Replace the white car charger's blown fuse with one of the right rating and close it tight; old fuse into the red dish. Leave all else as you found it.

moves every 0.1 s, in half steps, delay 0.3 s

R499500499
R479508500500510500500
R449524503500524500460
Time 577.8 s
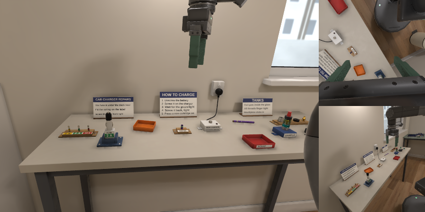C519 R530513370500600500463500407110e548442280

R418540508500538500460
R395550510500548500460
R385556511500554500460
R381558512500556500470
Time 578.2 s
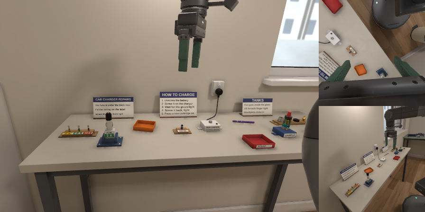C519 R521517371500600500449500414091e545442284

R381558512501556501500
R382556511501556501500
R382556511501556501500
R382556511501556501500
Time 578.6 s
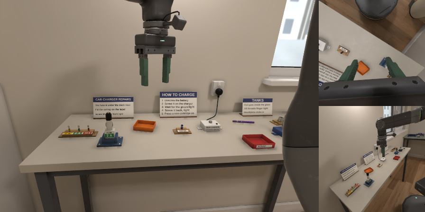C519 R496530374501600500419500441049e534445294

R393552511501552501500
R410542509501544501500
R440528506500528503500
R474510502500512503500
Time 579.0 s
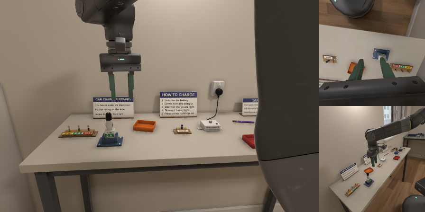C519 R474540376501600500404501473040e523450302

hold
hold
hold
hold
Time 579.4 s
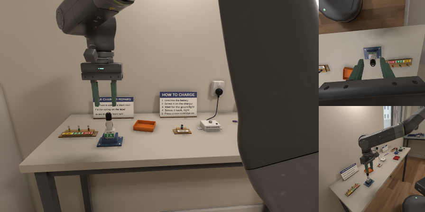C519 R463545378500600500400500491040e514454307

hold
R503498497
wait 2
R501498499500506500500
R501504507500540500500
R499510517500578500500
R498514521500596500500
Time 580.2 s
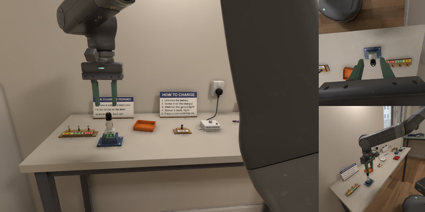C519 R463545378500600500400500491040e514454307

R498516521500600500500
R499518520501600499500
R499520517501600499500
R500522511501598501500
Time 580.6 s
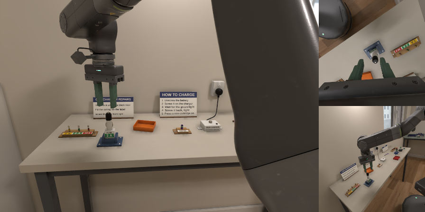C519 R463548382500600500415500553040e512457311

R500524506501598501500
R500524503500600500500
R500526500500600500500
R501526499500596500500
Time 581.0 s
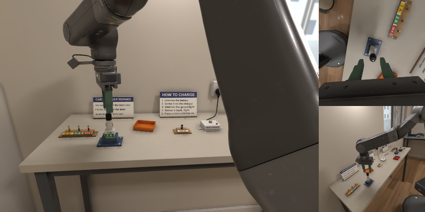C519 R462553385500600500464500593040e510459313

R502524496501586499460
R500514497503554500500
R500504497501520501500
hold
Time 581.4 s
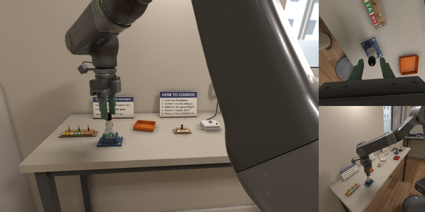C519 R462559385500600499534501594040e508460315

R501496499500500500500
hold
hold
hold
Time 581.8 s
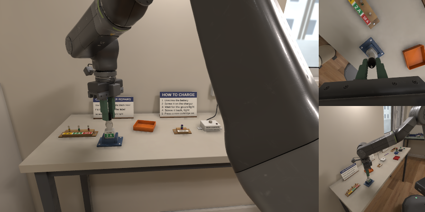C519 R462560385500600500548500587019e508461316

R501498499500450500500
R501498499500400500500
R501498499500380500500
R502498496500378500500
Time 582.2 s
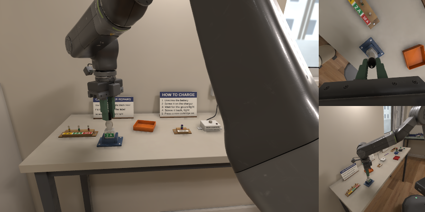C519 R462560385500600500545500589019e508461316

R502498496501378501500
R500498497500378500500
R500498497500378500500
R500498497499378501500
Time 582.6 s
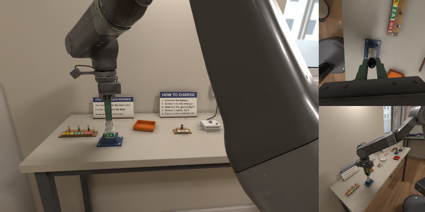C519 R462560385500600500450500587019e508460315

R503498497499378501500
R500498497499378499500
R500498497499380499500
R502498496500378500500
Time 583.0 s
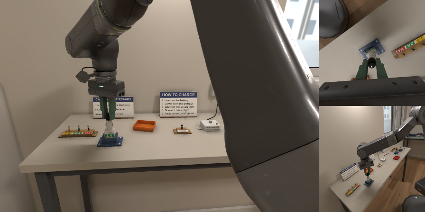C519 R462560385500600500404500526019e508460315

R502498496499378501500
R502496496500378500500
R500498497499378499500
R500498497499378499500
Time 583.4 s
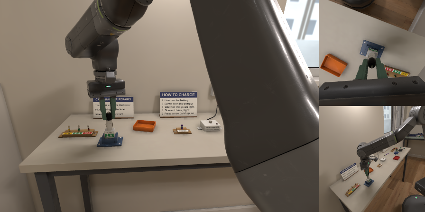C519 R462560385500600501419500441019e508460315

R500498497500378500500
R502498496500378500500
R503498497500378500500
R503498497497378500500
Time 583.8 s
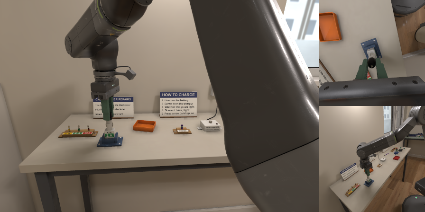C519 R462560385500600500507500400019e508461316

R503496497499378499500
R502496496499380499500
R502498496500380500500
R502498496500386500510
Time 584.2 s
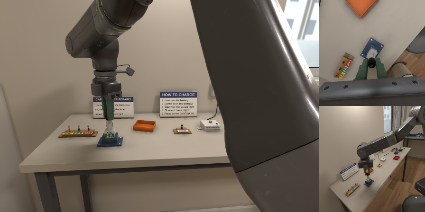C519 R462560385500600500582500443019e508460315

R501498499500428500509
R501498499499472499500
hold
hold
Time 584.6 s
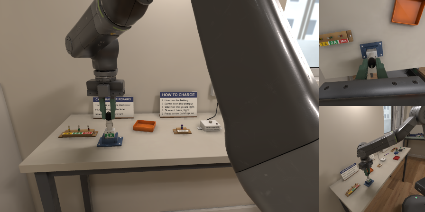C519 R462560385500600501599500514019e508460315

hold
hold
hold
R500498497500546500500
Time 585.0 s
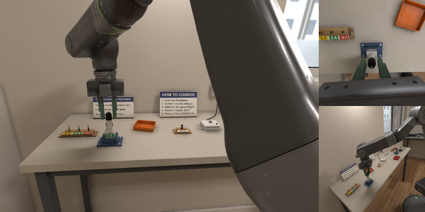C519 R462560385500600500599500516028e508461316

R500500497500594500500
R500500497501612501500
R501498499500612500500
R501496499500614500500
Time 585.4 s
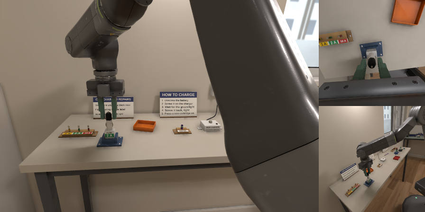C519 R462560385500600500599500483028e508461316

R501498499501614499500
R502498496501612499500
R500498497500612500500
R501498499500614500500
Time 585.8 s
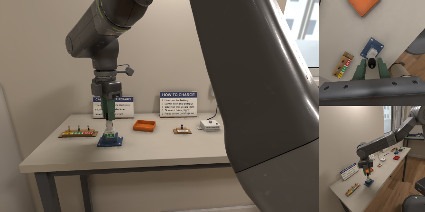C519 R462560385500600500554500416028e508461316

R501500499500614500500
R500498497500614500500
R500498497500614500500
R501498499500612500500
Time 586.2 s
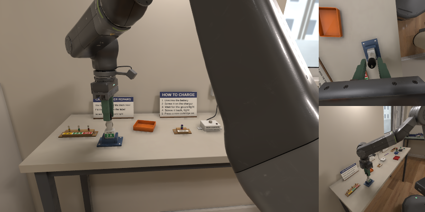C519 R462560385500600500474500403028e508461316

R503498497500612500500
R503498497501614499500
R500498497501614499500
R500498497501612501500
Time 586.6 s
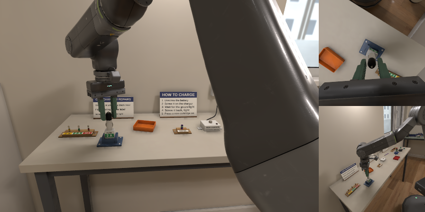C519 R462560385500600499411500454028e508461316

R500498497501612501500
R501498499500614500500
R501498499500614500500
R501498499500614500500
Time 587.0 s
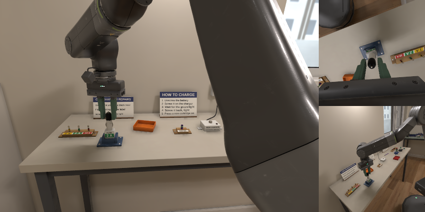C519 R462560385500600500406500535028e508460316

R500498497500612500500
R500500497500612500500
R501498499501614499500
R503498497501614499500
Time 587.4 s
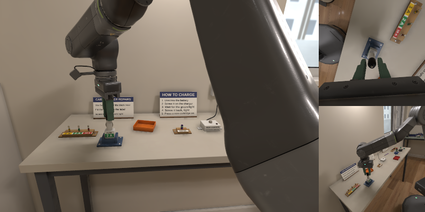C519 R462560385500600500463501593028e508461316

R500498497501606501472
R500498497501566501500
R501498499500524500500
hold
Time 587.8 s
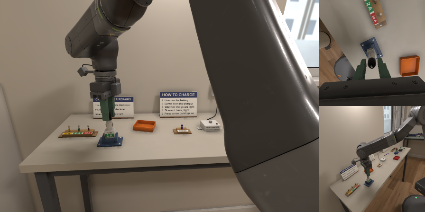C519 R462560385500600500543500590028e508461316

hold
hold
R500498497500492500500
R500498497500450500500
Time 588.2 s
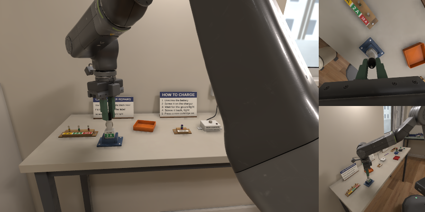C519 R462560385500600500552500585019e508461316

R503498497500406500500
R503498497500384500500
R503498497500380500500
R500498497500378500500
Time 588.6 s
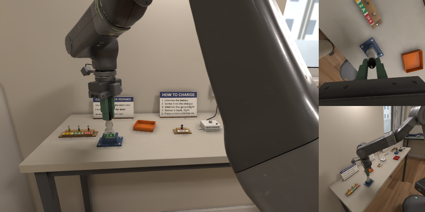C519 R462560385500600500530500596019e508461316

R500498497500378500500
R500498497500378500500
R500498497500378500500
R500498497500378500500
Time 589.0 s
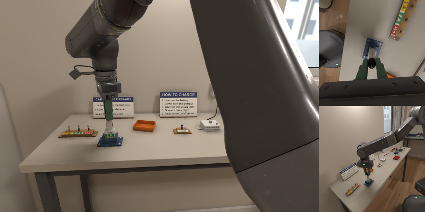C519 R462560385500600500436500577019e508461316

R501498499499378501500
R503498497497378500500
R502498496500378500500
R502498496500378500500
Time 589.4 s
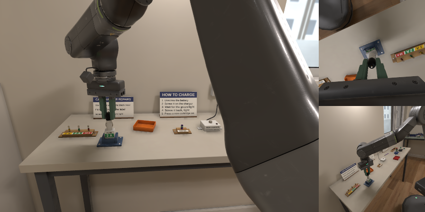C519 R462560385500600500400500498019e508461316

R500498497500378500500
R500498497499378499500
R500498497499378499500
R502498496500378500500
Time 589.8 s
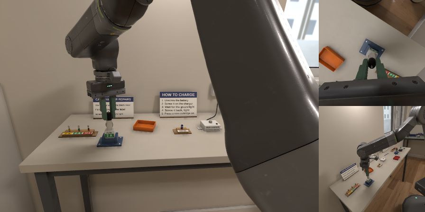C519 R462560385500600500439500420019e508460315

R503498497500378500500
R503498497500378500500
R501498499499378499500
R500498497499378499500
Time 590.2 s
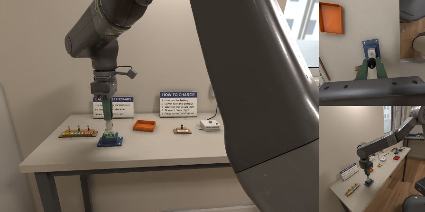C519 R462560385500600501524501403019e508460315

R500498497500380500500
R503498497500380500500
R503498497500386500510
R503498497500426500500
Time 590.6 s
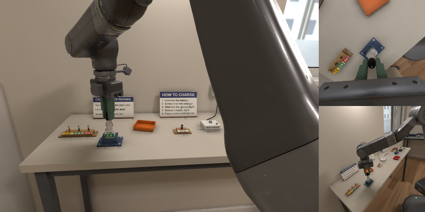C519 R462560385500600500591500458019e508461316

hold
hold
hold
hold
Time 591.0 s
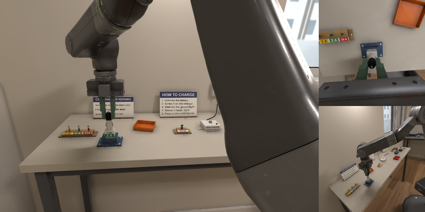C519 R462560385500600500599500512029e508460315

hold
R500498497500546500500
R499498499500592500500
R499498499500610500500
R501498499500612500500
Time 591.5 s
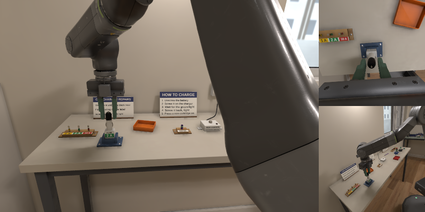C519 R462560385500600500600500508029e508460315

R503498497500612500500
R503498497500612500500
R500498497500612500500
R500498497500612500500
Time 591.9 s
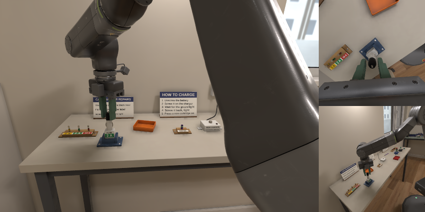C519 R462560386500600500581500442029e508461316

R500500497500612500500
R501500499500612500500
R501498499500612500500
R501498499500612500500
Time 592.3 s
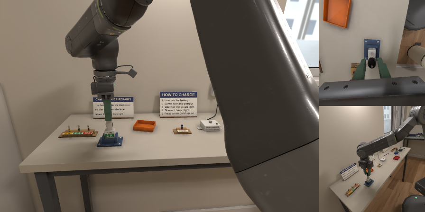C519 R462560385500600500512500401029e508461316

R500498497500612500500
R500498497500614500500
R501498499500614500500
R503498497500612500500
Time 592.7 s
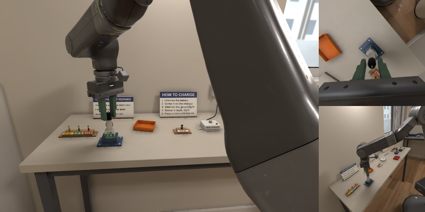C519 R462560386500600500428500431029e508461316

R503498497500612500500
R500498497500612500500
R500498497500612500500
R500498497500612500500
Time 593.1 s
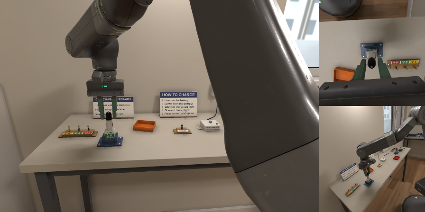C519 R462560385500600500400500507029e508461316

R501498499501612499500
R501498499501612499500
R500498497500612500500
R500498497501612501500
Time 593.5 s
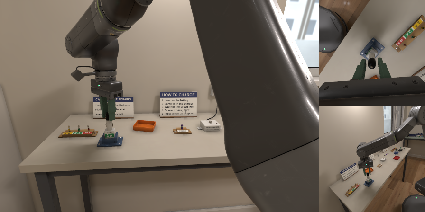C519 R462560385500600500437500578029e508461316

R501498499501612501500
R503498497500604500471
R501498499500566500500
R500498497500526500500
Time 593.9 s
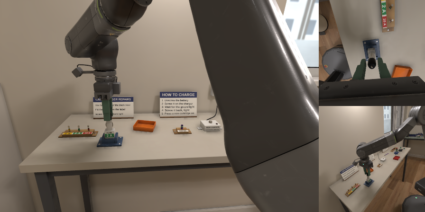C519 R462560385500600500504500600029e508461316

hold
R501498499500492500500
R501498499500450500500
R502498496500404500500
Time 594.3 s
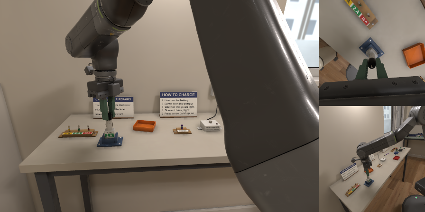C519 R462560385500600500553500585019e508461316

R502498496500382500500
R500498497500378500500
R501498499500378500500
R501498499500378500500
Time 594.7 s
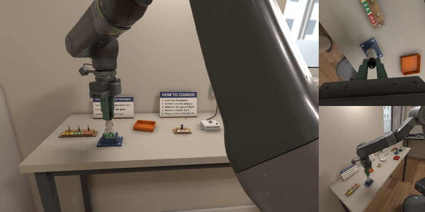C519 R462560385500600500509500600019e508461316

R501498499500378500500
R501498499500378500500
R500498497500380500500
R500498497500380500500
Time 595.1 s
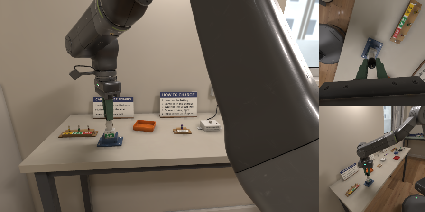C519 R462560385500600500427500569019e508461316

R501498499500378500500
R501498499500378500500
R503498497500378500500
R502498496500378500500
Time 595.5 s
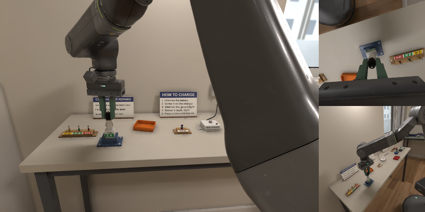C519 R462560385500600500400500498019e508461316

R500498497500378500500
R500498497500378500500
R501498499500378500500
R501498499500378500500
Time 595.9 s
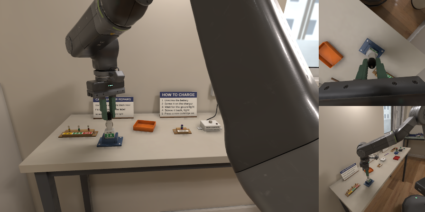C519 R462560385500600500439500421019e508460316

R500498497500378500500
R500498497500378500500
R502498496500378500500
R503498497500378500500
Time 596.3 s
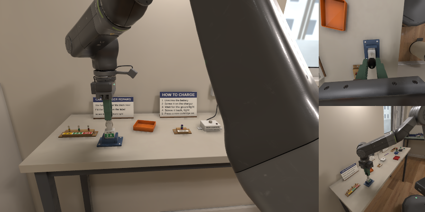C519 R462560386500600500535500406019e508461316

R501498499500378500500
R501498499500378500500
R500498497500378500500
R500498497500386500510
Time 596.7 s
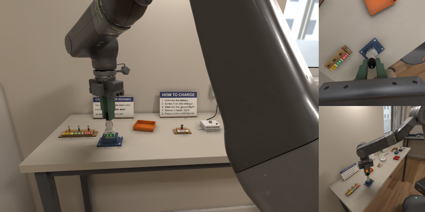C519 R462560385500600500591500458019e508461316

R500498497500428500509
hold
hold
R503498497500500500500
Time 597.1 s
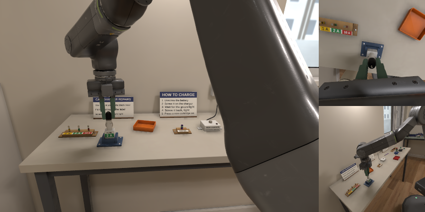C519 R462560385500600500587500549019e508461316

hold
R501498499
hold
hold
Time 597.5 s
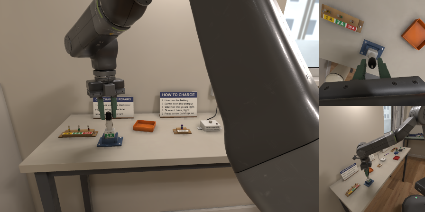C519 R462560385501600500585500553028e508461316

hold
R500498497500548500500
R500498497501598501500
R501500499501618501500
R503498497500618500500
R501498499500620500500
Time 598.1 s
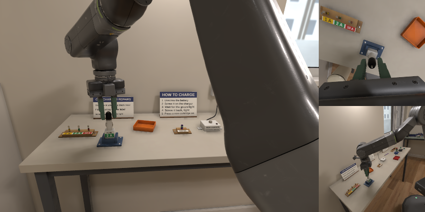C519 R462560385501600500595500532028e508461316

R500498497500620500500
R500498497500618500500
R501498499500618500500
R501498499500620500500
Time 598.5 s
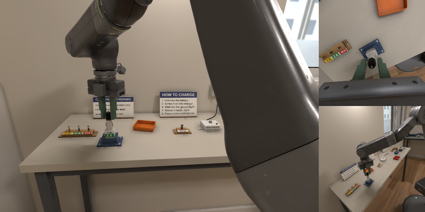C519 R462560386500600500590500457028e508461316

R503498497500620500500
R502498496500620500500
R500498497501620499500
R500498497500618500500
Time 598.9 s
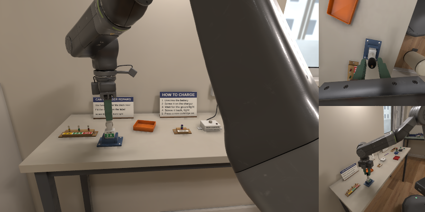C519 R462560386500600500525500403028e508461316

R501498499500610500472
R501498499500570500500
R500500497500528500500
hold
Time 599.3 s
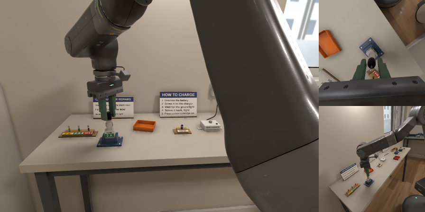C519 R462560385500600500434500425028e508461316

R501498499
hold
R501498499500490500500
R501498499500450500500
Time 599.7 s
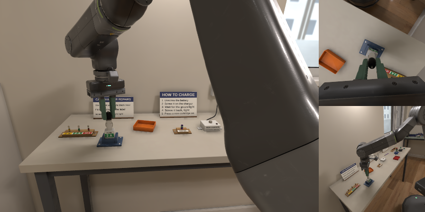C519 R462560385500600500419500442019e508461316

R501498499500408500500
R501498499500386500500
R500498497501382501500
R500496497501380501500
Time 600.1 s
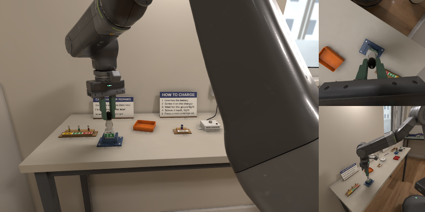C519 R462560385500600499436500423019e508461316

R501496499500380500500
R501498499500380500500
R501498499501380501500
R500498497501380501500
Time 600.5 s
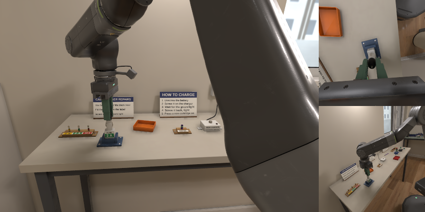C519 R462560385500600500517500401019e508461316

R500496497500382500500
R500498497500382500500
R500498497500380500500
R502498496499380501500
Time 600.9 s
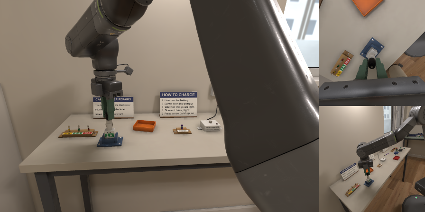C519 R462560386500600500581500441019e508461316

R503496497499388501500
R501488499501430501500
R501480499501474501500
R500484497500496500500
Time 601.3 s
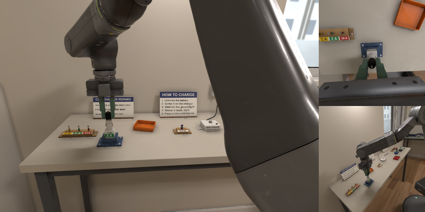C519 R462559385500600500594500534019e508461316

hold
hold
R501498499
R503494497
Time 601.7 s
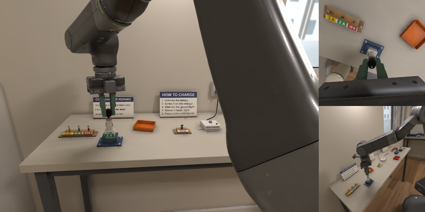C519 R462557385500600500585500553019e509460315

R501484499
R504474499
R520468507500502500500
R542470516500504500500
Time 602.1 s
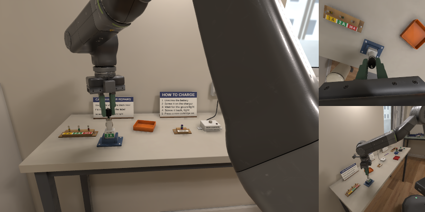C519 R462557385500600500585500553019e509460315

R571480530500508500500
R588496536500510500500
R581520535500510500500
R561544525501508499500
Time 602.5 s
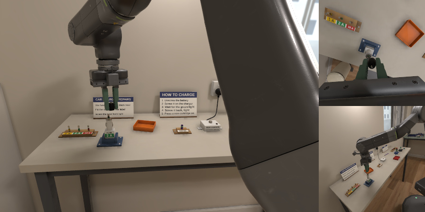C519 R466551387500600500585500552019e512458314

R538578514501508499500
R520604507500510500500
R507610502500510500500
R503598497501508499500
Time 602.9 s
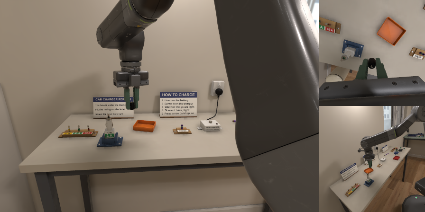C519 R482555395500600500589500546019e518458318

R502570496503506500500
R500540497501504501513
R501516499
hold
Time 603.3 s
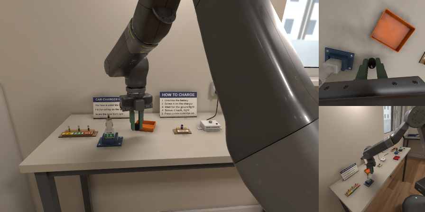C519 R485577396501600499592500540019e513464326

hold
hold
hold
hold
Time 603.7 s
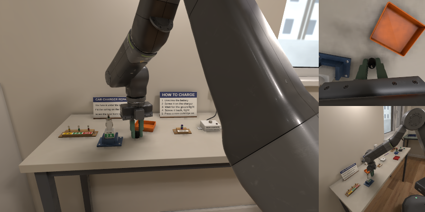C519 R485583396500600500592500538026e512466328

hold
R500460497
R500418497500500500488
R499388496
R495384494
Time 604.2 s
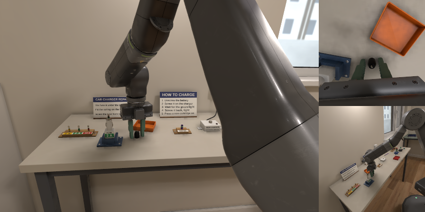C519 R485580396500600500592500538032e513465327

R479398489
R461424481
R436458469
R420486460
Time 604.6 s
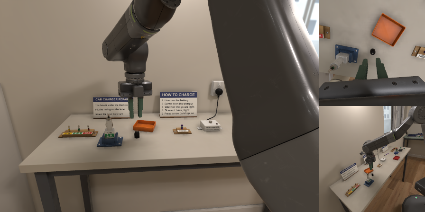C519 R484559395500600500592500538020e517459321

R417500460
R431502466
R461500479
hold
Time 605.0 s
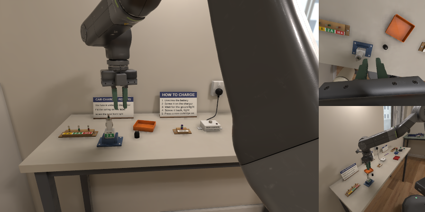C519 R467552388500600500592500538020e512458315

hold
R501500499
hold
R500498497
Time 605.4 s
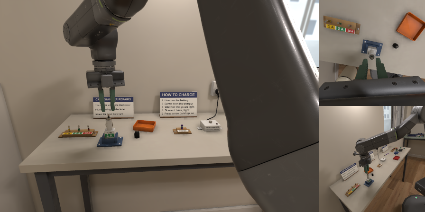C519 R462552385500600500592500538020e510459314

hold
hold
R500498497
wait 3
R501514499
R501528499
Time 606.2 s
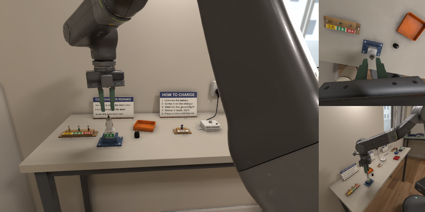C519 R462553385500600500592500538020e510459314

R501530499
R503520497
R502510496
R500502497
hold
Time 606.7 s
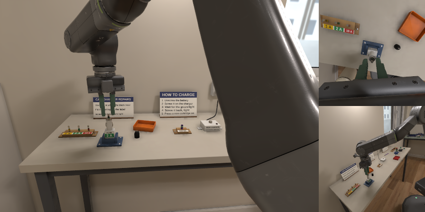C519 R462557385500600500592500538020e509460315

R501498499500500500487
hold
hold
hold
hold
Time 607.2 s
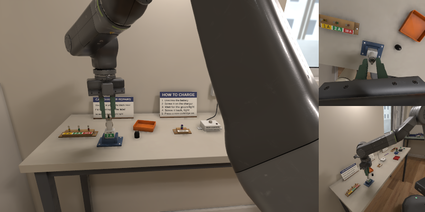C519 R462559385500600500592500538020e508460315

hold
hold
R500498497500500500497
hold
hold
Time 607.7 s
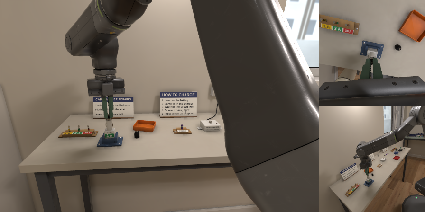C519 R462559385500600500592500538005e508460315

R501498499501500501508
hold
hold
R502476496
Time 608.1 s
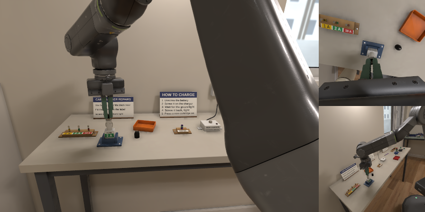C519 R462559385500600500592500538005e508460315

R506456497
R524446497500504500500
R550452498499508499500
R586466499500516500500
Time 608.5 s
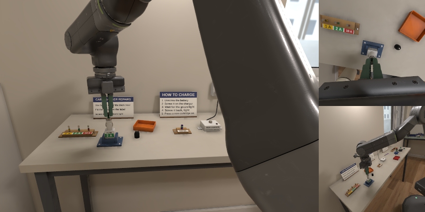C519 R462554385500600500592500538005e510459314

R613482499500522500500
R629492498500526500500
R632496499501528499500
R632498499501528499500
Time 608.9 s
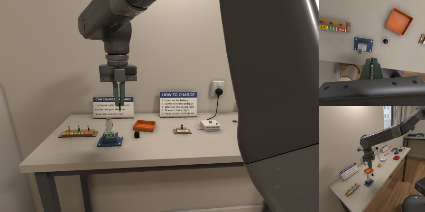C519 R479547385499600500596501528005e520453310

R630498497500526497500
R630498497499526499500
R630498497499528499500
R632498499501528499500
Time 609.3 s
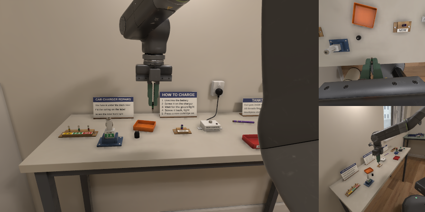C519 R503547385499600500599501511005e530449307

R632500499501528499500
R630498500500528497500
R629500498499526499500
R629498498500526500500
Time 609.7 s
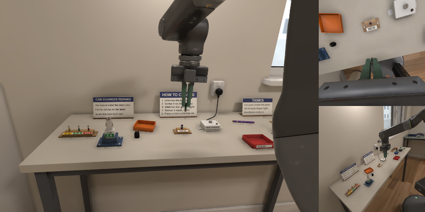C519 R531547385499600500600501490005e540447303

R630498500501528499500
R630500500500528497500
R630504500500528497500
R627514500500526497500
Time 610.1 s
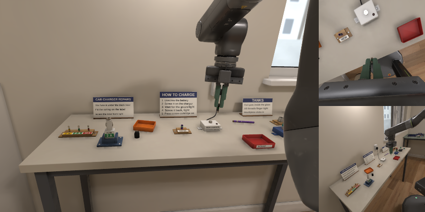C519 R563547385499600500595501468005e550446304

R622530500500526497500
R599556501500526500500
R571578500500524500500
R535586500500514497500
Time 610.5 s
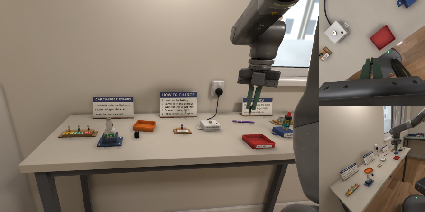C519 R590550385500600500586500450005e558448309

R510578499500506497500
R500548500
hold
R497500500
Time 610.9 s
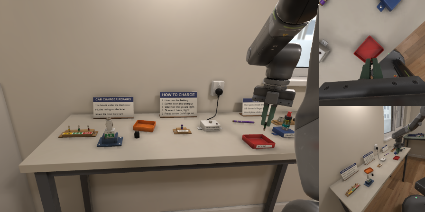C519 R600567385500600500580500440005e564453320

hold
hold
R499498499
hold
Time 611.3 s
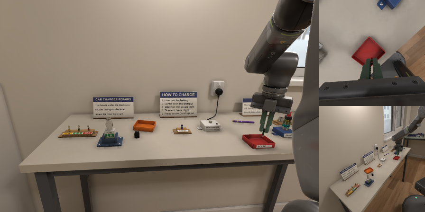C519 R599569385500600500580500440005e565454321

R497498500
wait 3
R495520507
R491538514
R493540510
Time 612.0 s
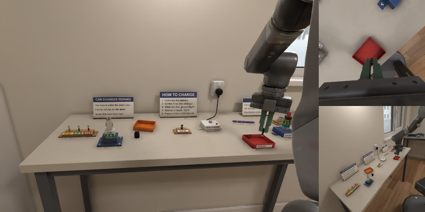C519 R599569386500600500580500440005e564454321

R497528503500500500515
R499514499
hold
hold
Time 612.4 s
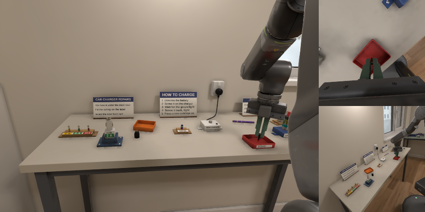C519 R598577388500600499580500440005e565457326

hold
hold
hold
hold
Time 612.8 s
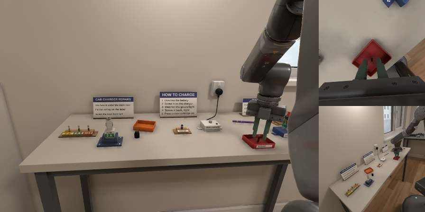C519 R598577388500600499580500440020e565457327

R497460500
R493422498
R475398499501496499500
R453398502500490500500
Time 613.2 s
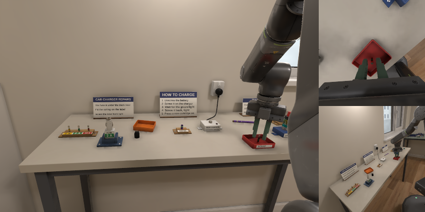C519 R598577388500600499580500440020e565457327

R423416505500482500500
R398444507500478500500
R381470506500476500500
R375488506500476500500
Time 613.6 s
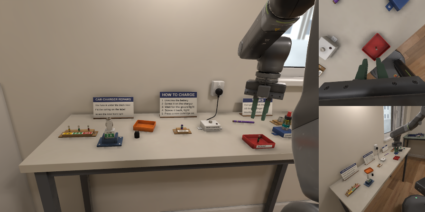C519 R589554388500600500584500446020e559450313

R374498507499476501500
R372500509500476503500
R372500509501476501500
R374500507501476501500
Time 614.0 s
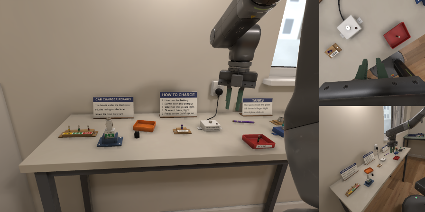C519 R563551390501600500592499461020e549448310

R374500507500476500500
R374500507499476501500
R374500507500476503500
R375500509501476501500
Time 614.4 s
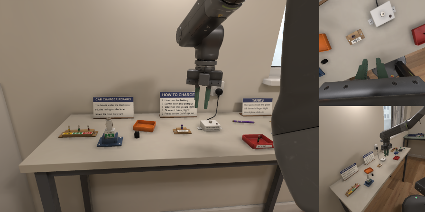C519 R539551392501600500597499476020e543449310

R375500509501476501500
R374500507500476500500
R375500506499476501500
R375500506500476503500
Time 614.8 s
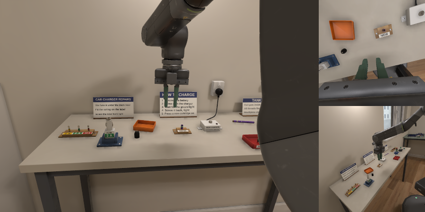C519 R509551394501600500600499496020e530452313

R377498507501476501500
R377498507501476501500
R375498506501476501500
R375498506499476501500
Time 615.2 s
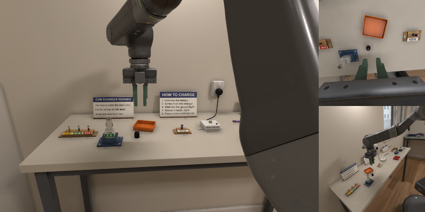C519 R485551396500600500599500512020e521456317

R375498506499476501500
R377502507501476501500
R381506506501478501500
R391518505501480501500
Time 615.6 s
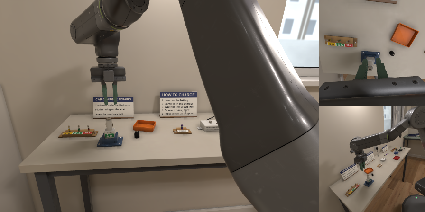C519 R455551398501600499595499532020e503467323

R415548505501488501500
R443574500
R473582500
R492572500
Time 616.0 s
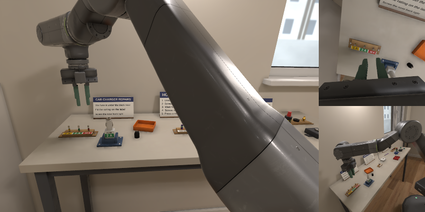C519 R432556400501600500590499544020e488482328

R501542499499500501500
R503512497
hold
hold
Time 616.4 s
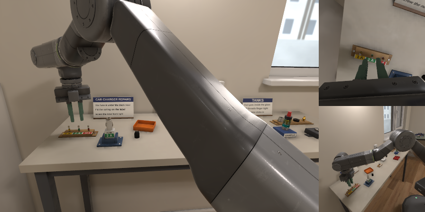C519 R428571400500600500590500544020e484488330

hold
hold
R503498497
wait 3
R501514499
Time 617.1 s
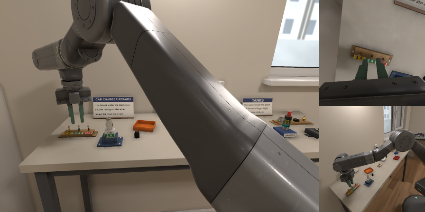C519 R428571400500600500590500544020e484488330

R501528499
R501532499
R500522497
R500510497
hold
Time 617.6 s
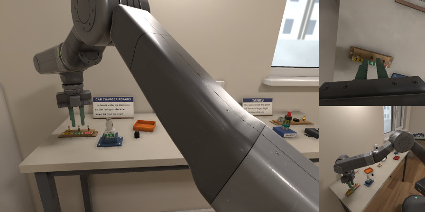C519 R428575400500600499590500544020e484489330

hold
R501498499501500499486
hold
hold
hold
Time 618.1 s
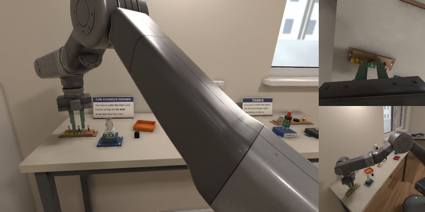C519 R428577400500600500590500544020e483490331

hold
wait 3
R500480497
R500458497
R502434496
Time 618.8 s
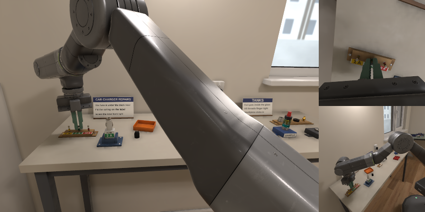C519 R428577400501600500590499544005e483490331

R504420496
R513410493
R525412488
R543432479
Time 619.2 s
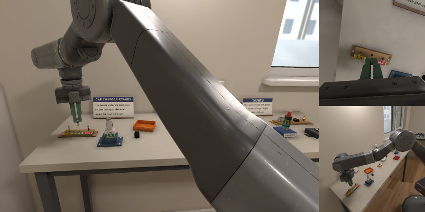C519 R428568400501600500590499544005e484487330

R561454471
R579474465
R592488459
R598496456
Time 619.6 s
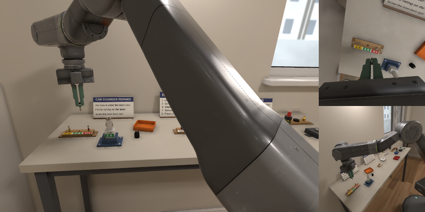C519 R437551396501600500590499544005e493475324

R592500459
R571510468
R546518479500500500500
R520514490
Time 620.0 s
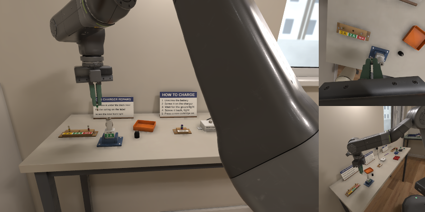C519 R454550389500600500590500544005e503464318

hold
hold
R500504497
R500508497
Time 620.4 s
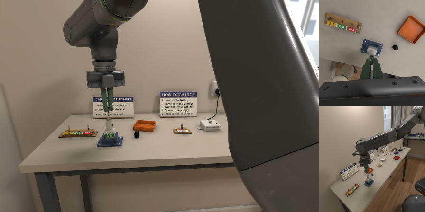C519 R462553385500600500590500544005e510459314

R501508499
R501506499
R501506499
R500506497
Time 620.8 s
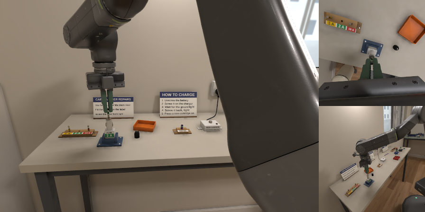C519 R462554385500600500590500545005e509459314

hold
hold
hold
R501510499
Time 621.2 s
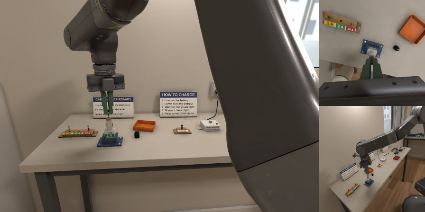C519 R462555385500600500590500545005e509460314

R501522499500500500525
R501518499
hold
R502498496
hold
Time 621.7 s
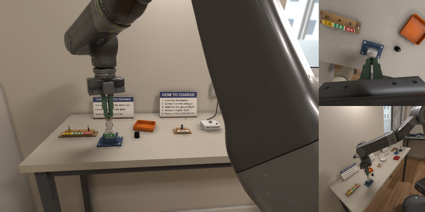C519 R462559385501600500590500545005e508460315

hold
R501498499
hold
hold
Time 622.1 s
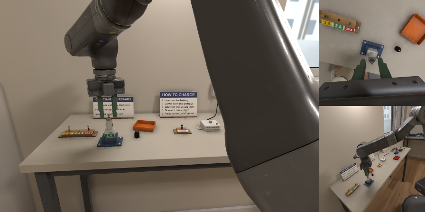C519 R462559385500600500590500544030e508460315

hold
R506476500
R515456505
R546460518501504501500
R575480532500508500500
R587498539500510500500
R581516535500510500500
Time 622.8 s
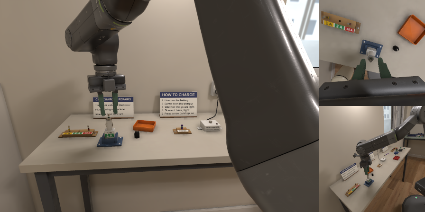C519 R465553386500600500590500544030e512458314

R560548524500510500500
R538576514500510500500
R518586505500510500500
R506576500501510499500
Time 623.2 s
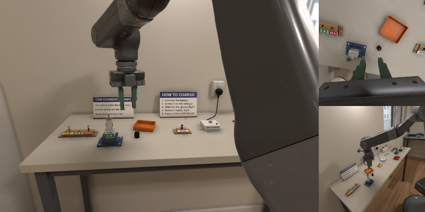C519 R482555394500600500593500538030e517458319

R500544497
R500514497
hold
hold
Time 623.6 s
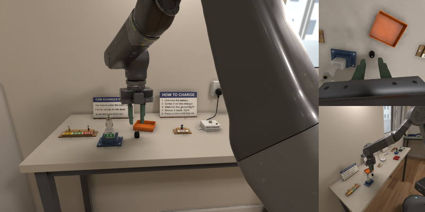C519 R485572396500600500595500531030e514462324

R501524499
R503548497
R502552496
R500536497
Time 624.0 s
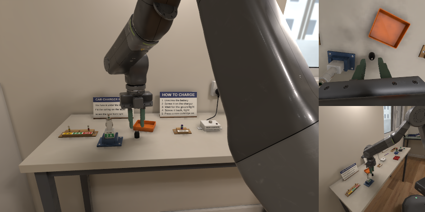C519 R485572396500600500595500531030e514462324

R500518497
hold
hold
R501498499500500500470
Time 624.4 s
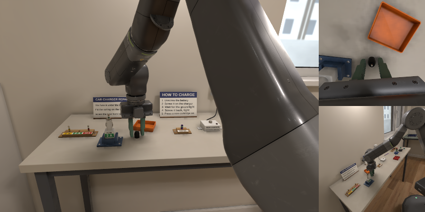C519 R485583396500600500595500531030e512466328

hold
hold
hold
hold
hold
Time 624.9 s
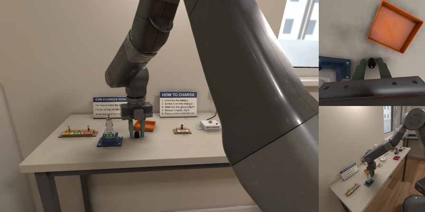C519 R485583396500600500595500531030e512466328

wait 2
R500466497500496500500
R500432497500492500500
R500404497501488501500
R499394496500486500500
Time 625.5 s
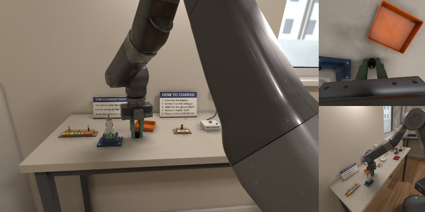C519 R485581396501600500595500532019e512465328

R490396493500486500500
R478410488500488500500
R460438480500488500500
R442466472500488500500
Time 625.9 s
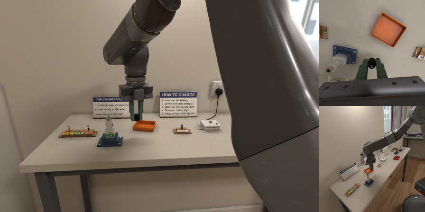C519 R485562395500600500592500540019e516460321

R425486466500488500500
R418496461500488500500
R436510466499490501500
R460518477499494501500
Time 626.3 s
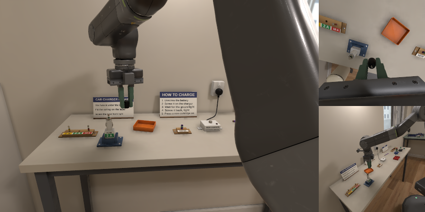C519 R472551390500600501587500549019e514457315

R482512489
R496502496
hold
hold
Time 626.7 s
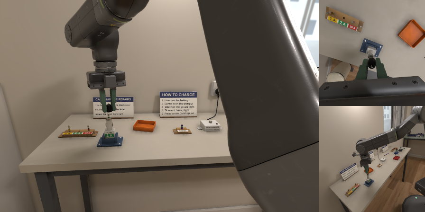C519 R462554385500600500585500553019e509459314

R501506499
R501512499
R501514499
R500512497
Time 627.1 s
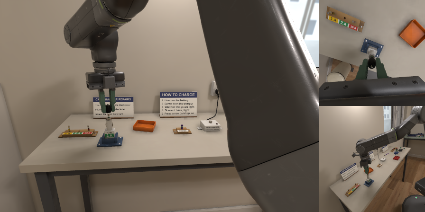C519 R462554385500600500585500553019e510459314

R500510497
R501506499
R501504499
R501504499
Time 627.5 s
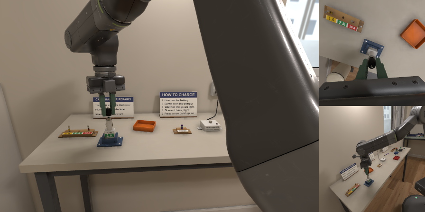C519 R462557385500600500585500553019e509460315

R500504497
hold
hold
hold
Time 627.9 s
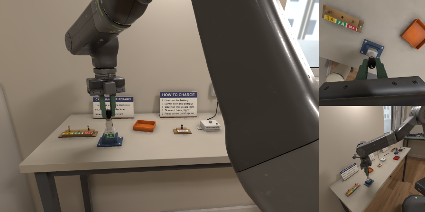C519 R462558385500600500585500553019e508460315

R503500497500512500500
R503504497500528500500
R500506497500546500500
R500504497501562499500
R500502497501582499500
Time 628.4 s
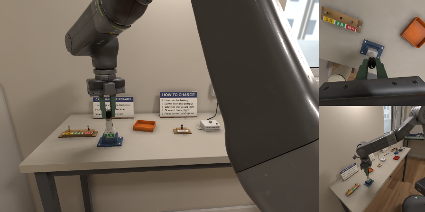C519 R462559385500600500589500545019e508460316

R501500499501592501500
R501500499500564500500
hold
hold
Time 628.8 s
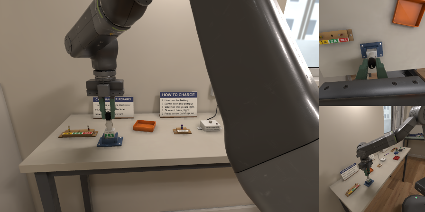C519 R462560385500600500600500499019e508461316

hold
R501500499501546501500
R501500499501594501500
R501500499500614500500
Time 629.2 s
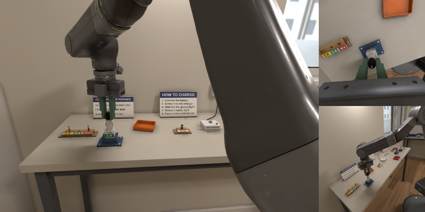C519 R462560385500600500598500479019e508461316

R501500499501614499500
R503500497501614499500
R503500497500616500500
R503500497500616500500
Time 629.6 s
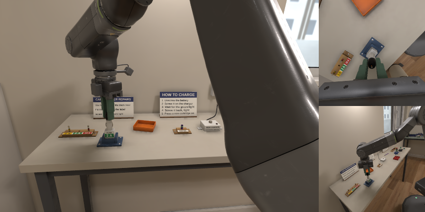C519 R462560385500600500557500418019e508461316

R503500497500616500500
R502500496499616499500
R500500497499614499500
R500500497499614499500
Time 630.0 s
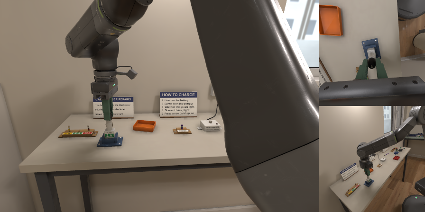C519 R462560385499600500487500401019e508460316

R503500497500616500500
R503500497500616500500
R502500496500616500500
R502500496499616499500
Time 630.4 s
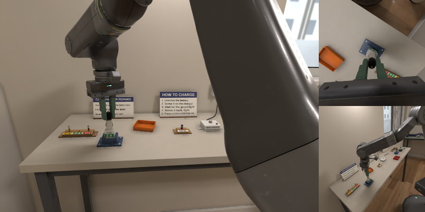C519 R462560385500600500417500444019e508461316

R502500496500614500500
R500500497500614500500
R500500497500616500500
R500500497499616499500
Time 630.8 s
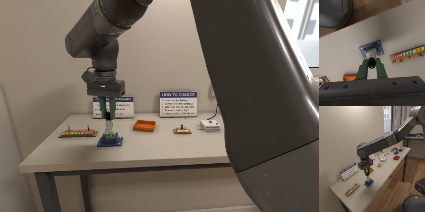C519 R462560385500600500403500526019e508460316

R500500497500614500500
R502500496500614500500
R502500496500616500500
R502500496500616500500
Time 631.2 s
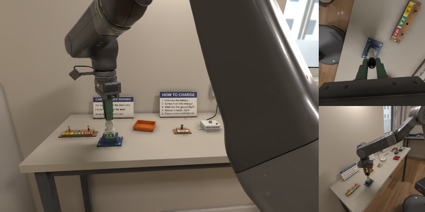C519 R462560385500600500455500590019e508461316

R502500496500608500510
R500500497500568500509
R500500497499526501500
hold
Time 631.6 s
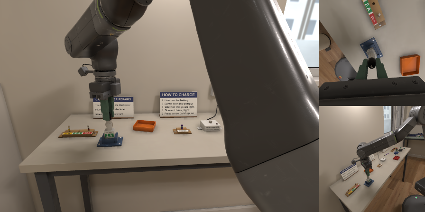C519 R462560385500600500545499589019e508461316

hold
hold
hold
hold
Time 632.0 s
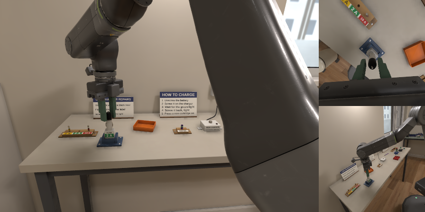C519 R462560385500600500556500583028e508461316

R501496499500450500500
R501496499500400500500
R501498499500380500500
R501498499500378500500
R501498499500378500500
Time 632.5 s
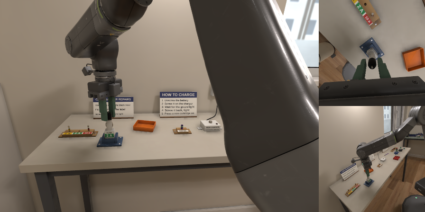C519 R462560385500600500534500594028e508461316

R503498497500378500500
R502498496500378500500
R500498497500378500500
R500498497500378500500
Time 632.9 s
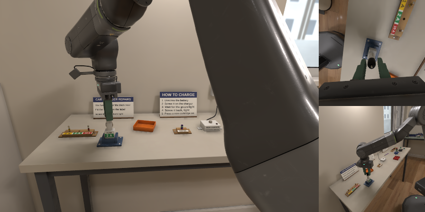C519 R462560386500600500439500579028e508461316

R501498499499378501500
R501498499499378501500
R501498499500380500500
R500498497500380500500
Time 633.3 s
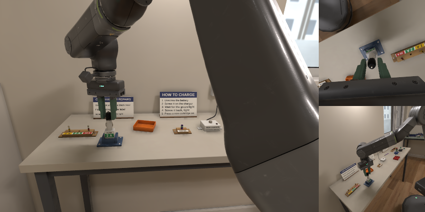C519 R462560385500600500401500512028e508461316

R500498497500378500500
R501500499500378500500
R503498497500378500500
R503498497500378500500
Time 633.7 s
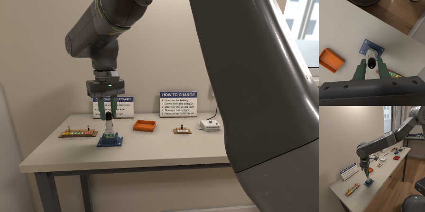C519 R462560385500600500428500431028e508461316

R500498497500378500500
R500498497500378500500
R500498497500378500500
R501498499500378500500
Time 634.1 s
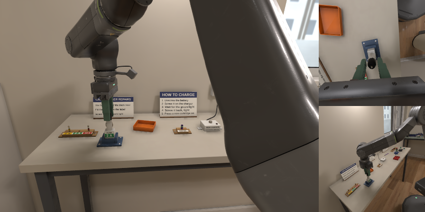C519 R462560385500600500510500400028e508461316

R501498499500378500500
R501498499500378500500
R501498499499378501500
R500498497499378501500
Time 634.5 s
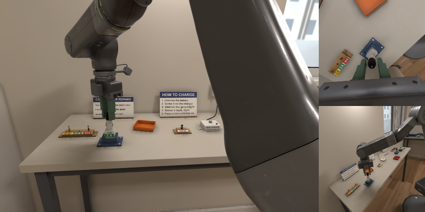C519 R462560385501600500589499455028e508461316

R500498497500388500472
R500498497501428501500
hold
R503498497500496500500
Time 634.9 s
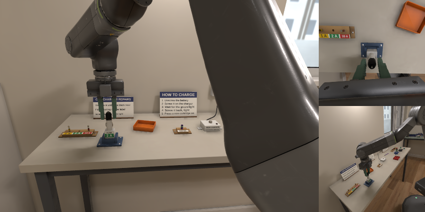C519 R462560385500600500595500531028e508461316

hold
hold
R501498499500508500500
R501498499500550500500
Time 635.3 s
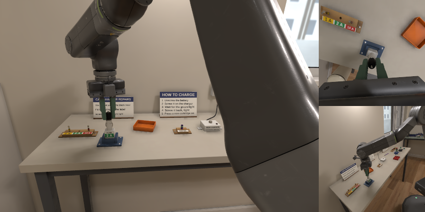C519 R462560385500600500586500551019e508461316

R501498499500596500500
R503500497500618500500
R503500497501620499500
R500498497501620499500
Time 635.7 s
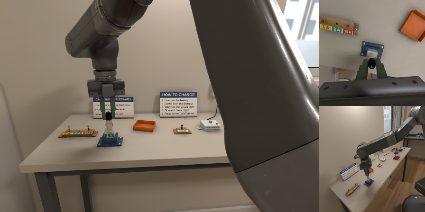C519 R462560385500600500596500528019e508461316

R500498497499622499500
R501498499499622499500
R503498497500622500500
R502498496500622500500
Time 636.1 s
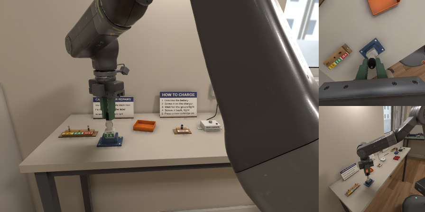C519 R462560386500600500575500434019e508461316

R502498496500622500500
R500498497500622500500
R500498497500622500500
R500498497500622500500
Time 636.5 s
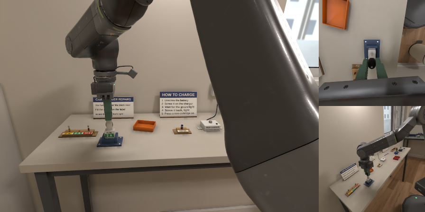C519 R462560385500600500496500400019e508461316

R501498499500622500500
R501498499500622500500
R501498499500622500500
R500498497501622501500
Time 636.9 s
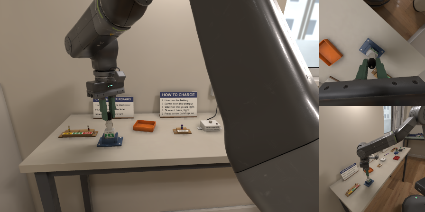C519 R462560385500600500426501432019e508461316

R500498497501622501500
R500498497501622501500
R501498499500622500500
R501498499500622500500
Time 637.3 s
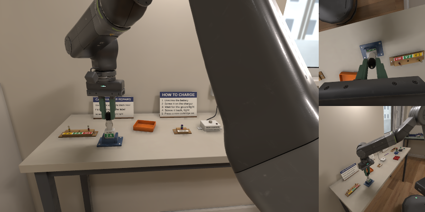C519 R462560385500600500404500526019e508461316

R501498499501622501500
R501498499501622501500
R501498499500620500500
R501498499501620499500
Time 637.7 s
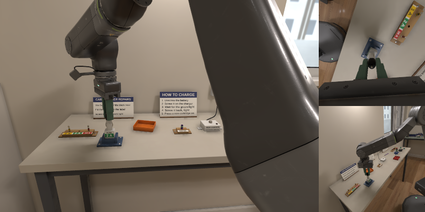C519 R462560385500600500450501587019e508461316

R500498497501614499510
R502498496501572499509
R503498497500528500500
hold
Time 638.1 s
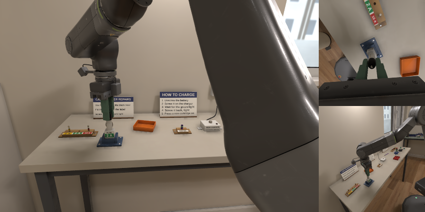C519 R462560386500600500536500593019e508461316

hold
hold
hold
hold
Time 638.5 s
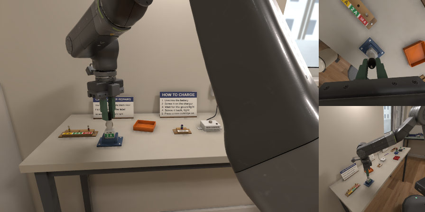C519 R462560385500600500555501583019e508461316

hold
hold
R500500497500450500500
R500498497500400500500
R500498497501380501500
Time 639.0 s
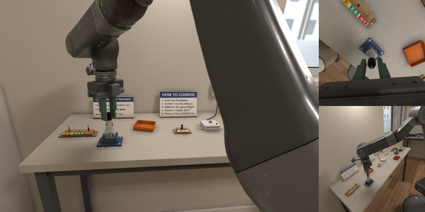C519 R462560385500600500555500583028e508461316

R501498499501378501500
R501498499500378500500
R501498499500378500500
R500498497500378500500
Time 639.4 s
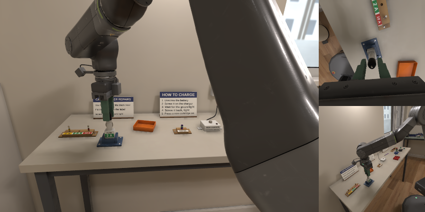C519 R462560385500600500490500599028e508461316

R500498497500378500500
R500498497500378500500
R501498499500380500500
R501498499500380500500
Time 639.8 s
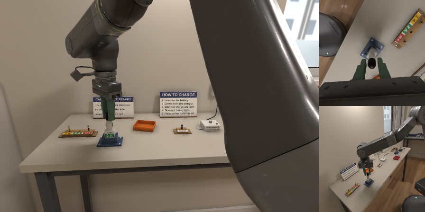C519 R462560385500600500416500554028e508461316

R501498499500378500500
R500498497500378500500
R500498497500378500500
R501498499500378500500
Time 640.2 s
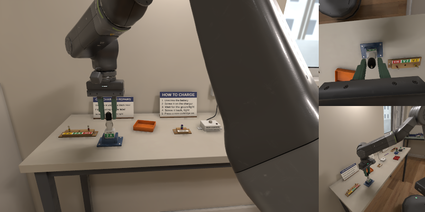C519 R462560385500600500402500479028e508461316

R503498497500378500500
R503498497500378500500
R500498497500378500500
R500498497500378500500
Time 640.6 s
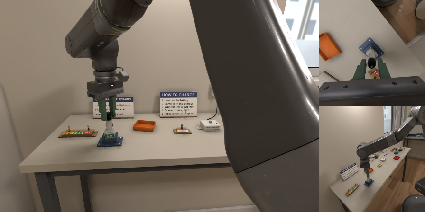C519 R462560386500600500455500411028e508461316

R501500499500378500500
R501498499500378500500
R501498499500378500500
R500498497500378500500
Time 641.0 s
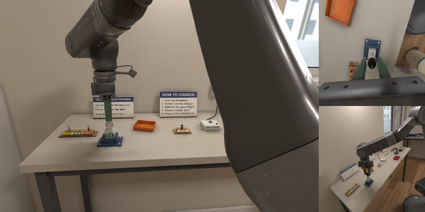C519 R462560385500600500542500409028e508461316

R500498497500380500500
R500498497500380500500
R503498497501386501472
R503498497500428503500
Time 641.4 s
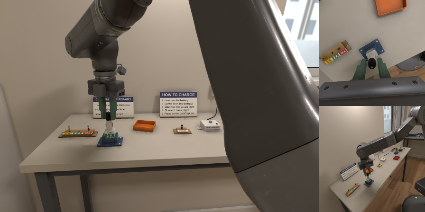C519 R462560385501600500599499487028e508461316

R501498499500472500500
hold
R500498497500500500500
hold
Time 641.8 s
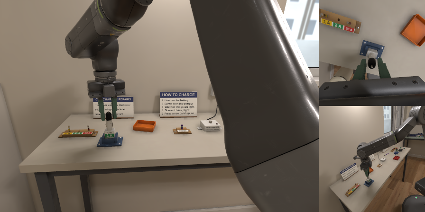C519 R462560385500600500587500550028e508461316

R502498496500510500500
R500498497500550500500
R500498497500594500500
R501498499500616500500
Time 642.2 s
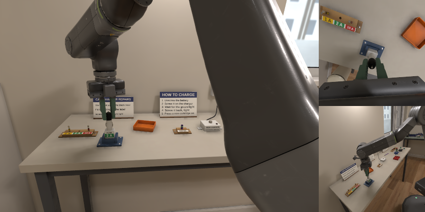C519 R462560386500600500587500550019e508461316

R503498497500622500500
R502498496500622500500
R500498497500622500500
R500498497500622500500
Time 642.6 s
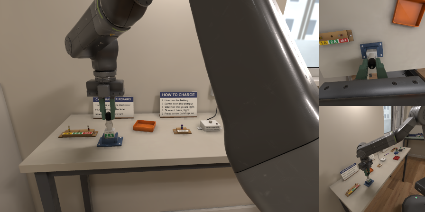C519 R462560386500600500600500496019e508461316

R501498499500622500500
R501498499500622500500
R500498497500622500500
R500498497500622500500
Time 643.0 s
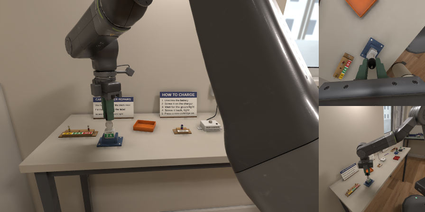C519 R462560385500600500549500413019e508461316

R500498497500622500500
R501498499501622501500
R501498499501622501500
R501498499500622500500
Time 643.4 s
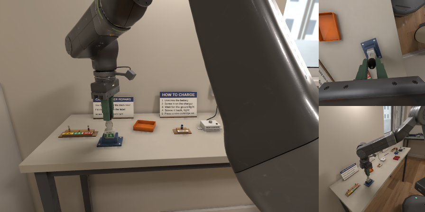C519 R462560385500600500473500404019e508461316

R501498499500622500500
R501498499501622499500
R500498497501620499500
R501498499500620500500
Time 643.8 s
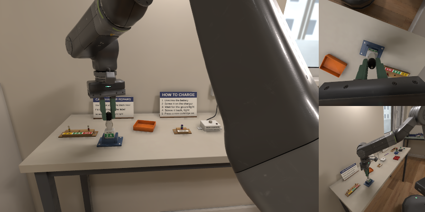C519 R462560385500600499404500471019e508461316

R503498497500622500500
R503498497500622500500
R502498496501622499500
R500498497501622499500
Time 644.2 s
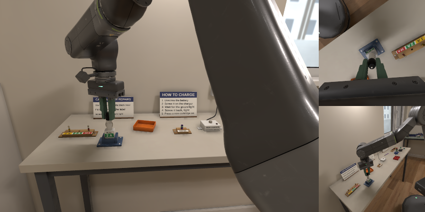C519 R462560386500600500417500556019e508461316

R501498499500622500500
R501498499500622500500
R503498497500614500510
R502498496500572500500
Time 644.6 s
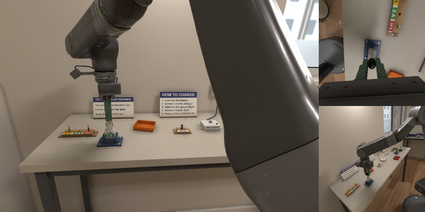C519 R462560385500600500493500600019e508461316

R500498497500528500500
R500498497
hold
hold
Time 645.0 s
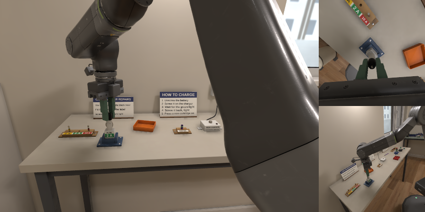C519 R462560386500600500554500584019e508461316

R501498499500456500500
R501498499500414500500
R501498499500396500500
R502498496500394500500
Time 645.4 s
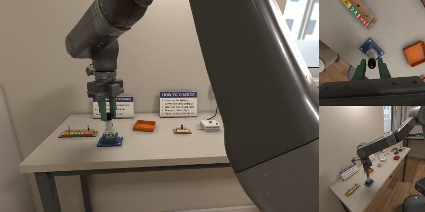C519 R462560385500600500553500585029e508461316

R502498496500394500500
R500498497500396500500
R501498499500396500500
R501498499500394500500
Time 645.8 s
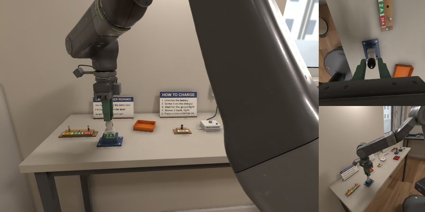C519 R462560385500600500480500598029e508461316

R501498499500394500500
R500498497500394500500
R500498497500396500500
R501498499500396500500
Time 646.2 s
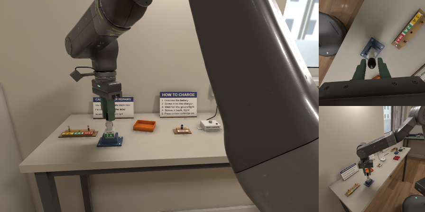C519 R462560385500600500423500564029e508461316

R501498499500394500500
R501498499500402500471
R500498497500438500500
R500498497500476500500
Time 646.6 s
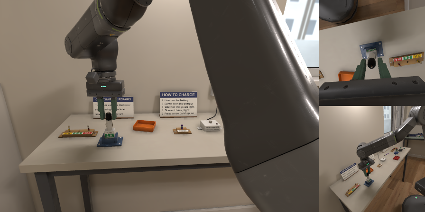C519 R462560385500600500400500492029e508461316

hold
hold
hold
R503500497500508500500
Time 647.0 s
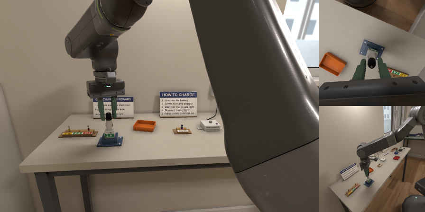C519 R462560385500600500415500447029e508461316

R503500497500542500500
R503500497500578500500
R501500499500594500500
R500500497500598500500
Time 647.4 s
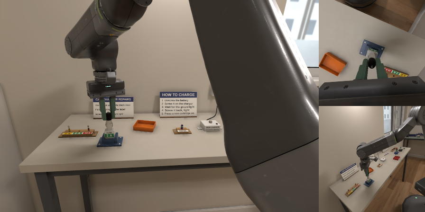C519 R462560385500600500414500449019e508461316

R500500497500600500500
R500500497500600500500
R500500497500598500500
R500500497500596500500
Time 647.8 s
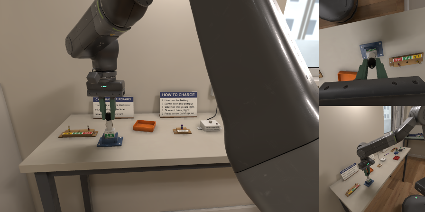C519 R462560386500600500400500509019e508461316

R502500496500586500500
R502500496500576500500
R503500497500570500500
R501500499500568500500
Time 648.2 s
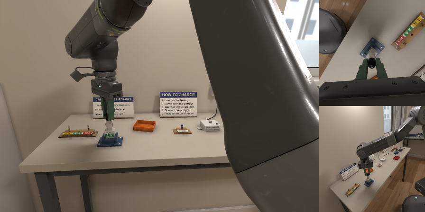C519 R462560386500600500438500578019e508461316

R501500499500570500500
R500498497500570500500
R500498497500570500500
R503498497501570501500
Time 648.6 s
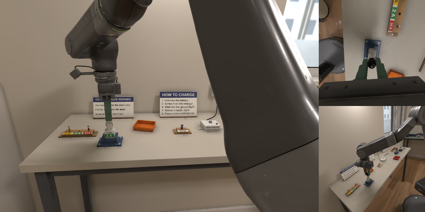C519 R462560385500600500477500597020e508461316

R503498497500570500500
R503498497500566500520
R500498497500542500500
hold
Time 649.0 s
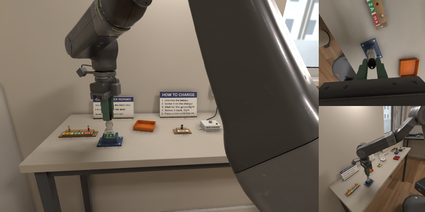C519 R462560385500600500533500594020e508461316

hold
hold
hold
hold
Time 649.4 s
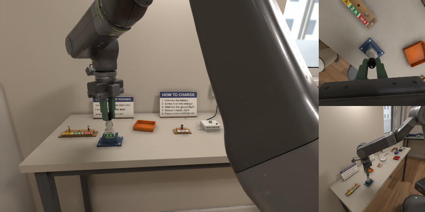C519 R462560385500600500555500583020e508461316

hold
R501466499500500500540
R503430497500500500540
R507408490500500500540
R514406482500500500540
R525410469500500500540
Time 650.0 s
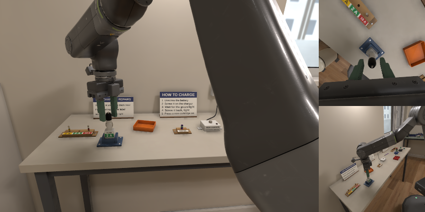C519 R462556386500600500555500583040e510459314

R536420456500500500530
R540436452
R536450456
R522472474
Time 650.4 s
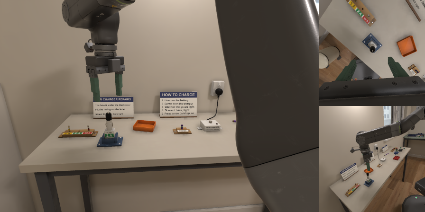C519 R466537381500600500555500583080e518452306

hold
hold
hold
hold
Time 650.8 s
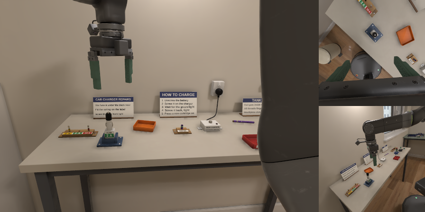C519 R472528374500600500555500583110e523449300

hold
hold
hold
hold
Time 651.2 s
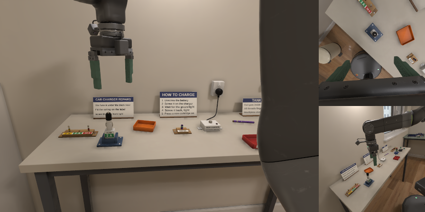C519 R472528374500600500555500583110e523449300

hold
hold
hold
hold
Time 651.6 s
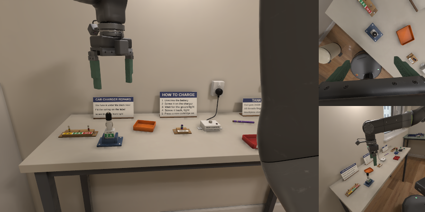C519 R472528374500600500555500583110e523449300

hold
hold
hold
hold
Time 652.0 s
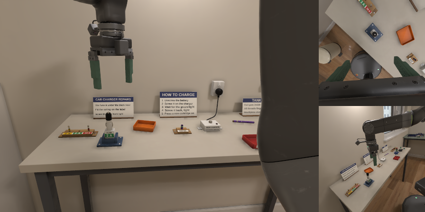C519 R472528374500600500555500583110e523449300

done
